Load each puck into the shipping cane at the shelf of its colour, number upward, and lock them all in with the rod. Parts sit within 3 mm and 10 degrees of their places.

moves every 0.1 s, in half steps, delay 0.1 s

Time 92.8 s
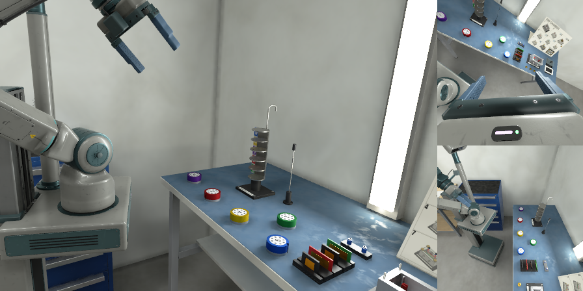C515 R472502424561575525574456449110e371513388

hold
R512504508503504499500e507498497
R530508520506512499500e517494492
R553516536508522496500e522480503
R570522550511530495500
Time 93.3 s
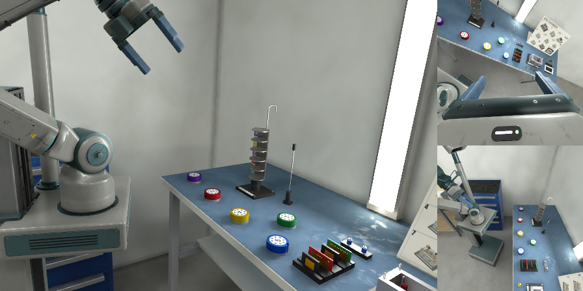C515 R478504427564574522569458441110e374511388

R579528558512534493500
R582530560513536492500
R583536559514534490500e528442545
R583538559515534488500e535438552
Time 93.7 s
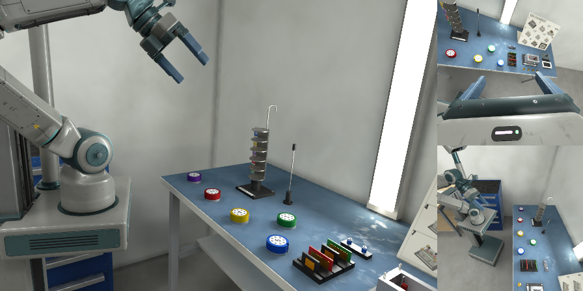C515 R494510439571569512550461423110e377499398

R583542559515534488500e533428576
R581546559514534490500
R578550560512534489500
R578552555512532489500
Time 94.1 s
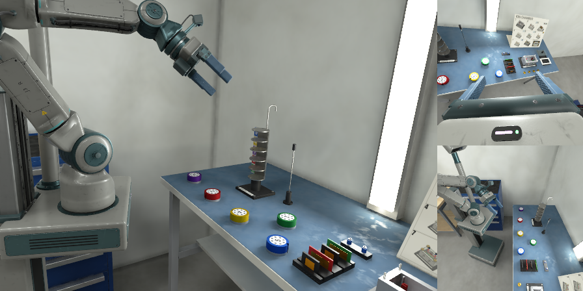C515 R511520452577563500527467410110e385483417

R575556553513530487500
R572560554513530487500
R571566552512530489500
R569572551511528488486
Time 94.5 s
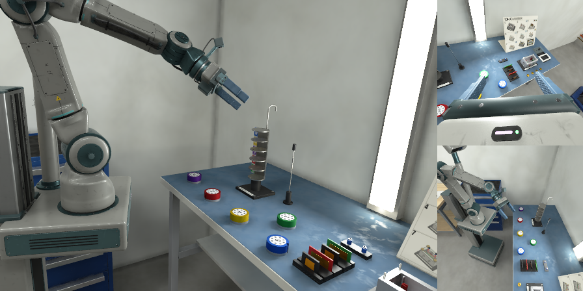C515 R526532462581558488504474404110e400472442

R569574549511526488500
R562574547511524488500
R561576546508524488500
R556582545508524488500
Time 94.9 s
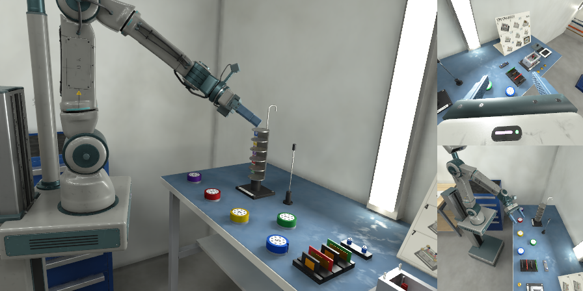C515 R540548472582553476485481403096e423471457

R553584543508522488500
R550586541508520488500
R546588539508520488500
R545592537507518490500
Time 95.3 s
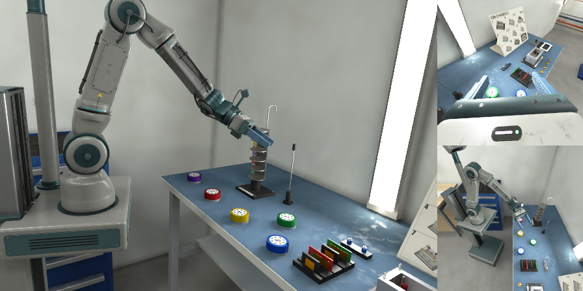C515 R550566481581548466468488406096e447477470

R541594535507516490500
R536596532506516492500
R533598530504516491500
R531600528504514491500
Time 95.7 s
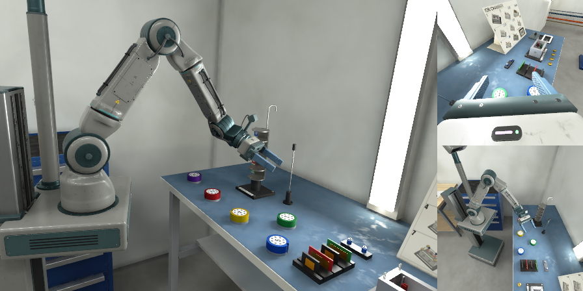C515 R558586487579545458456493410096e467491483

R530602527504512493500e567584562
R527602525504512493500e560588557
R524602521503510492500
R524602518502508494500
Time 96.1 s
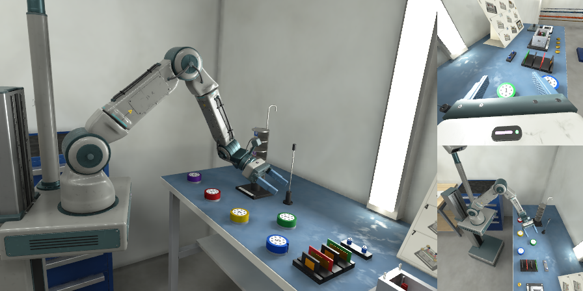C515 R564608493577542452448498415096e480509494

R522586510502506497500
R518562502
R512534496
R505514496500500500500
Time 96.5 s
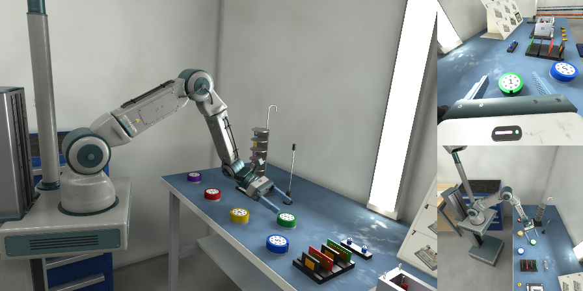C515 R568622494577541450446500416096e487521499

R501502498
hold
hold
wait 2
R508532496502500501500
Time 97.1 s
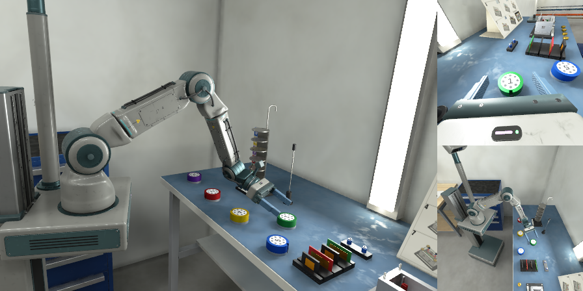C515 R568622493577541450445500416096e487522499

R517562492
R519564489502500501500
R517542490
R509518494
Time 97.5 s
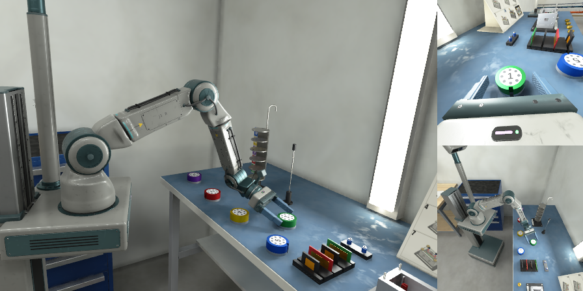C515 R571632492576542450445500416096e492531499

hold
hold
hold
R501500498500500500461
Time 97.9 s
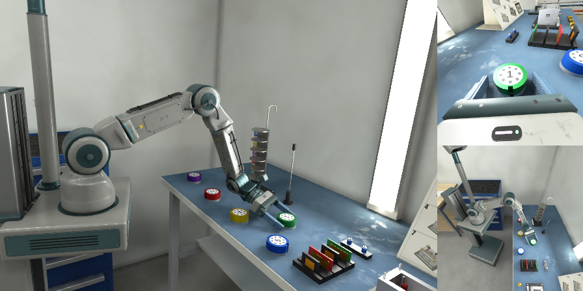C515 R572634491576542451445501416096e492532499

hold
hold
hold
hold
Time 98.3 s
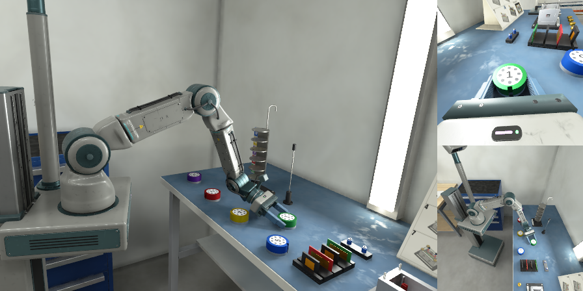C515 R572634491576542451445501416066e492532499

hold
R497464501
R494430506500498500500
R488420518501490498500
R484442528500484500500
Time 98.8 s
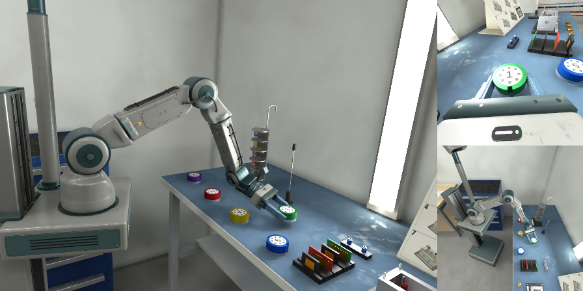C515 R571623493578542453448501415066e489522497

R489468524500488500500
hold
hold
R500500500
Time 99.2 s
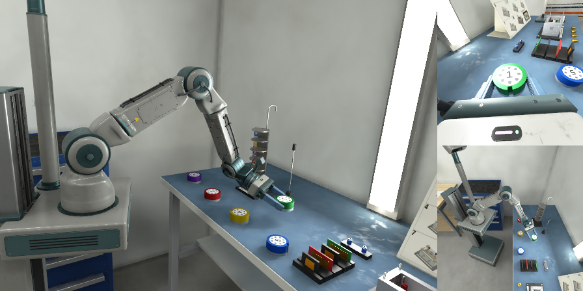C515 R570619496580542457453501412066e486518497

R497498501498498499500
R492492512498490499500
R487486523500482500500
R481480535500474500500
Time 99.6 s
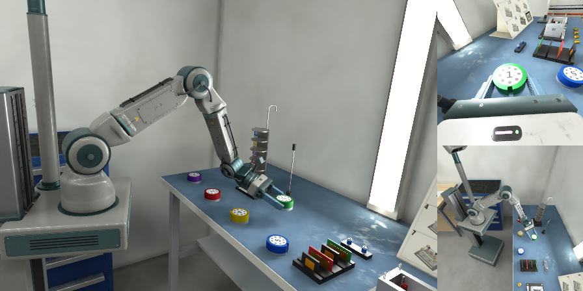C515 R568618498583541462458501409066e485516497

R474478545500466500500
R470476552500462500500
R468478555500462500500
R466482557500462500500
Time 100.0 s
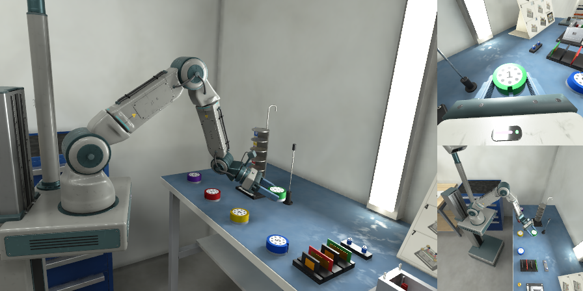C515 R562613508590541485483501401066e480509495

R465484559500462500500e497476472
R461486561500462500500e510482456
R459488561500462500500e517488449
R457492567500462500500e520496453
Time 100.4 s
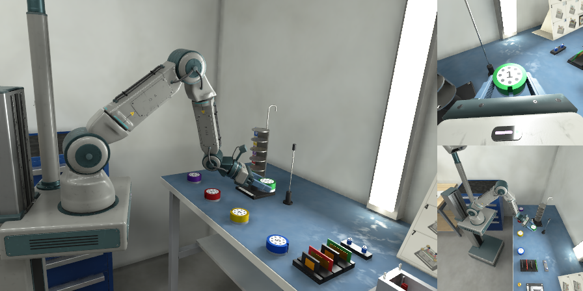C515 R554611521590542509510500401066e481505488

R455496571501462498500e524502454
R450502575501462498500e530512460
R446508580500462500500e525516478
R441516583500462500500e515520503
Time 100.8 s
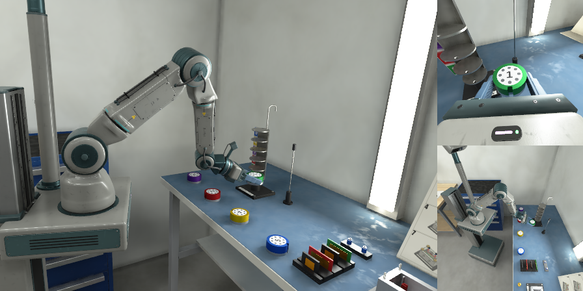C515 R544611536585541533536500407066e486507481

R440524585500466500500e518526510
R451524569500474500500e525534502
R467518545501484498500e521528502
R483510522501492498500e511516502
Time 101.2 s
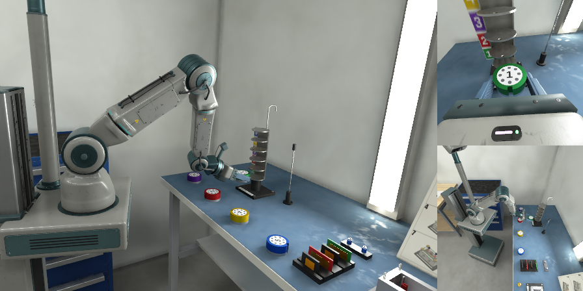C515 R534615551577541549553500415066e489513482

hold
hold
hold
hold
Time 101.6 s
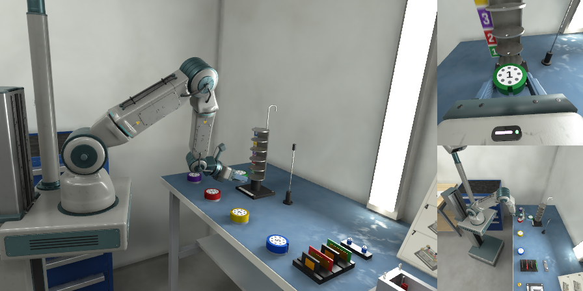C515 R533616552577541550554500416066e490513483

hold
hold
R519496508
R537496517501500503500
R548498525
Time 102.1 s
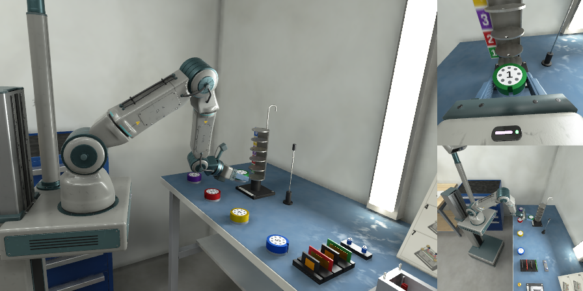C515 R537615554576541550554500416066e490514482

R549498531
R550498534
R546500531
R536502522
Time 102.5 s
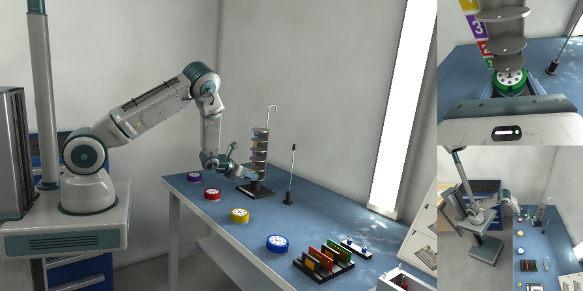C515 R547616560576542550554501416066e492517484

R526500515
R520500513
R518500512
R512502508
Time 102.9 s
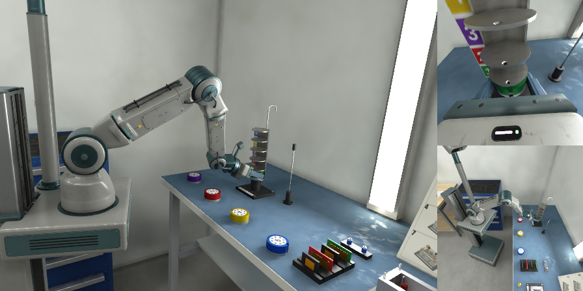C515 R552616563576542550554501416066e493520485

R503500502
hold
hold
R501500498500500500530
Re497498505
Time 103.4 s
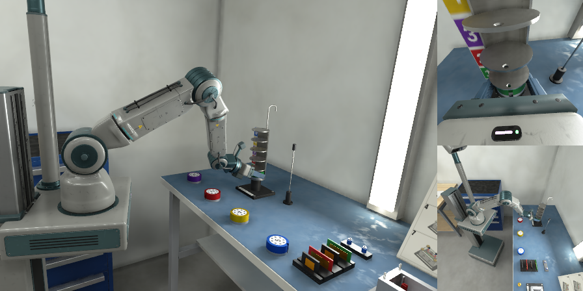C515 R553616564576541550554501416067e493520485

hold
R499500502
hold
hold
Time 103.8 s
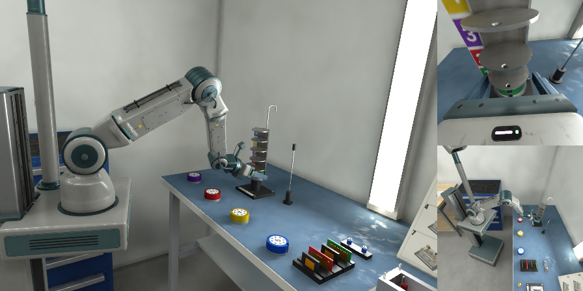C515 R553616564576541550554501416096e493520486

R477498487
R452496470
R426494452
R413496444
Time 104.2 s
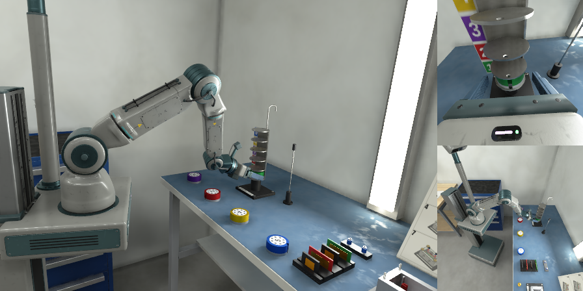C515 R544615558576541550554501416096e492516483

R404502442500498500500e485472490
R399508446500496500500
R395512451500494500500
R396514454500494500500
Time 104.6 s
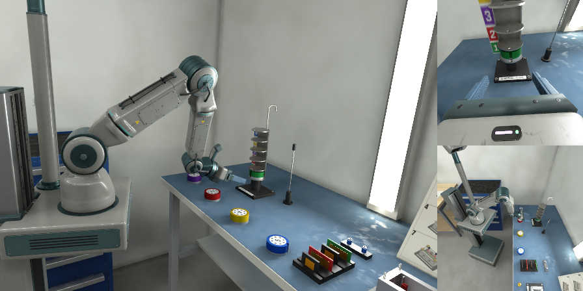C515 R523616547575541552557501418096e489512481

R398516455498492499500e518522491
R404518460499490497500e527534492
R437528472501492498500e527542503
R471534490
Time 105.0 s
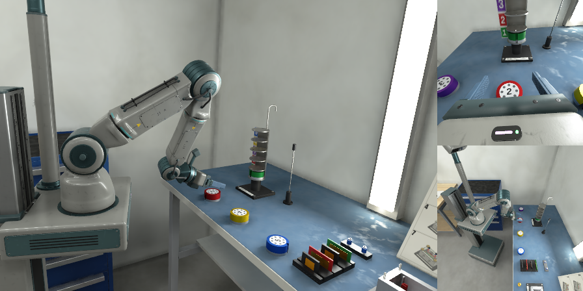C515 R505620539572541556561500421096e493518481

R493526500
hold
hold
R500500500
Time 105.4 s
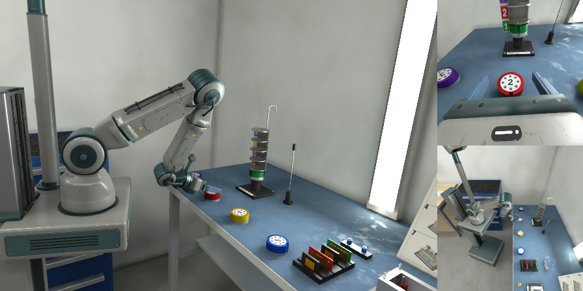C515 R504623539572540556562500421096e495522482

hold
hold
R500500500
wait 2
R505524503499500502500
R507548507501500503500
R509552508
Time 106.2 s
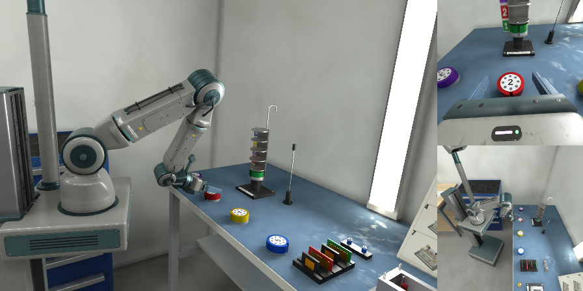C515 R505627539572541556562500421096e497526483

R507538504
R503520502
hold
hold
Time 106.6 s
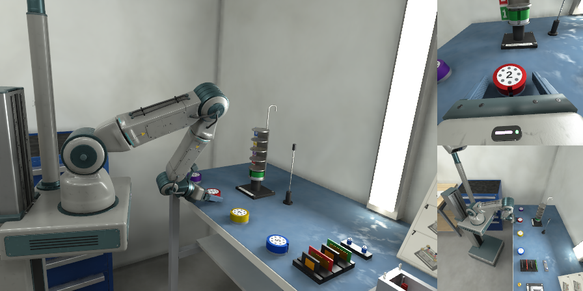C515 R506633540572541556562501421096e499532484

hold
R498500499500500500461
hold
hold
hold
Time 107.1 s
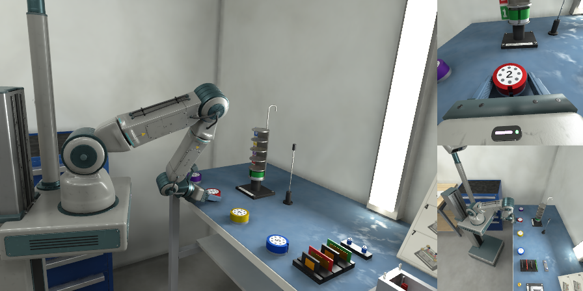C515 R506634540572541556562501421066e499532484

hold
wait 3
R502474501
R505446503e477440487
R519422508500502500500e464410478
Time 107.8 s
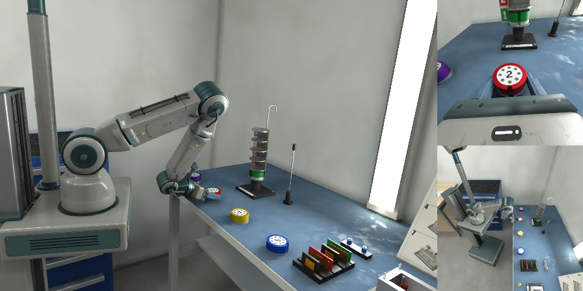C515 R506629540571541556562501421066e497526483

R537412513500504500500
R564422524500506500500
R582436531500506500500
R589448536500508500500
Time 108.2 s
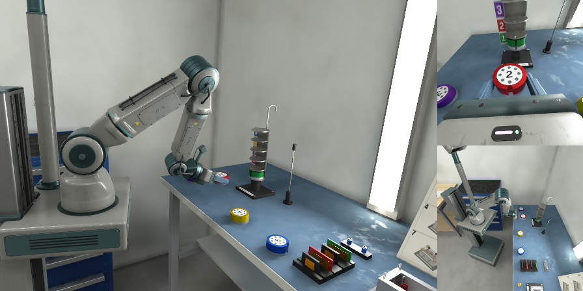C515 R518613545573542554559501419066e490510477

R586452534501508498500
R569462527501506498500
R550474519500504500500
R525486510e492492504
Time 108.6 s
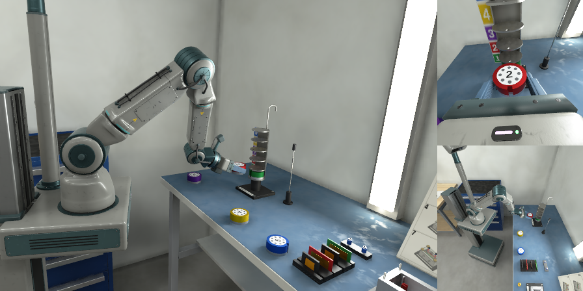C515 R533605551576541550555501417066e487506475

hold
hold
hold
hold
hold
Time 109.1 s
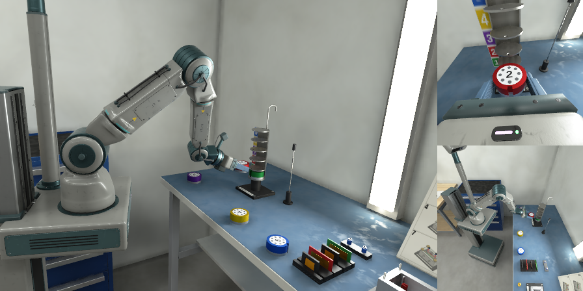C515 R534605551576541550555501416066e486505476

hold
R517500511
R533500522
R546500531
R549500531
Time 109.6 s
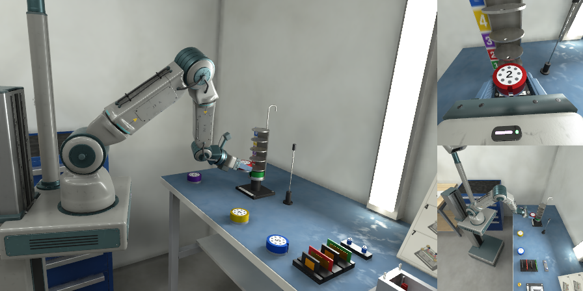C515 R540605555576542550555501416066e488508477

R549500531501500498500
R546500529
R536500522
R525500517
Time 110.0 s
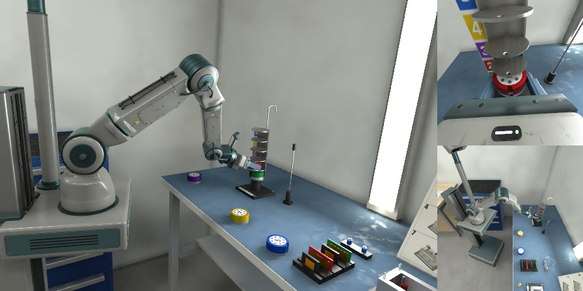C515 R549605561576541550555501416066e490512479

R518500512
R517502511
R512502508
hold
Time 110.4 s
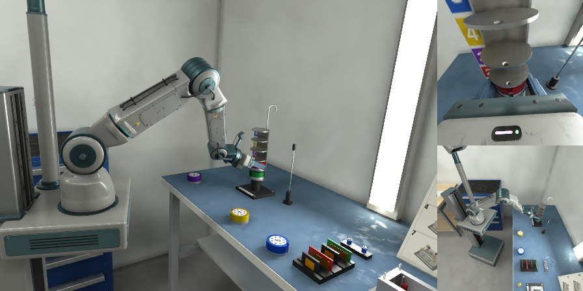C515 R552605564576541551555501416066e491514480

hold
hold
R500502500500500500530
hold
hold
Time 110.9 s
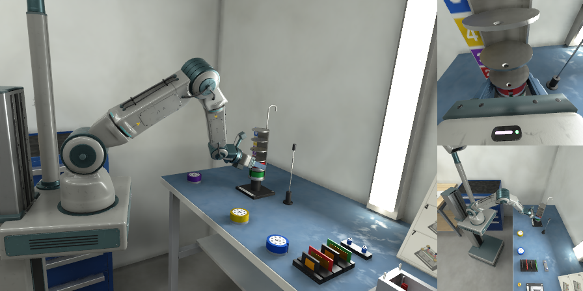C515 R552606564576541551555501416096e491514480

hold
hold
hold
R480498487
R459496472e487476491
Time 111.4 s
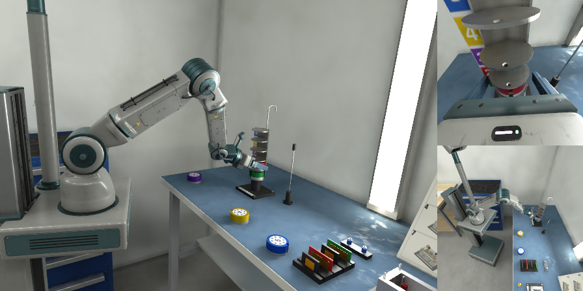C515 R551606563576541551555501416096e491513480

R435494456e480466487
R423498446500502500500
R430512431500510500500
R447524418500518500500
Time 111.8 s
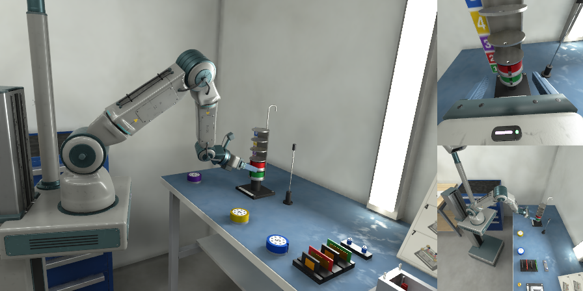C515 R537606552577541549553501415096e488507477

R465534412500526500500
R478538411500534500500
R488536415500538500500
R488530422498538499500
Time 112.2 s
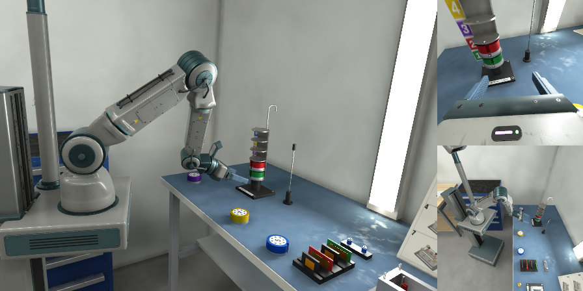C515 R531613534586541531533501406096e490510477

R488522429498538499500e505518521
R487518433500538500500
R489516437500540500500
R491514438500540500500
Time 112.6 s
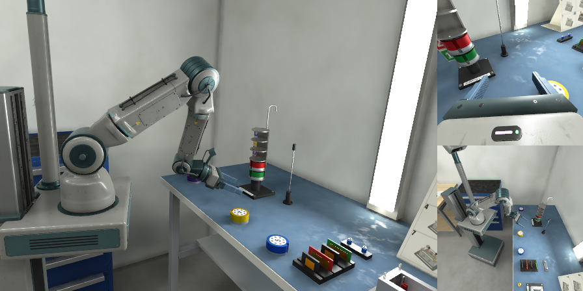C515 R529617520591541507507501400096e491514480

R490512443498538499500
R489510444498538499500
R488508446500538500500
R489504449500538500500
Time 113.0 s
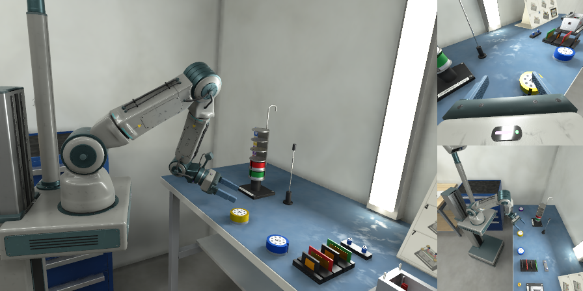C515 R527619508590540482480501402096e493517482

R489506452499538502500
R491508456499534502500
R502518465500524500500
R511528476500512500500
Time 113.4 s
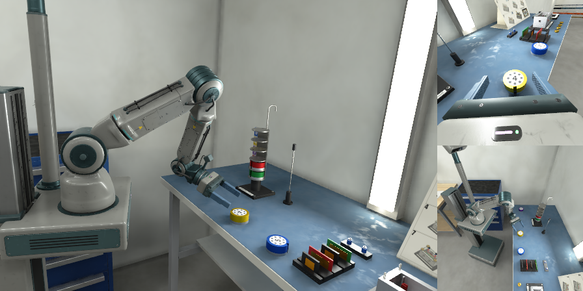C515 R525621499583541462458500409096e495520482

R511522488
hold
hold
hold
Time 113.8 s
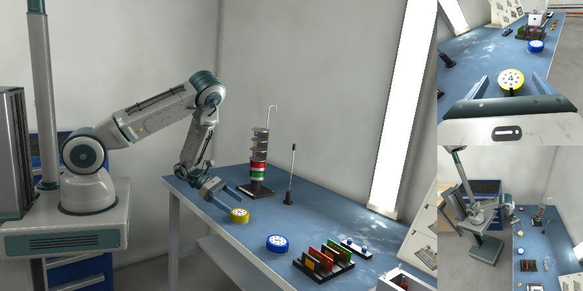C515 R526623498582541461457500410096e496523482

R500502500
hold
R500500500
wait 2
R512524493500502500500
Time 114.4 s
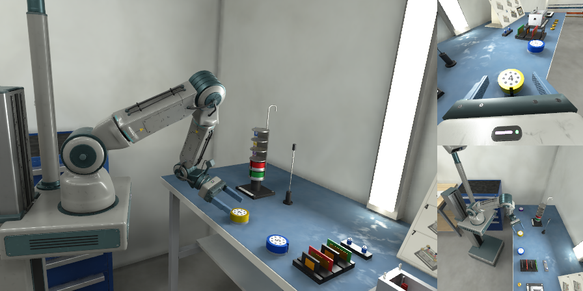C515 R526624498582541461457500410096e496523482

R522548488
R526552486
R518538491
R509520494
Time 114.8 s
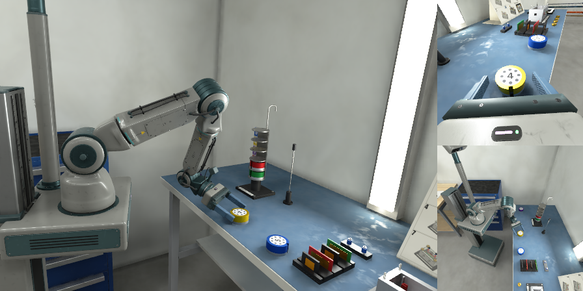C515 R531632496582541460456500410096e500531482

hold
hold
hold
R500500500500500500461
hold
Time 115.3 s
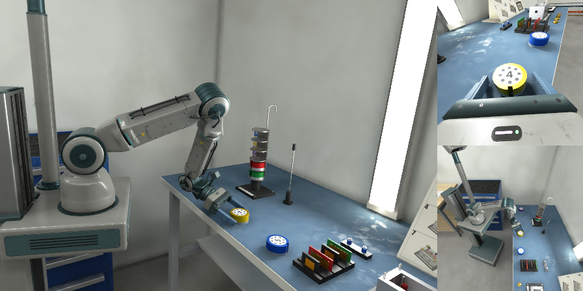C515 R531634496582541460456500410096e500531482

hold
hold
hold
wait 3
R499462502
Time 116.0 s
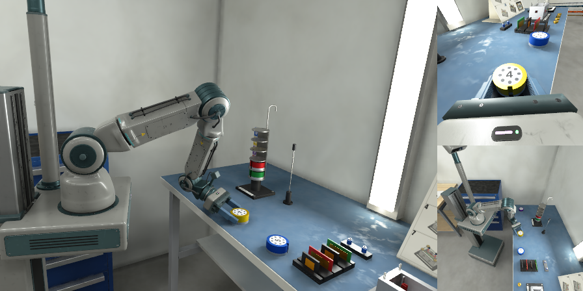C515 R531634496582541460456500410066e500531482

R499428504500498500500
R502414516501492498500
R502430523500486500500
R502458518500490500500
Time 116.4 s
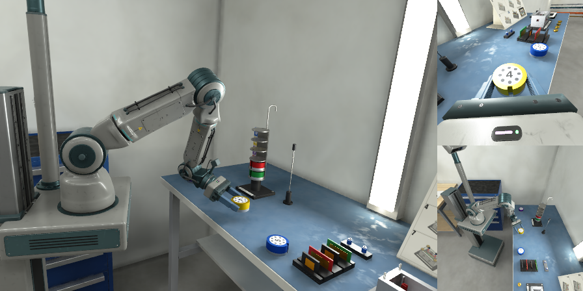C515 R531619498584541465461500408066e494518479

R502482508
hold
hold
R507482519500492500500
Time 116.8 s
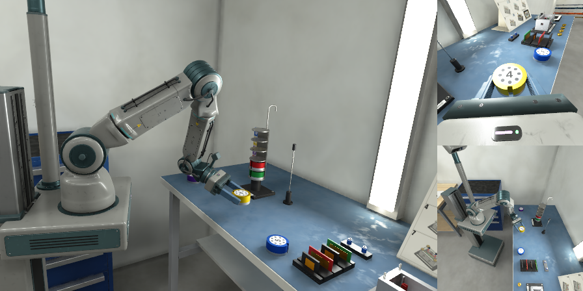C515 R532617500584541466462500407066e493516478

R515464539500484500500
R524444562500474500500
R528432577498466499500
R526428583499462497500e467452480
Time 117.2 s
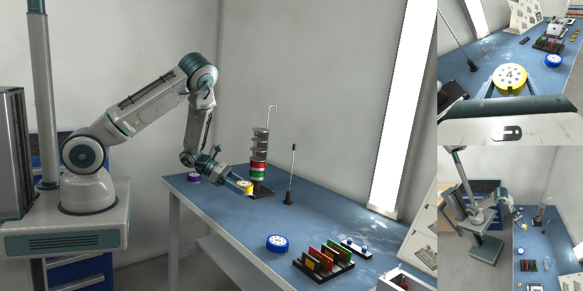C515 R536607511589541481479500402066e487507477

R521432584501462498500
R516440581500460500500
R511444577500460500500
R504450573500460500500
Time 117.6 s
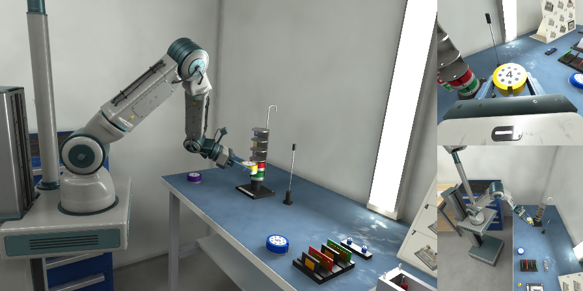C515 R540594528591541506506500400066e481499473

R498456571500460500500
R491464567500462500500
R486470563501462498500
R483476558501462498500
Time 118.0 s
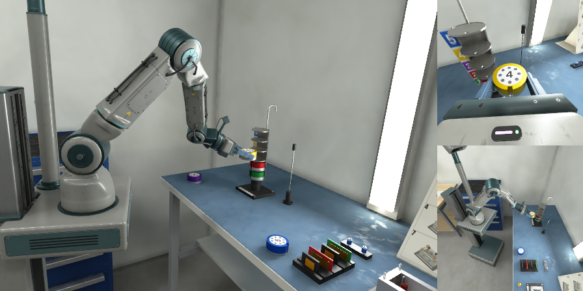C515 R538586542586540531534500406066e477494469

R480484551500464500500
R479490539502470501500
R482494527502478501500
R489498512500488500500
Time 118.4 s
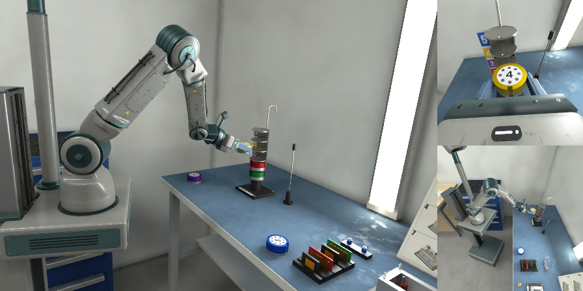C515 R534584551578540549553500415066e477493466

hold
hold
hold
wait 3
R517498511
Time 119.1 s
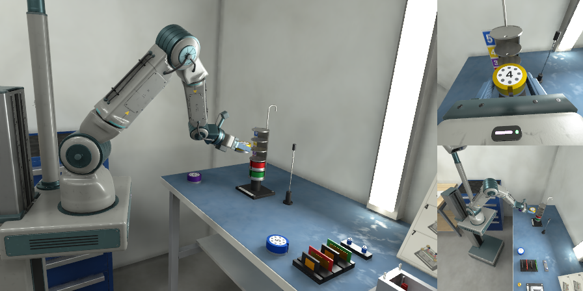C515 R534584551577540550554500416066e477493466

R535498523502500501500
R546500531
R548500532
R548500532
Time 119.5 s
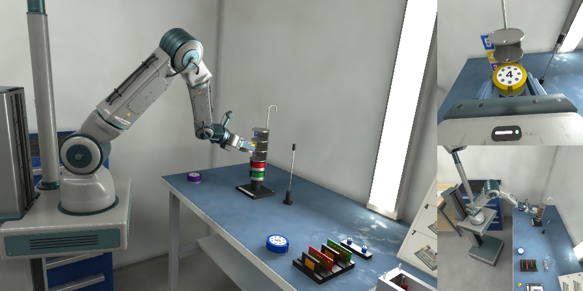C515 R541584556576541550554501416066e481497468

R545500530
R536500522
R526500515
R518502512
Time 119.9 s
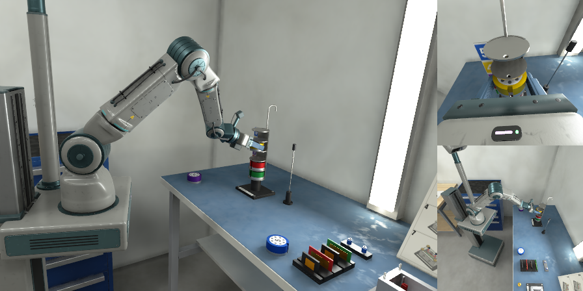C515 R550584562576541550554501416066e484501471

R518502512
R512500508
hold
hold
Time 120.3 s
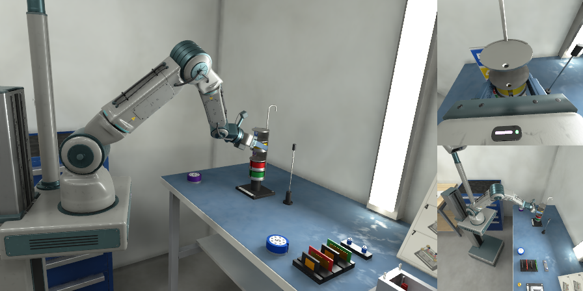C515 R553584564576541550554501416066e485503472

R501500498500500500530
hold
hold
hold
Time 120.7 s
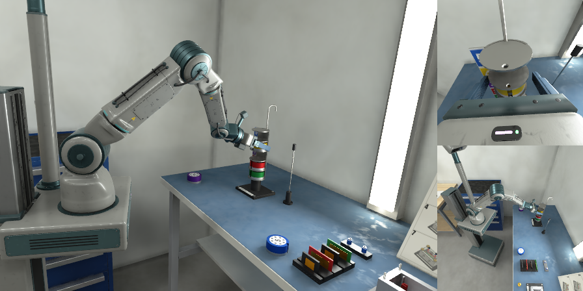C515 R553584564577541550554501416096e485503472

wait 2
R476498486
R451498469
R424498456499502502500
R409504456498504503500
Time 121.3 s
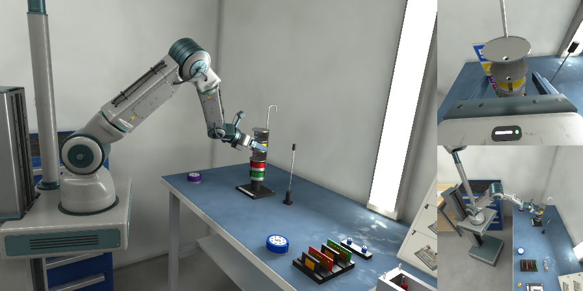C515 R546584560577541550554501416096e482498469

R401520482492512512500
R405540513488520521500
R408552539485524526500
R414558548485524529500
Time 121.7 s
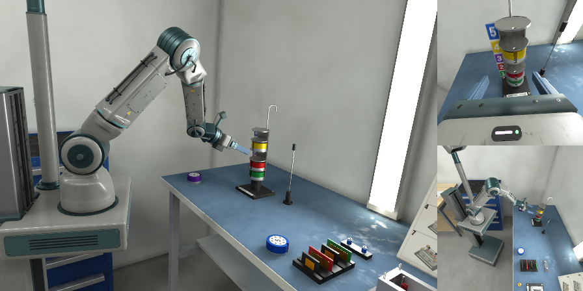C515 R526590558576551540546501411096e475495478

R416556550487524530500
R413558550489526531500
R412558552489526531500
R412556552490526532500
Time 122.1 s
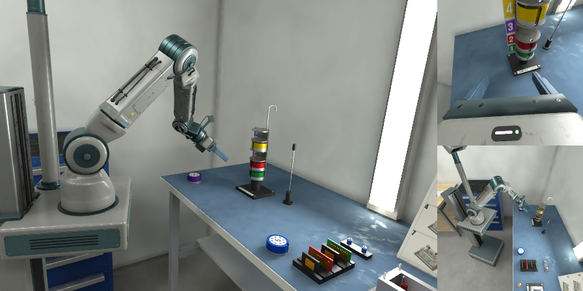C515 R508602568569569522529501404096e474502494

R415556551493524532500
R415556551493524532500
R415556551496524531500
R420556547497522529500
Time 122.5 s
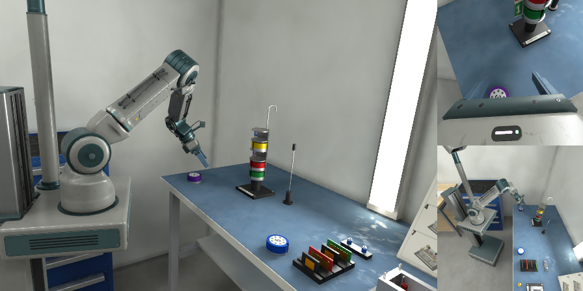C515 R491613579554584506512500401096e474513508

R446552534500516522500
R474546521501510513500e509544526
R494528508
hold
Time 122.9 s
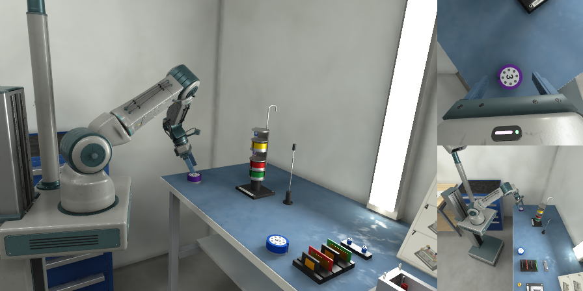C515 R481623585542591501501500400096e475522514

R500500500500500500500
hold
hold
hold
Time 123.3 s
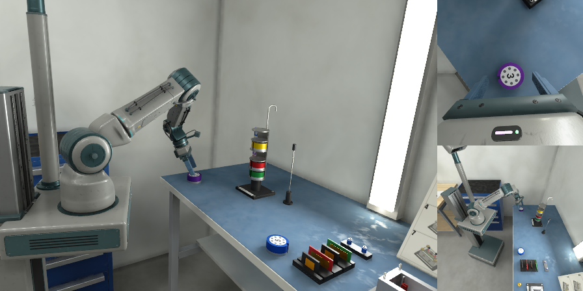C515 R481624586542591500501500400096e475522514

hold
R503524499
R506546499500498500500
R508550498
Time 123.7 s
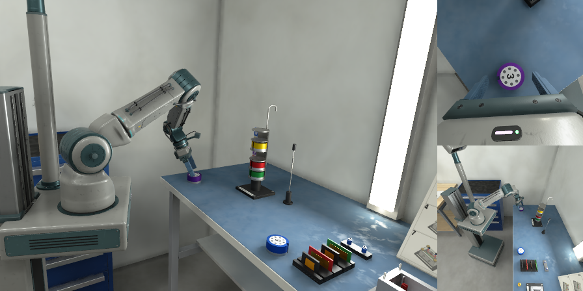C515 R481629586542591500501500400096e476525516

R508536498
R506520499
hold
hold
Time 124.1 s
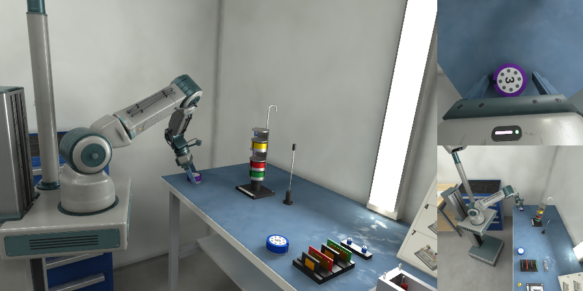C515 R483634586542591501501500400096e476528517

hold
hold
R500500500500500500461
hold
hold
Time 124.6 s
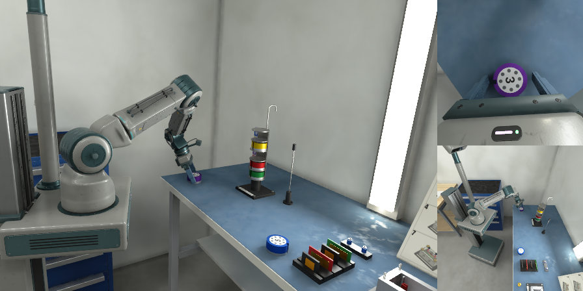C515 R483634586542591501501500400068e476528517

hold
hold
hold
R500488500500492500500
R500476500500484500500
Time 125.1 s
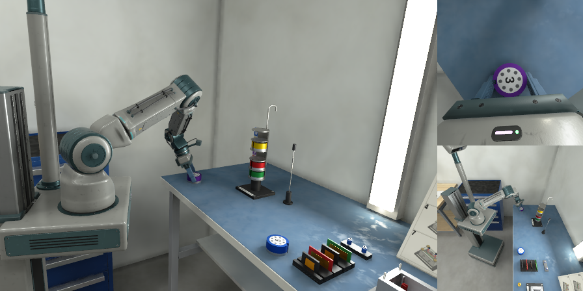C515 R482633586542591501503500400066e477527516

R502476501500474500500
R502484501500468500500
R502492501500464500500
R502496501500462500500
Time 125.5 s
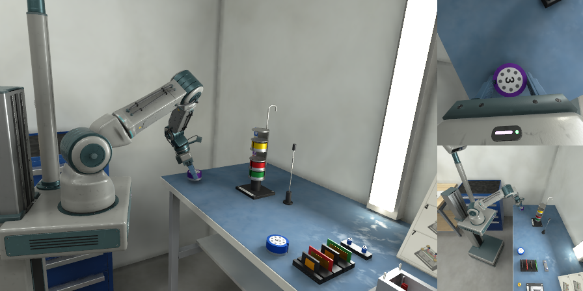C515 R483630586541591511525500403066e478523512

R500498500500462500500e518496476
R499498502500464500500
R499500502500464500500
R500498500500462500500
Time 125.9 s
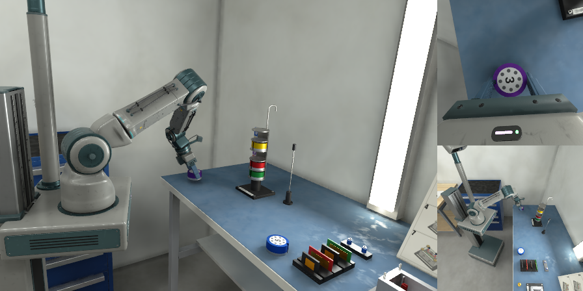C515 R483630586537591521550500413066e481522507

R498500499499462502500
R500498500499464502500
R499500502500464500500
R497500501500464500500
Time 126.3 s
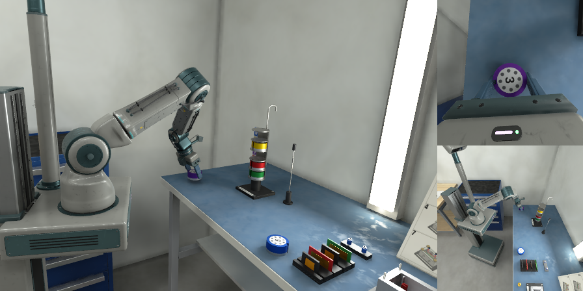C515 R483630587530591530571500430066e484521503

R498500499500462500500
R500498500500462500500
R498498499500464500500
R497500498500464500500
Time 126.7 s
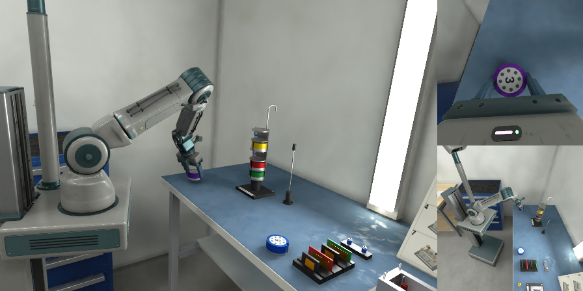C515 R482630587521591537587500451066e487521499

R497504498500464500500e522514478
R498510499500468500500
R500518500499476502500
R498520499500486500500
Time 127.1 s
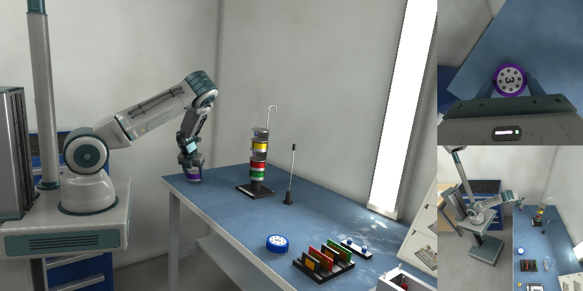C515 R482632587512591540596500472066e491524495

R498514499500494500500
R498504499500498500530
R500502500
hold
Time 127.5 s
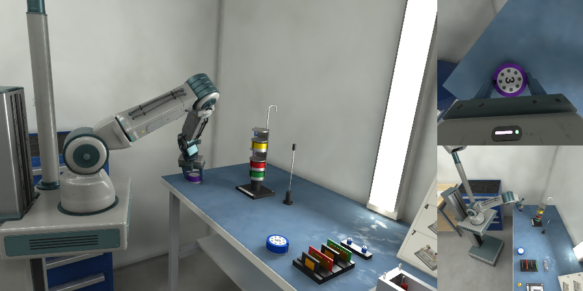C515 R482634586511591541597500475096e492526495

hold
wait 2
R500474500
R500448500502502501500
R499430502506510499500
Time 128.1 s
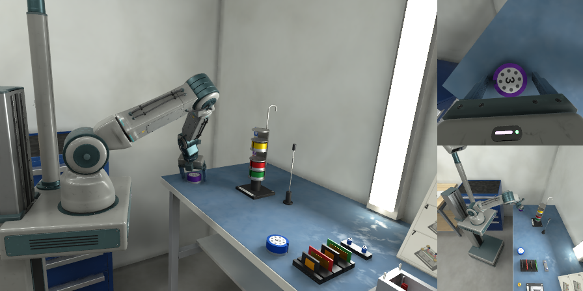C515 R482630587511591541597500475096e491522494

R499432502509520497500
R497454505513528495500
R496482507514534493500e478480514
R496498507514536493500
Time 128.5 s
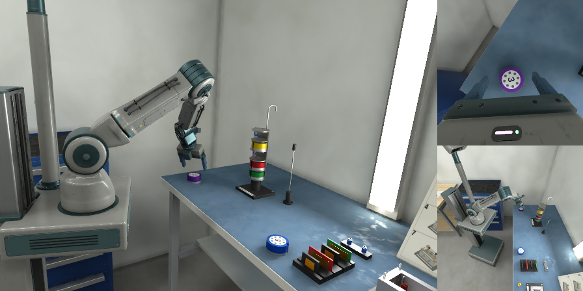C515 R481619587520587545592500460096e485514493

R496500507516536491500
R498500503516536491500
R495500504514534490500
R498500503512534489500
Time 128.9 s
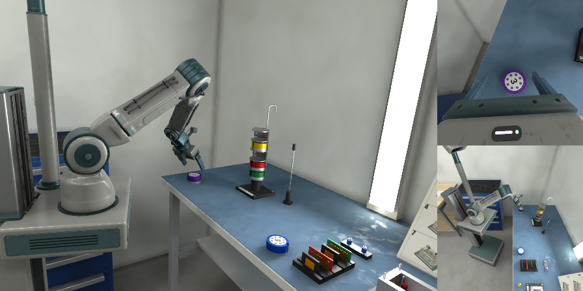C515 R481619588536581546578500438096e483516499

R496500502513536487500
R496500502512536486500
R496498502509536487500
R496500499509536487500
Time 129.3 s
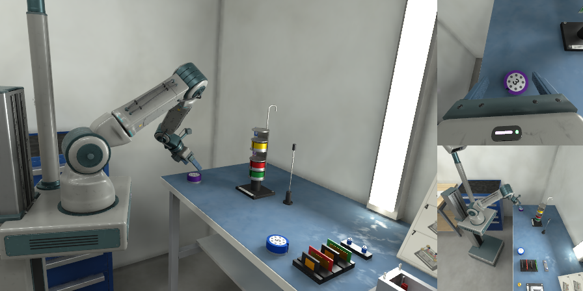C515 R480619589554573541560500420096e479519507

R497500498510536485500
R497498498508534484500
R496498499506534484500
R494498498506536484500
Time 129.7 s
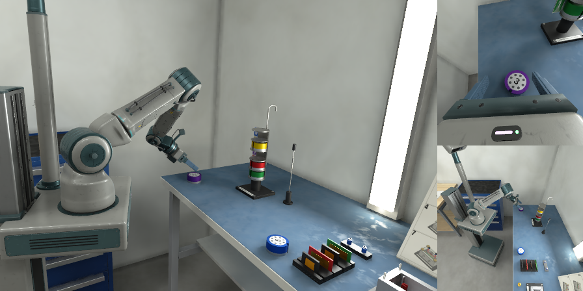C515 R479619588570565529538500408096e473524517

R494500498504536483500
R495500497504536483500
R493498496502534482500
R493498496502534482500
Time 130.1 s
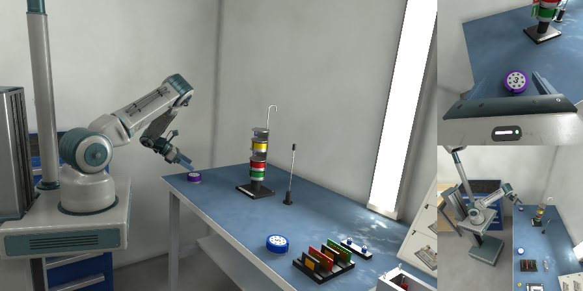C515 R478619588583555511513500401096e466530527

R493498496500536483500
R493500496500536483500
R494504494498532484500
R503516495498522489500e465528527
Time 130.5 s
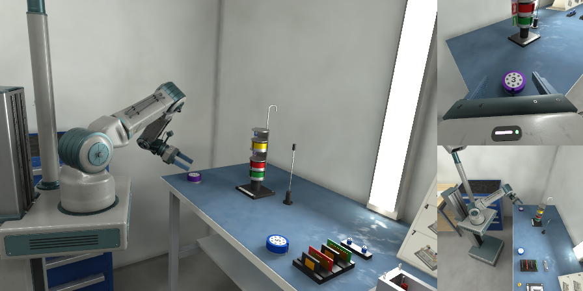C515 R477619587589545489488500401096e458539535

R513524495500514493500e476520518
R511520495
R504508498
hold
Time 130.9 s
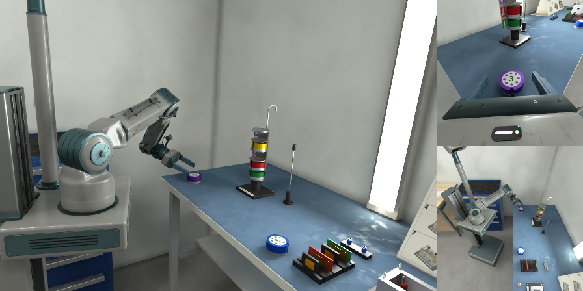C515 R478623586589541481479500402096e455542537

hold
hold
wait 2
R513528495
R526552491501500503500
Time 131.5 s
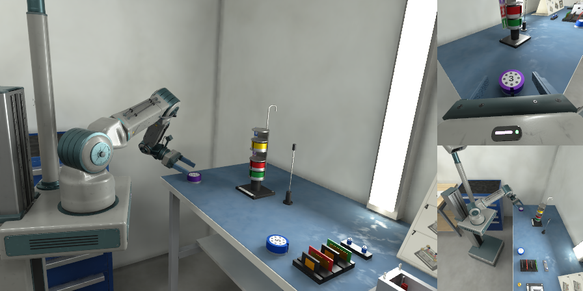C515 R478623586589541481479500402096e456543537

R528556490
R521538495
R511520498
hold
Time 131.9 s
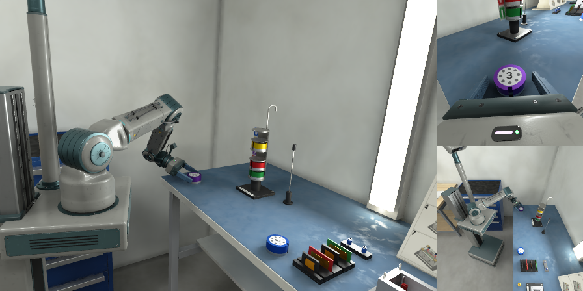C515 R483633585589542481479500402096e458548538

hold
R498500499
hold
hold
R500500500500500500461
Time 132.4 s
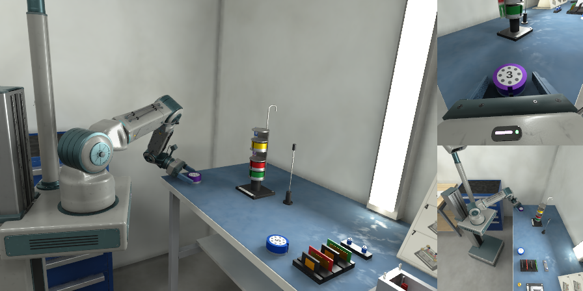C515 R484634585589542481479500402096e458548538

hold
hold
hold
hold
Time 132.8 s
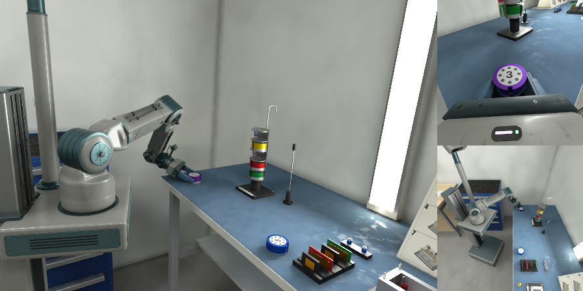C515 R484634585589542481479500402066e458548538

hold
R501464498
R505428496500498500500
R518416488500492500500
R527434482500488500500
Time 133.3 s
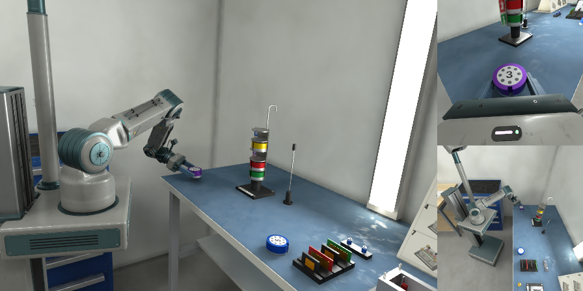C515 R485623584589542484482500402066e460539534

R521462487
hold
R500498500
hold
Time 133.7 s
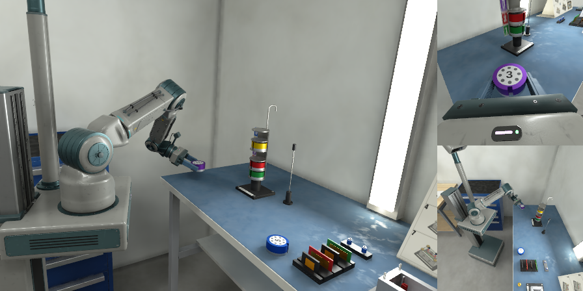C515 R488618582590542487485500401066e461533531

R502496497499498497500
R516490487499492497500
R535482477500486500500
R558470464502478501500e542446444
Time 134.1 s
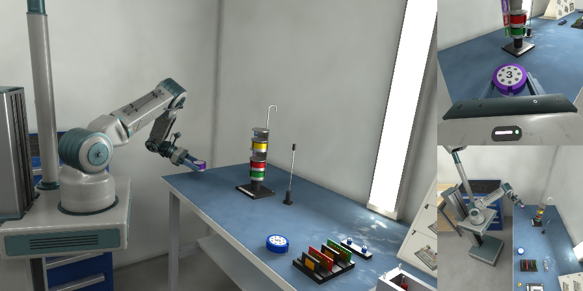C515 R491616580591541492491500400066e464530528

R569464455500470500500
R575460449500466500500
R576460448500466500500
R576460448500466500500
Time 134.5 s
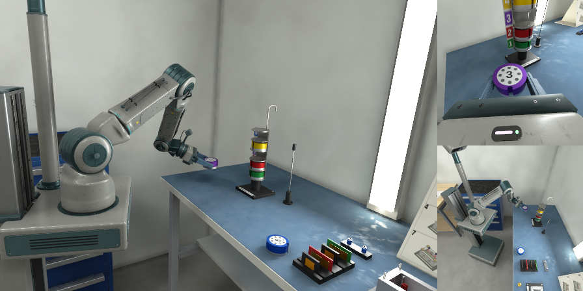C515 R506609570590541513514501401066e472515512

R575460449500466500500
R575458449500466500500
R573460448500466500500
R572462450500468500500
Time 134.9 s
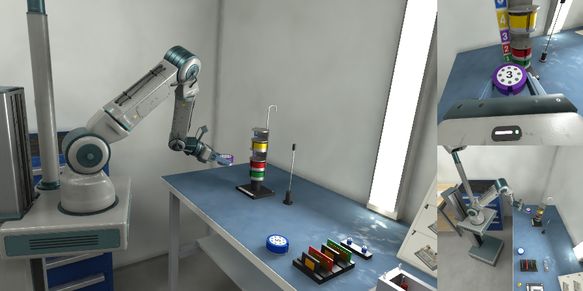C515 R522600560584541535538501407066e476503491

R566464453500470500500
R553472461500476500500
R536480471500482500500
R519488486
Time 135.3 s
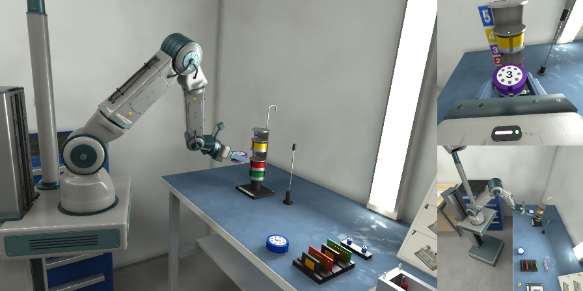C515 R533595552577542549554501416066e478497476

hold
hold
hold
hold
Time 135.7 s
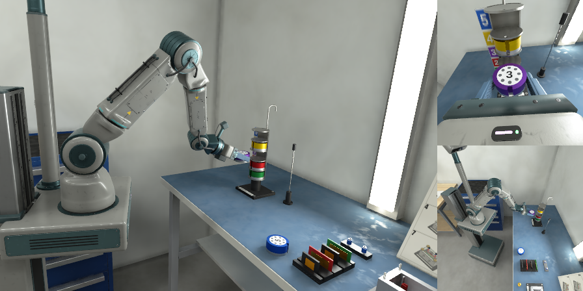C515 R534594551576541550554501416066e478496475

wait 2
R517500511
R535500523501498498500
R546502531
R551500532
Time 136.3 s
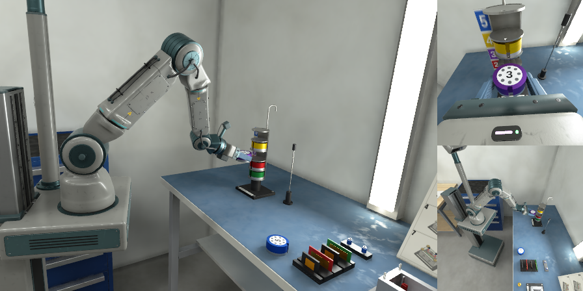C515 R538594555576541550555501416066e480499476

R549498531500500500500
R545498530
R535500523
R525500517
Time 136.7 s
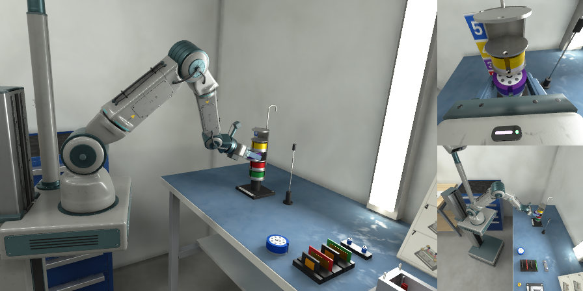C515 R548594561576541550555501417066e484504478

R521502512
R519502511
hold
R503500502
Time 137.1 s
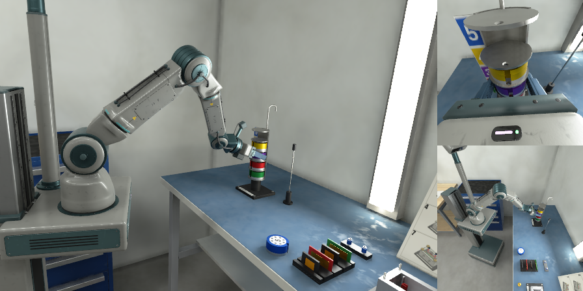C515 R553595564576541551555501417066e485506480

hold
hold
R500500500500500500530
hold
hold
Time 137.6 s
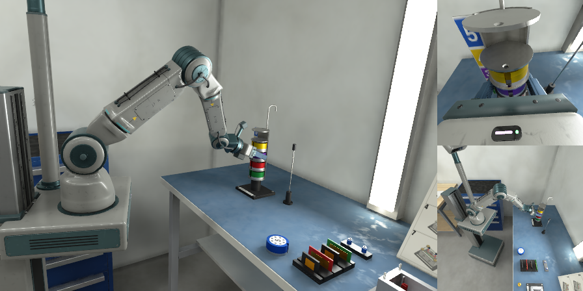C515 R553595564576541550555501417081e485506480

hold
hold
R500500500
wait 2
R477498484
R452496468
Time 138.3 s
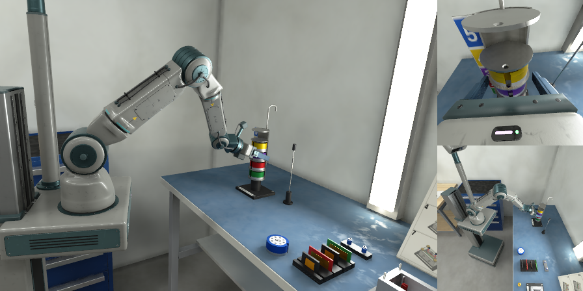C515 R553595564576541550555501416096e485505479

R428494449
R423494436498496503486
R444496422493488510500
R477498409487478515500
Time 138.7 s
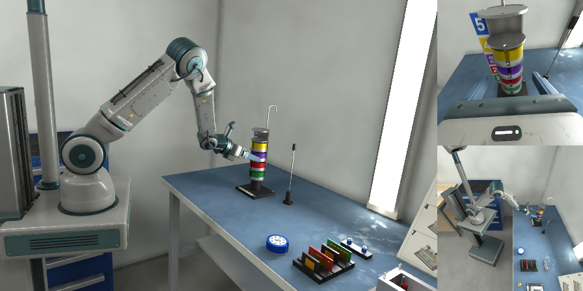C515 R538594553574543552557501418082e479497470

R504504401481474521500
R517506400480472523500e490484382
R519508397478470522500
R522512389479470520500
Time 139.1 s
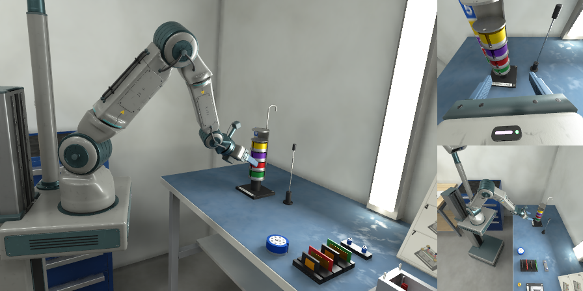C515 R538595533557559557571500429082e476492448

R524518386478470519500
R523520383477472516500
R524524381478474514500
R523526383479476513500
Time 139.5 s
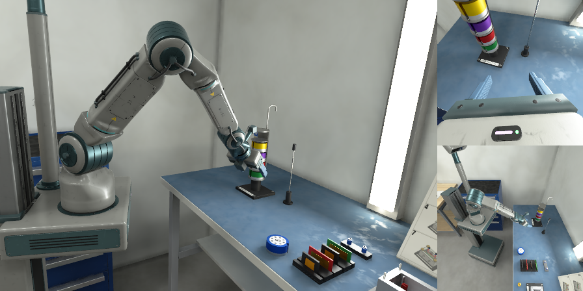C515 R543598510537574557584499446082e476499424

R524532386481478511500e505546421
R524534389481478511500e504546433
R524538389482480509500e505546443
R524540389483482508500e505542453
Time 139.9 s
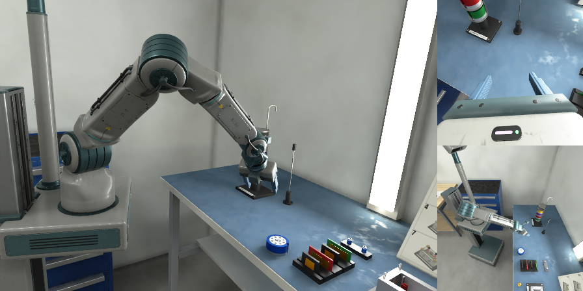C515 R548604486522583551592500460082e477508409

R523544390484484506500e506542458
R524546393485486504500e509544462
R524548396488488504500
R522550404489488502500
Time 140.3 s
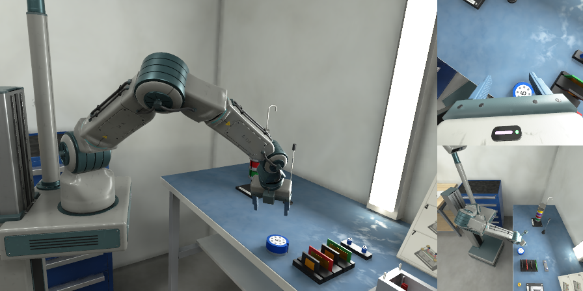C515 R553614463513589544596500471082e479518401

R515552435492492502500
R509546472494496501500
R505528496
R503510499
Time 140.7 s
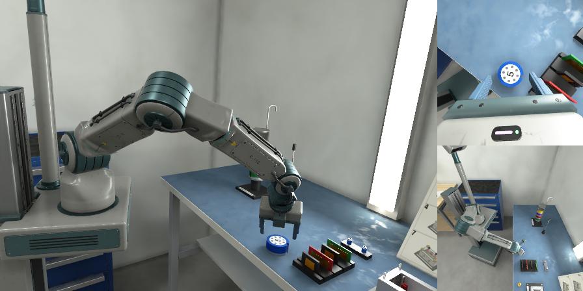C515 R556623452510591540597500476082e481524399

hold
hold
hold
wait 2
R501522510
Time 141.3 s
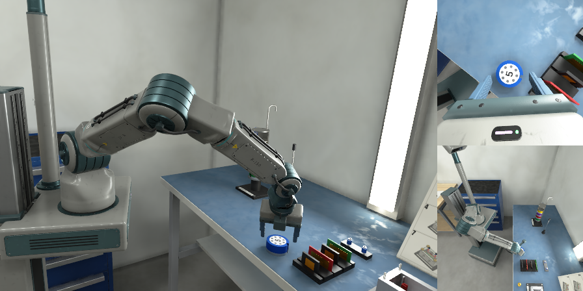C515 R556624452510591540597500476082e481524399

R502542516e519528503
R503548517
R503536509
R499518504
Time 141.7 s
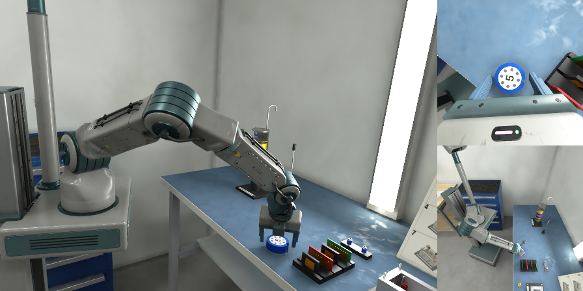C515 R556632454510591540597500476082e485529400

R501506503
hold
hold
R500500500502502501475
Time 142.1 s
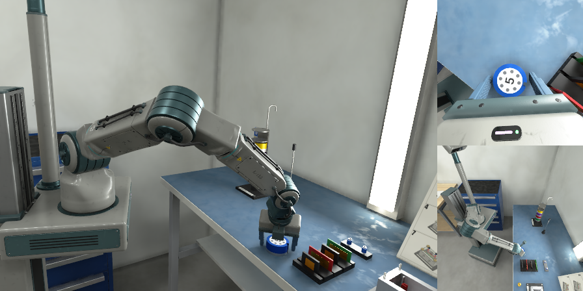C515 R557633455510591540597500476082e485529400

hold
R500500500500500500500
hold
hold
hold
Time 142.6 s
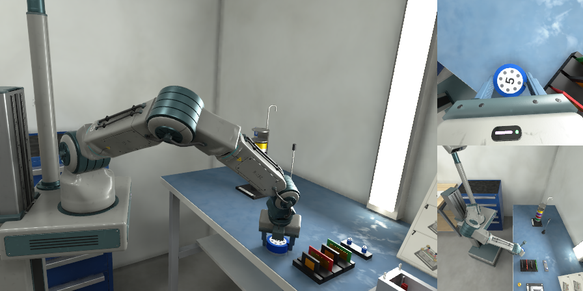C515 R556633455510591540597500475066e485529400

R499464504500502500500
R497430512500506500500
R492424526500512500500
R489448538500516500500e486450524
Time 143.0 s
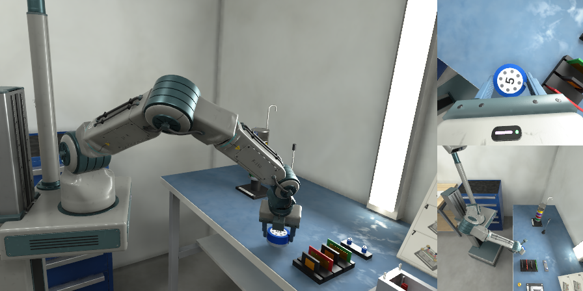C515 R556623457512591539596500471066e482521403

R493474529500512500500
R497490512
hold
hold
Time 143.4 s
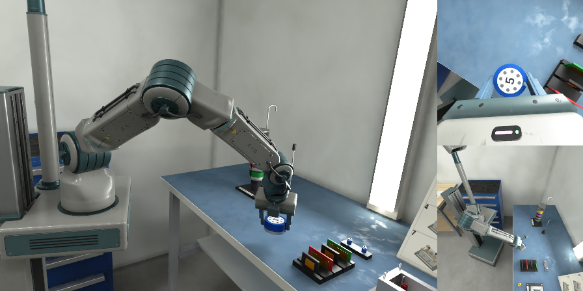C515 R555620461514591539594500466066e482517405

R496498517500508500500
R491496535500518500500
R485498558500526500500
R482498570500532500500
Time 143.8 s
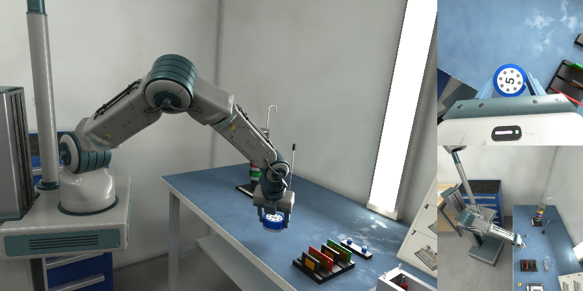C515 R553619468518591537590500455066e482512411

R480498576500534500500
R478496579500536500500
R478498579500536500500
R479498578500536500500e493454635
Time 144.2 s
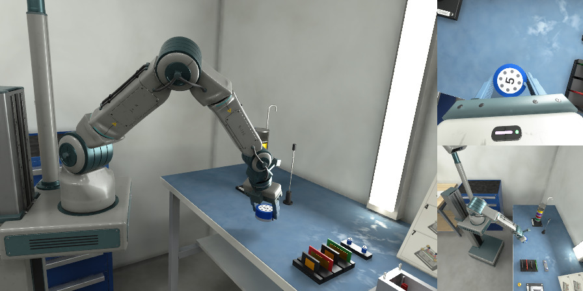C515 R549620484526591531575501434066e483502433

R480504576500536500500e488464644
R480512573498534499500e487478641
R484538556498526499500e502504615
R490560537499518497500
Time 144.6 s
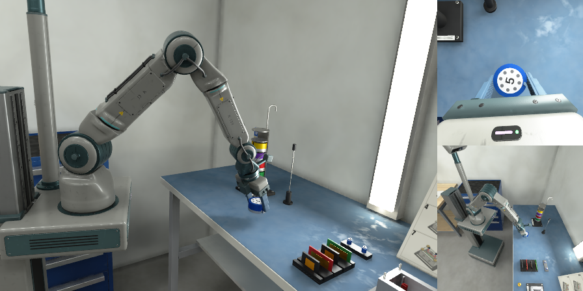C515 R545623499533591524558500418066e482497460

R496562517
R498542506500502500500
R497518501
R498506499500500500530
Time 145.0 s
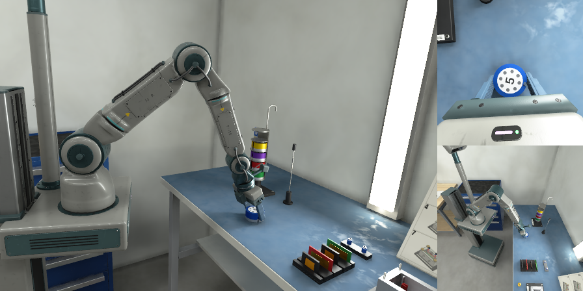C515 R544633501534591523555500416066e486503466

hold
hold
hold
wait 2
R500476500
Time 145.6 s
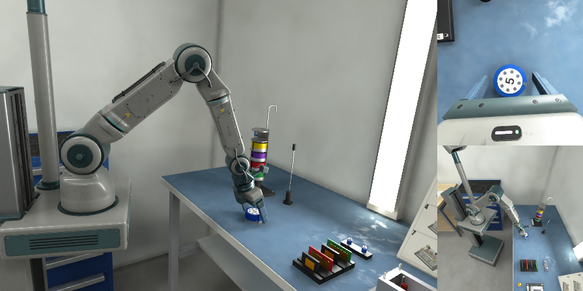C515 R544633501535591522555500416096e486503466

R500448500
R501418498502494497500
R501406498503488495500e450448459
R503414495508478491500e461462433
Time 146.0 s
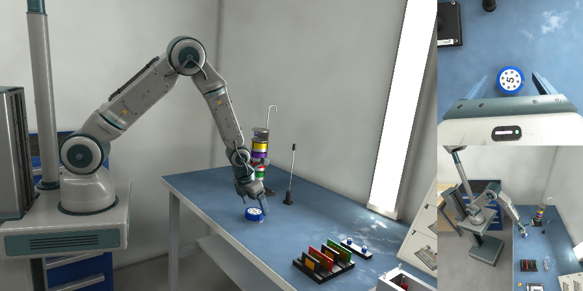C515 R545621501535590524557500418096e478494461

R505432496511470488500e478480408
R506446494513466487500
R506454494513466487500
R503462495515466488500
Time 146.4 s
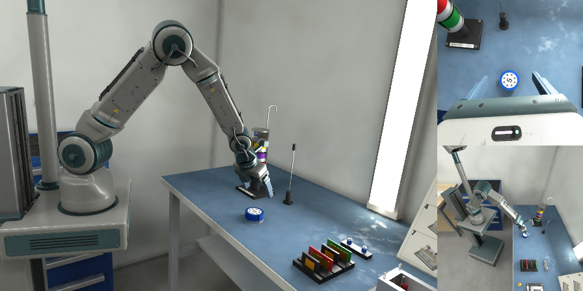C515 R545607500536585538573500431096e475492441

R502468497517466490500
R503474495519466489500
R503480495518466491500
R503488495518466491500
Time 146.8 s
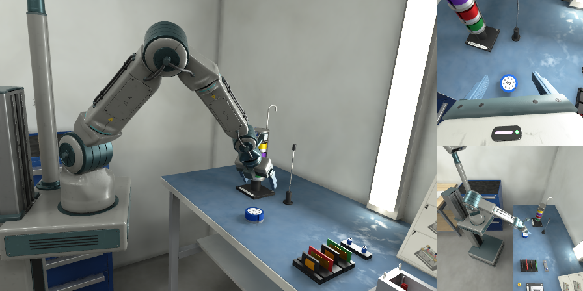C515 R546600499531577556587500451096e476501419

R502496497519468493500
R501504496521468495500
R499510494521466495500
R499518494519466496500
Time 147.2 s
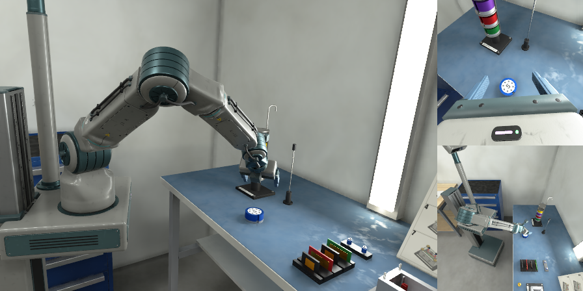C515 R546599498520567571596500473096e480519401

R499524494519466496500
R496532495518466498500
R497538493519468501500e525608473
R497544493519468501500e526610483
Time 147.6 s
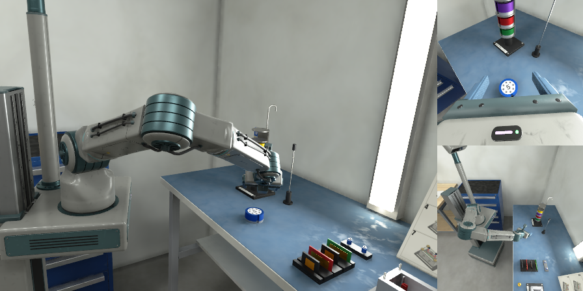C515 R546605496502556583600500497096e485540393

R497550493521468502500e527608496
R494558494519468503500e528604509
R492562497517470504500e529594522
R494556506511478502500e523572523
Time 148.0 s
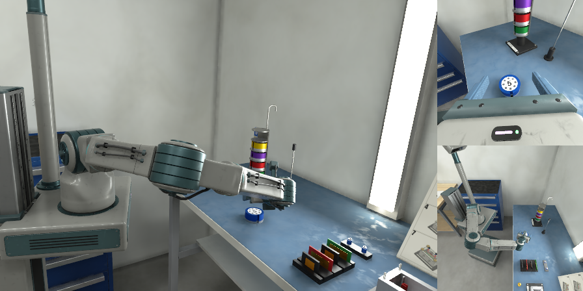C515 R545615495482544588598500520096e490561394

R494544513
R495524511502498501500
hold
R502500501500500500500
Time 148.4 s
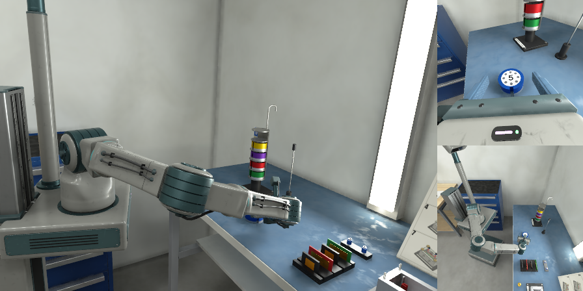C515 R544623496475540588596500527096e492568397

hold
hold
hold
hold
R497522512500498500500
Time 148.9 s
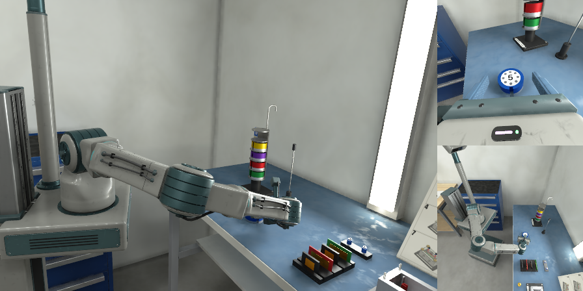C515 R544623496475540588596500527096e492567397

R493542524
R494546527
R495534521
R498520511500500500500
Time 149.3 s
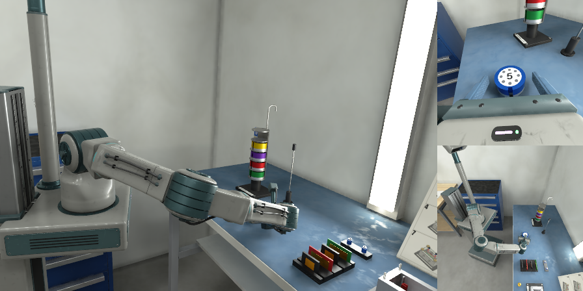C515 R543631501474540588596500528096e494572400

R499508504
hold
hold
R500500500500500500461
hold
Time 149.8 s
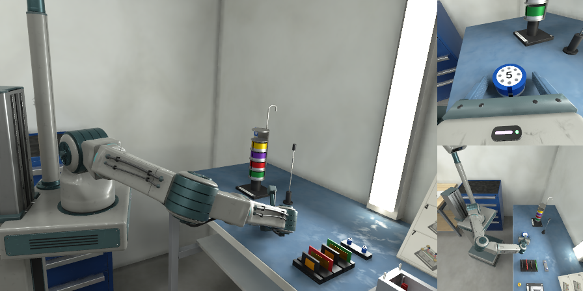C515 R543632502474540588596500528094e495573401

hold
hold
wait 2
R499462502e496480492
R499428504500504500500
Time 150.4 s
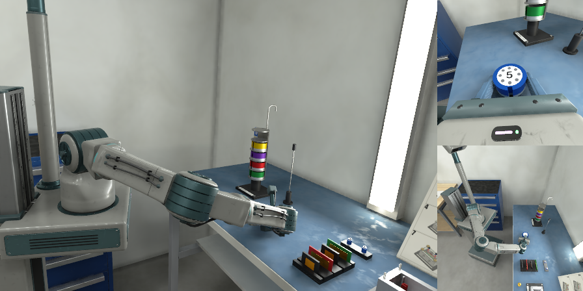C515 R543632502474540588596500528066e494572400

R498414511500510500500
R495430518500514500500
R497456515
hold
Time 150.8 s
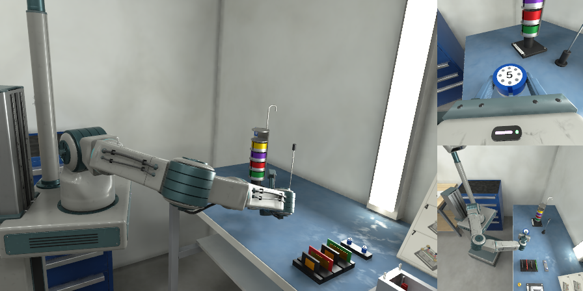C515 R542616505480541589598500521066e492561397

hold
hold
R498488513502508501500
R497476527500518500500
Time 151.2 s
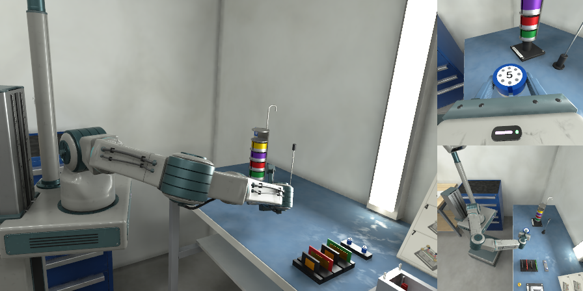C515 R543616505481540589598500521066e492561397

R493464539500528500500
R492456548501534498500
R491454552501536498500
R491452552500536500500
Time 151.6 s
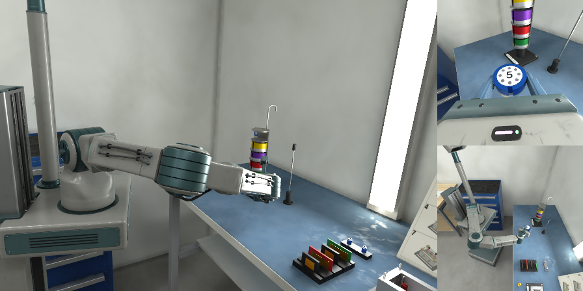C515 R541608514500540592600500500066e490552395

R491452552500536500500
R491452552500538500500
R491452552500538500500
R490450551500538500500
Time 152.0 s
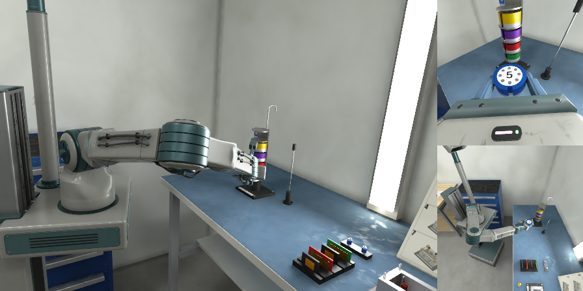C515 R540599525524541588596501474066e491539401

R491452549501536498500
R491452549501536498500e509428566
R491452549500538500500e507424579
R491450549500538500500e503424589
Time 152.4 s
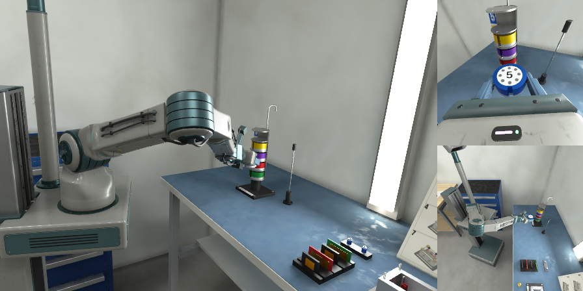C515 R538589535546541579586500449066e492524414

R489452548500538500500e498430593
R490452547500536500500e495434598
R490454547500536500500e489440599
R490456544500534500500
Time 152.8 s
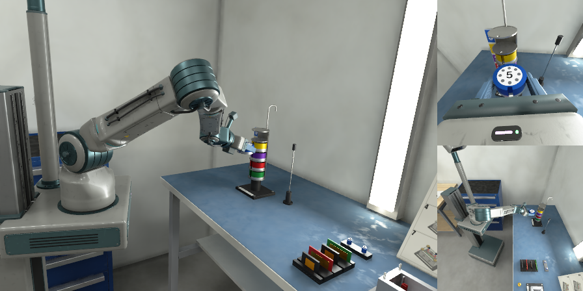C515 R536580545565541564570501428066e491510433

R492464533500528500500
R493474522501520498500
R498486511501510498500
R499494504500504500500
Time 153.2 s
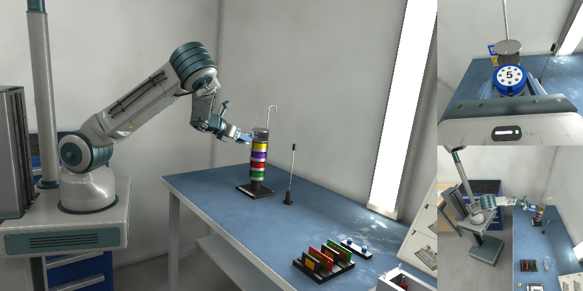C515 R534573551576541551556501417066e489505445

R500498500
hold
hold
hold
hold
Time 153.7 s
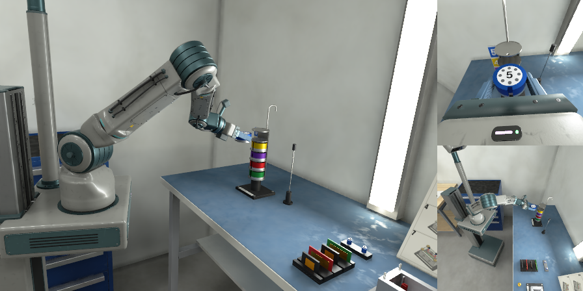C515 R534573551576541550555501417066e489505445

R517500511
R533500522
R546500531500498500500
R550498534
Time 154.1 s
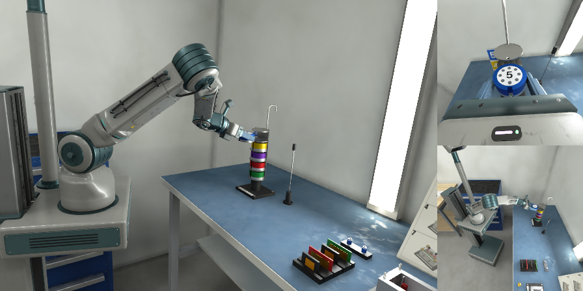C515 R540573555576542551555501417066e491507448

R548498532
R545500530
R535502523
R525500517
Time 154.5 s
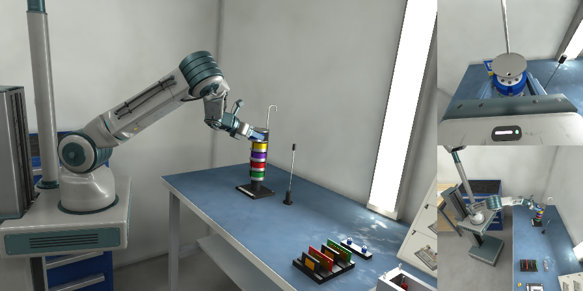C515 R549573562575541551556501417066e494511453

R518500512
R517502511
R512500508
hold
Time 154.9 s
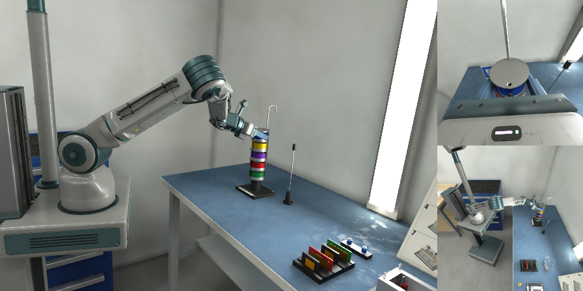C515 R552574564575541551556501417066e495513455

hold
hold
R501502498500500500530
hold
hold
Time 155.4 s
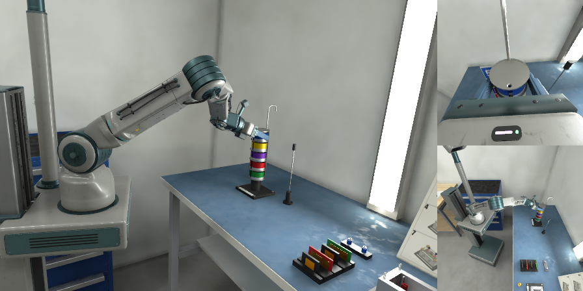C515 R553574564575541551556501417097e496513455

hold
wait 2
R477498487
R452496470
R427492451
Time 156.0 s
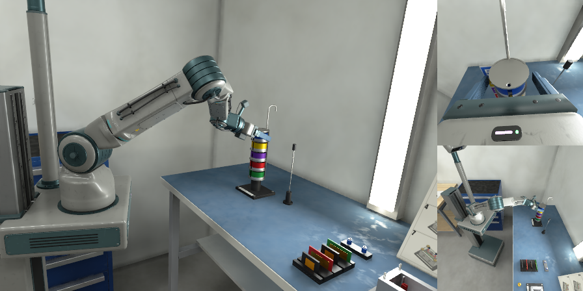C515 R550574562575541551556501417096e494511453

R422494437499500502500
R439494425492502512500e454448447
R469494417485506522500e440436450
R506494420480508530500e431432466
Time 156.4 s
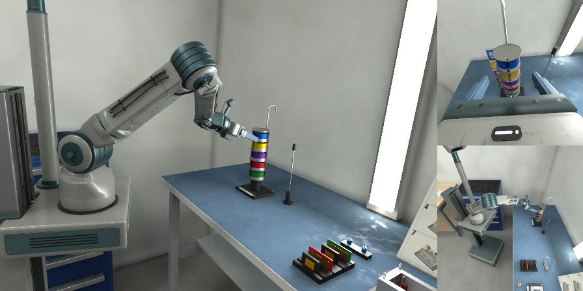C515 R536572549574547549555501416096e485500442

R534494429478508533500e434440487
R561492445479508534500e457462503
R581488458482508534460e499498504
R596488476482506534500e545540504
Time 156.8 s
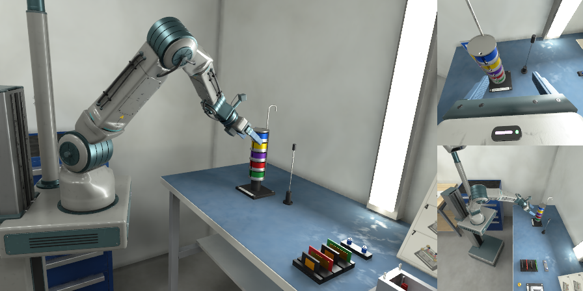C515 R544571535563568537550500413095e477493441

R604494486483506532500e574570511
R605496498485504529500e579582529
R599496504486504524500e571580548
R579496505489504519500
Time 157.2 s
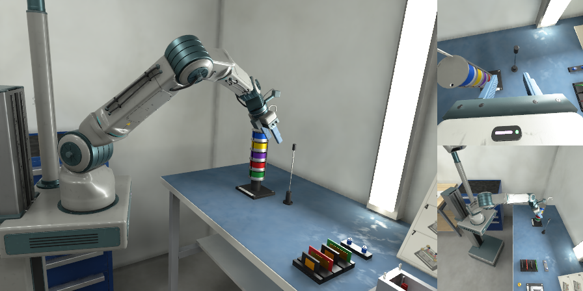C515 R566569533547584526547502412056e492508446

R557496505492504512500
R529496503
hold
R501498498
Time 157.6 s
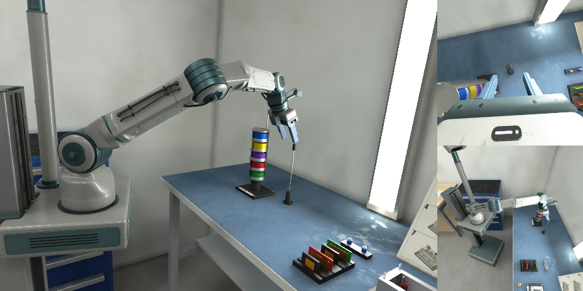C515 R576569534541589522545501411056e497514453

hold
R501500498500500500500
hold
R500498500
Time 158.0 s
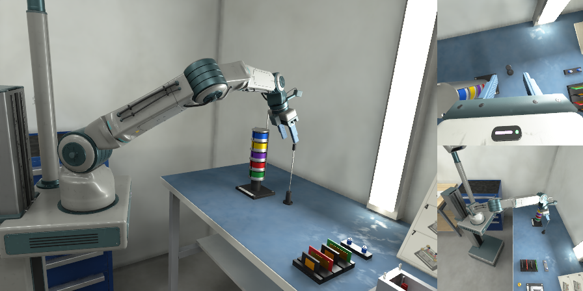C515 R576569534541588522545501411056e497514452

hold
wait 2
R512514508
R522526517502500501500
R527536521
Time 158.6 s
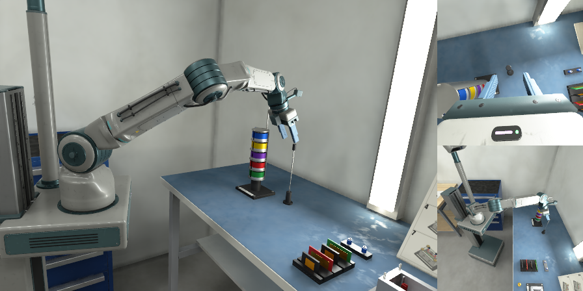C515 R577570535541588522545501411056e498517455

R525534517502500501500
R517530511
R512526508
hold
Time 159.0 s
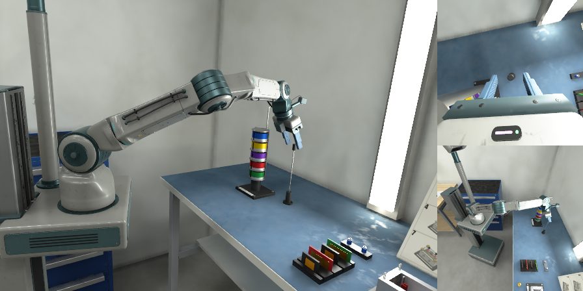C515 R582577538540589523545502411056e501522458

R502504501
hold
R500500500500500500460
R500500500500500500460
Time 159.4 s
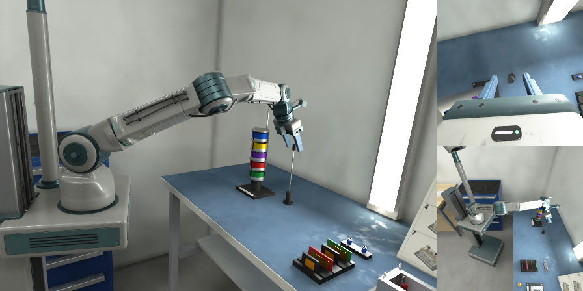C515 R582578539541589523545502411056e501523459

R500500500500500500460
R500498500500500500484
hold
hold
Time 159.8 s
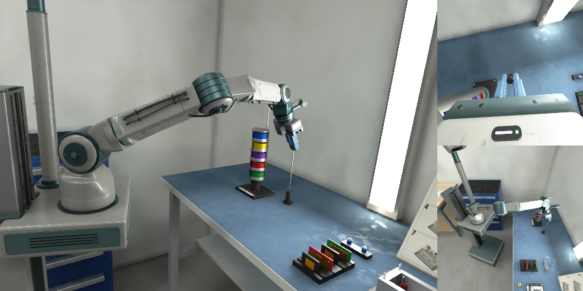C515 R582578539540589523545502411013e501523459

R500500500
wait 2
R500480500
R498460499
R498440499
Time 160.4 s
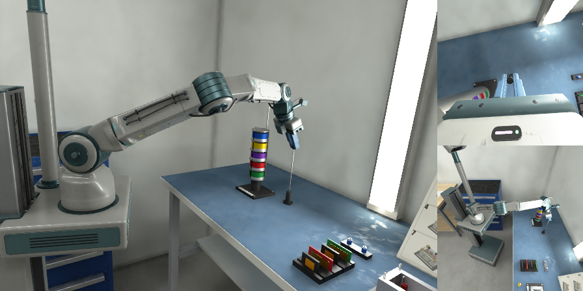C515 R582574539541589523545502411013e500521459

R498434499
R501442498
R501458498
R500478500
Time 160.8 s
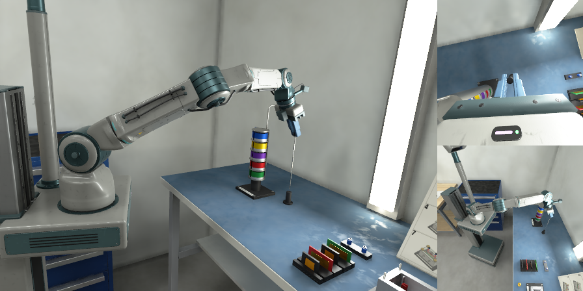C515 R582563538541589523545502411013e499518461

hold
hold
hold
R491478503
R482454509
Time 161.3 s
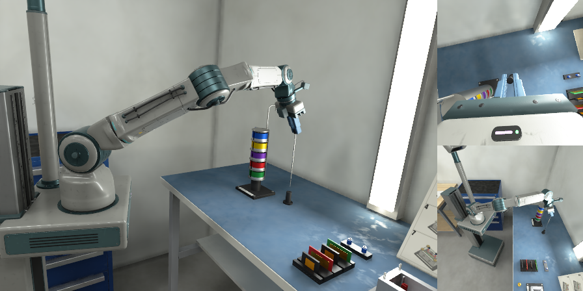C515 R582562538540589523545502411013e498517461

R470426516
R465412520
R464402521
R463400523
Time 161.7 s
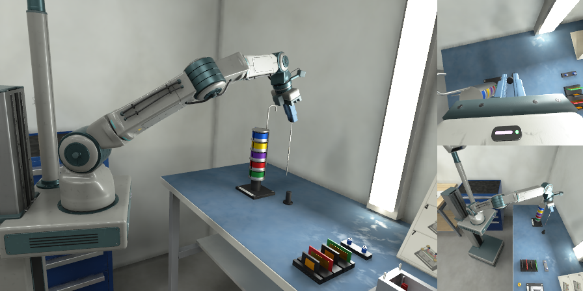C515 R576546542540589523545502411013e493511466

R461400522
R461402522
R461402522
R461404522497502501500
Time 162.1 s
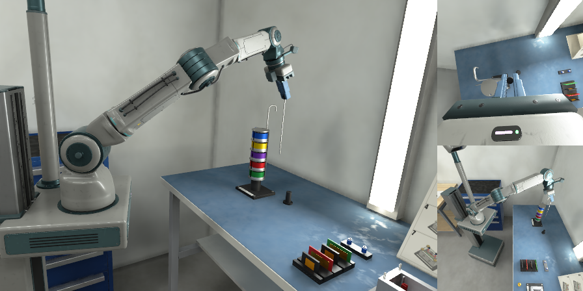C515 R568525546540589523545502411013e487506475

R457414524
R453426531
R443446534
R426468542
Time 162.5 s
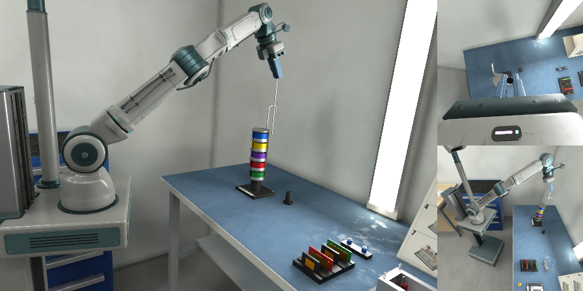C515 R559508552540589522545502411013e479505492

R429484537497500501500
R445496528
R468504522
R487504508
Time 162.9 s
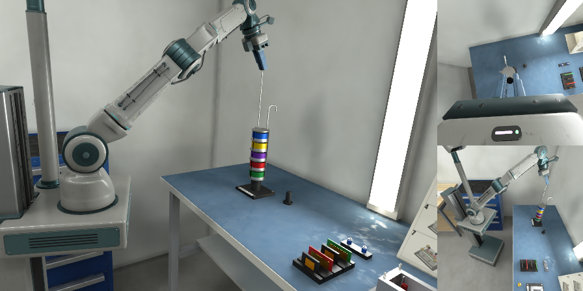C515 R546506560540589520545500411013e476500488

hold
hold
hold
hold
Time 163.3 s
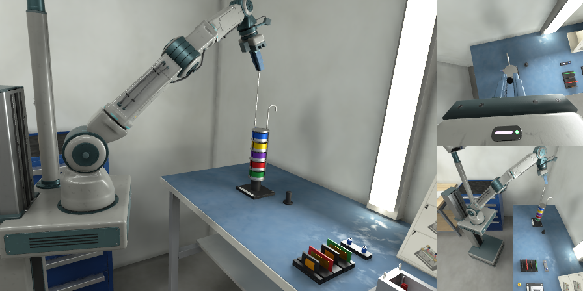C515 R545506560540589521545501411013e476500488

hold
hold
R503508499
R503516499
R503520499
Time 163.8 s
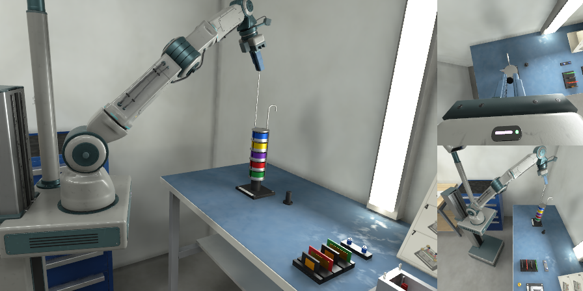C515 R545507560540589520545501411013e477499487

R500520500
R500522500
R501526498502498501500
R501536498
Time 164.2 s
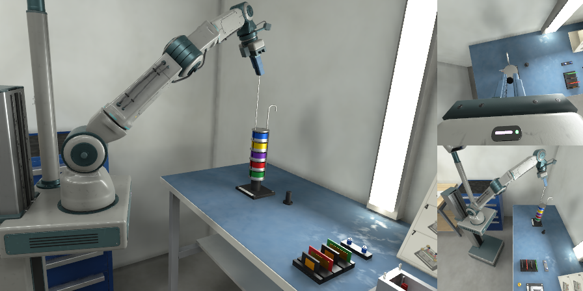C515 R545511560540589521545501411013e479499482

R499544497502498501500
R499554497
R499558497500498500500
R500564500
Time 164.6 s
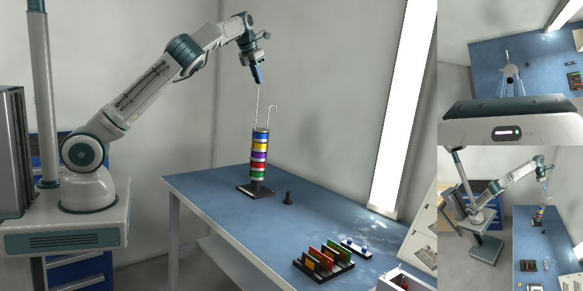C515 R545521560539589522546501411013e481498474

R500566500
R500566500
R500564500
R500566500
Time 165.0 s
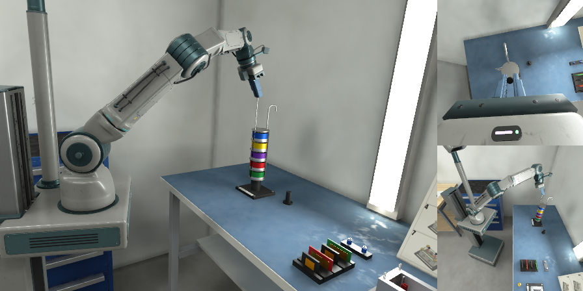C515 R545535560539589522546501411013e483499469

R500566500e517514482
R501566498
R500566500
R500566500
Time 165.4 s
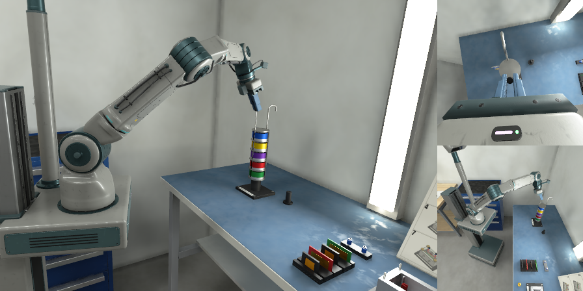C515 R545549560539589522546501411013e486502467

R500562500
R500552500
R500542500
R498532499
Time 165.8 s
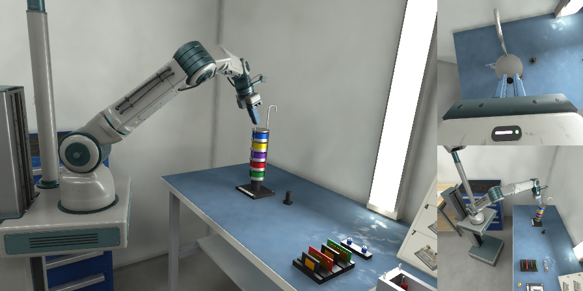C515 R545561560539589522546501411013e488504466

R500526500
R500512500
hold
hold
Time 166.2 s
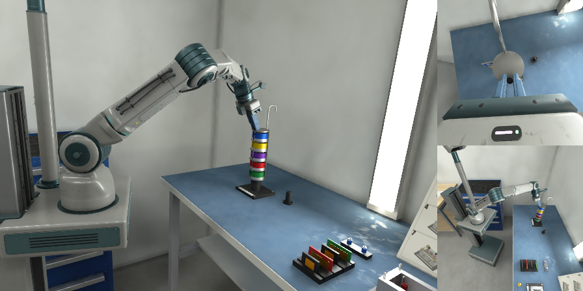C515 R545565560539589522546501411013e489505466

R500502500500500500540
R500502500500500500540
R500502500500500500540
R500502500500500500510
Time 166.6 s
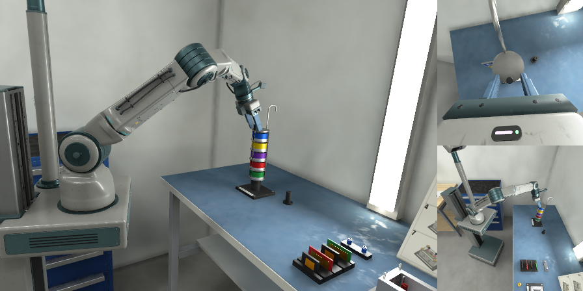C515 R545565560539589522546501411054e489505466

R498496499
R487476494
R474456485
R451438472
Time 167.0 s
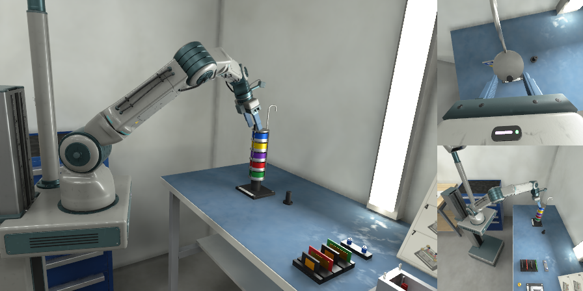C515 R543561559540589522546501411056e487502464

R435432461
R424432456e446446447
R424438459
R439452466
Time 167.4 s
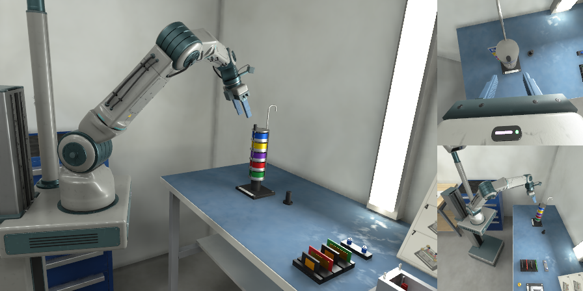C515 R528547550540589522546501411056e476491454

R456466475
R477482487
hold
R500500500
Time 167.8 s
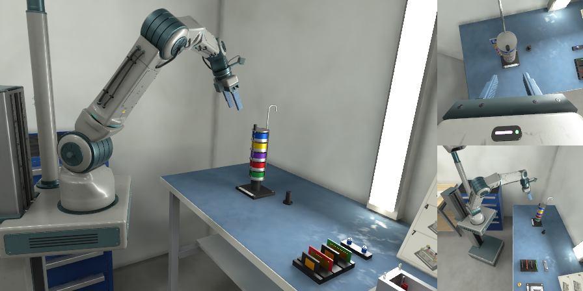C515 R522543547540589522546501411056e471487451

hold
hold
hold
hold
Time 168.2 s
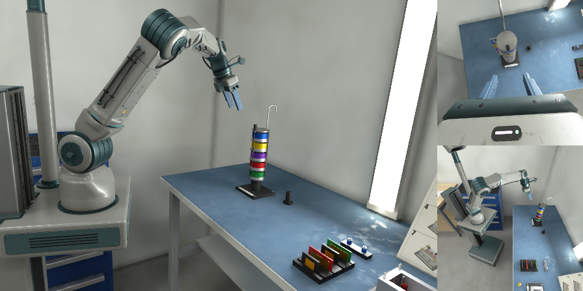C515 R522543547539589522546501411056e471487451

hold
hold
hold
hold
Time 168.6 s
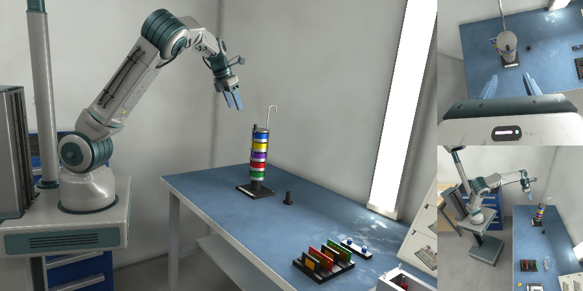C515 R522543547539589522546501411056e471487451

done
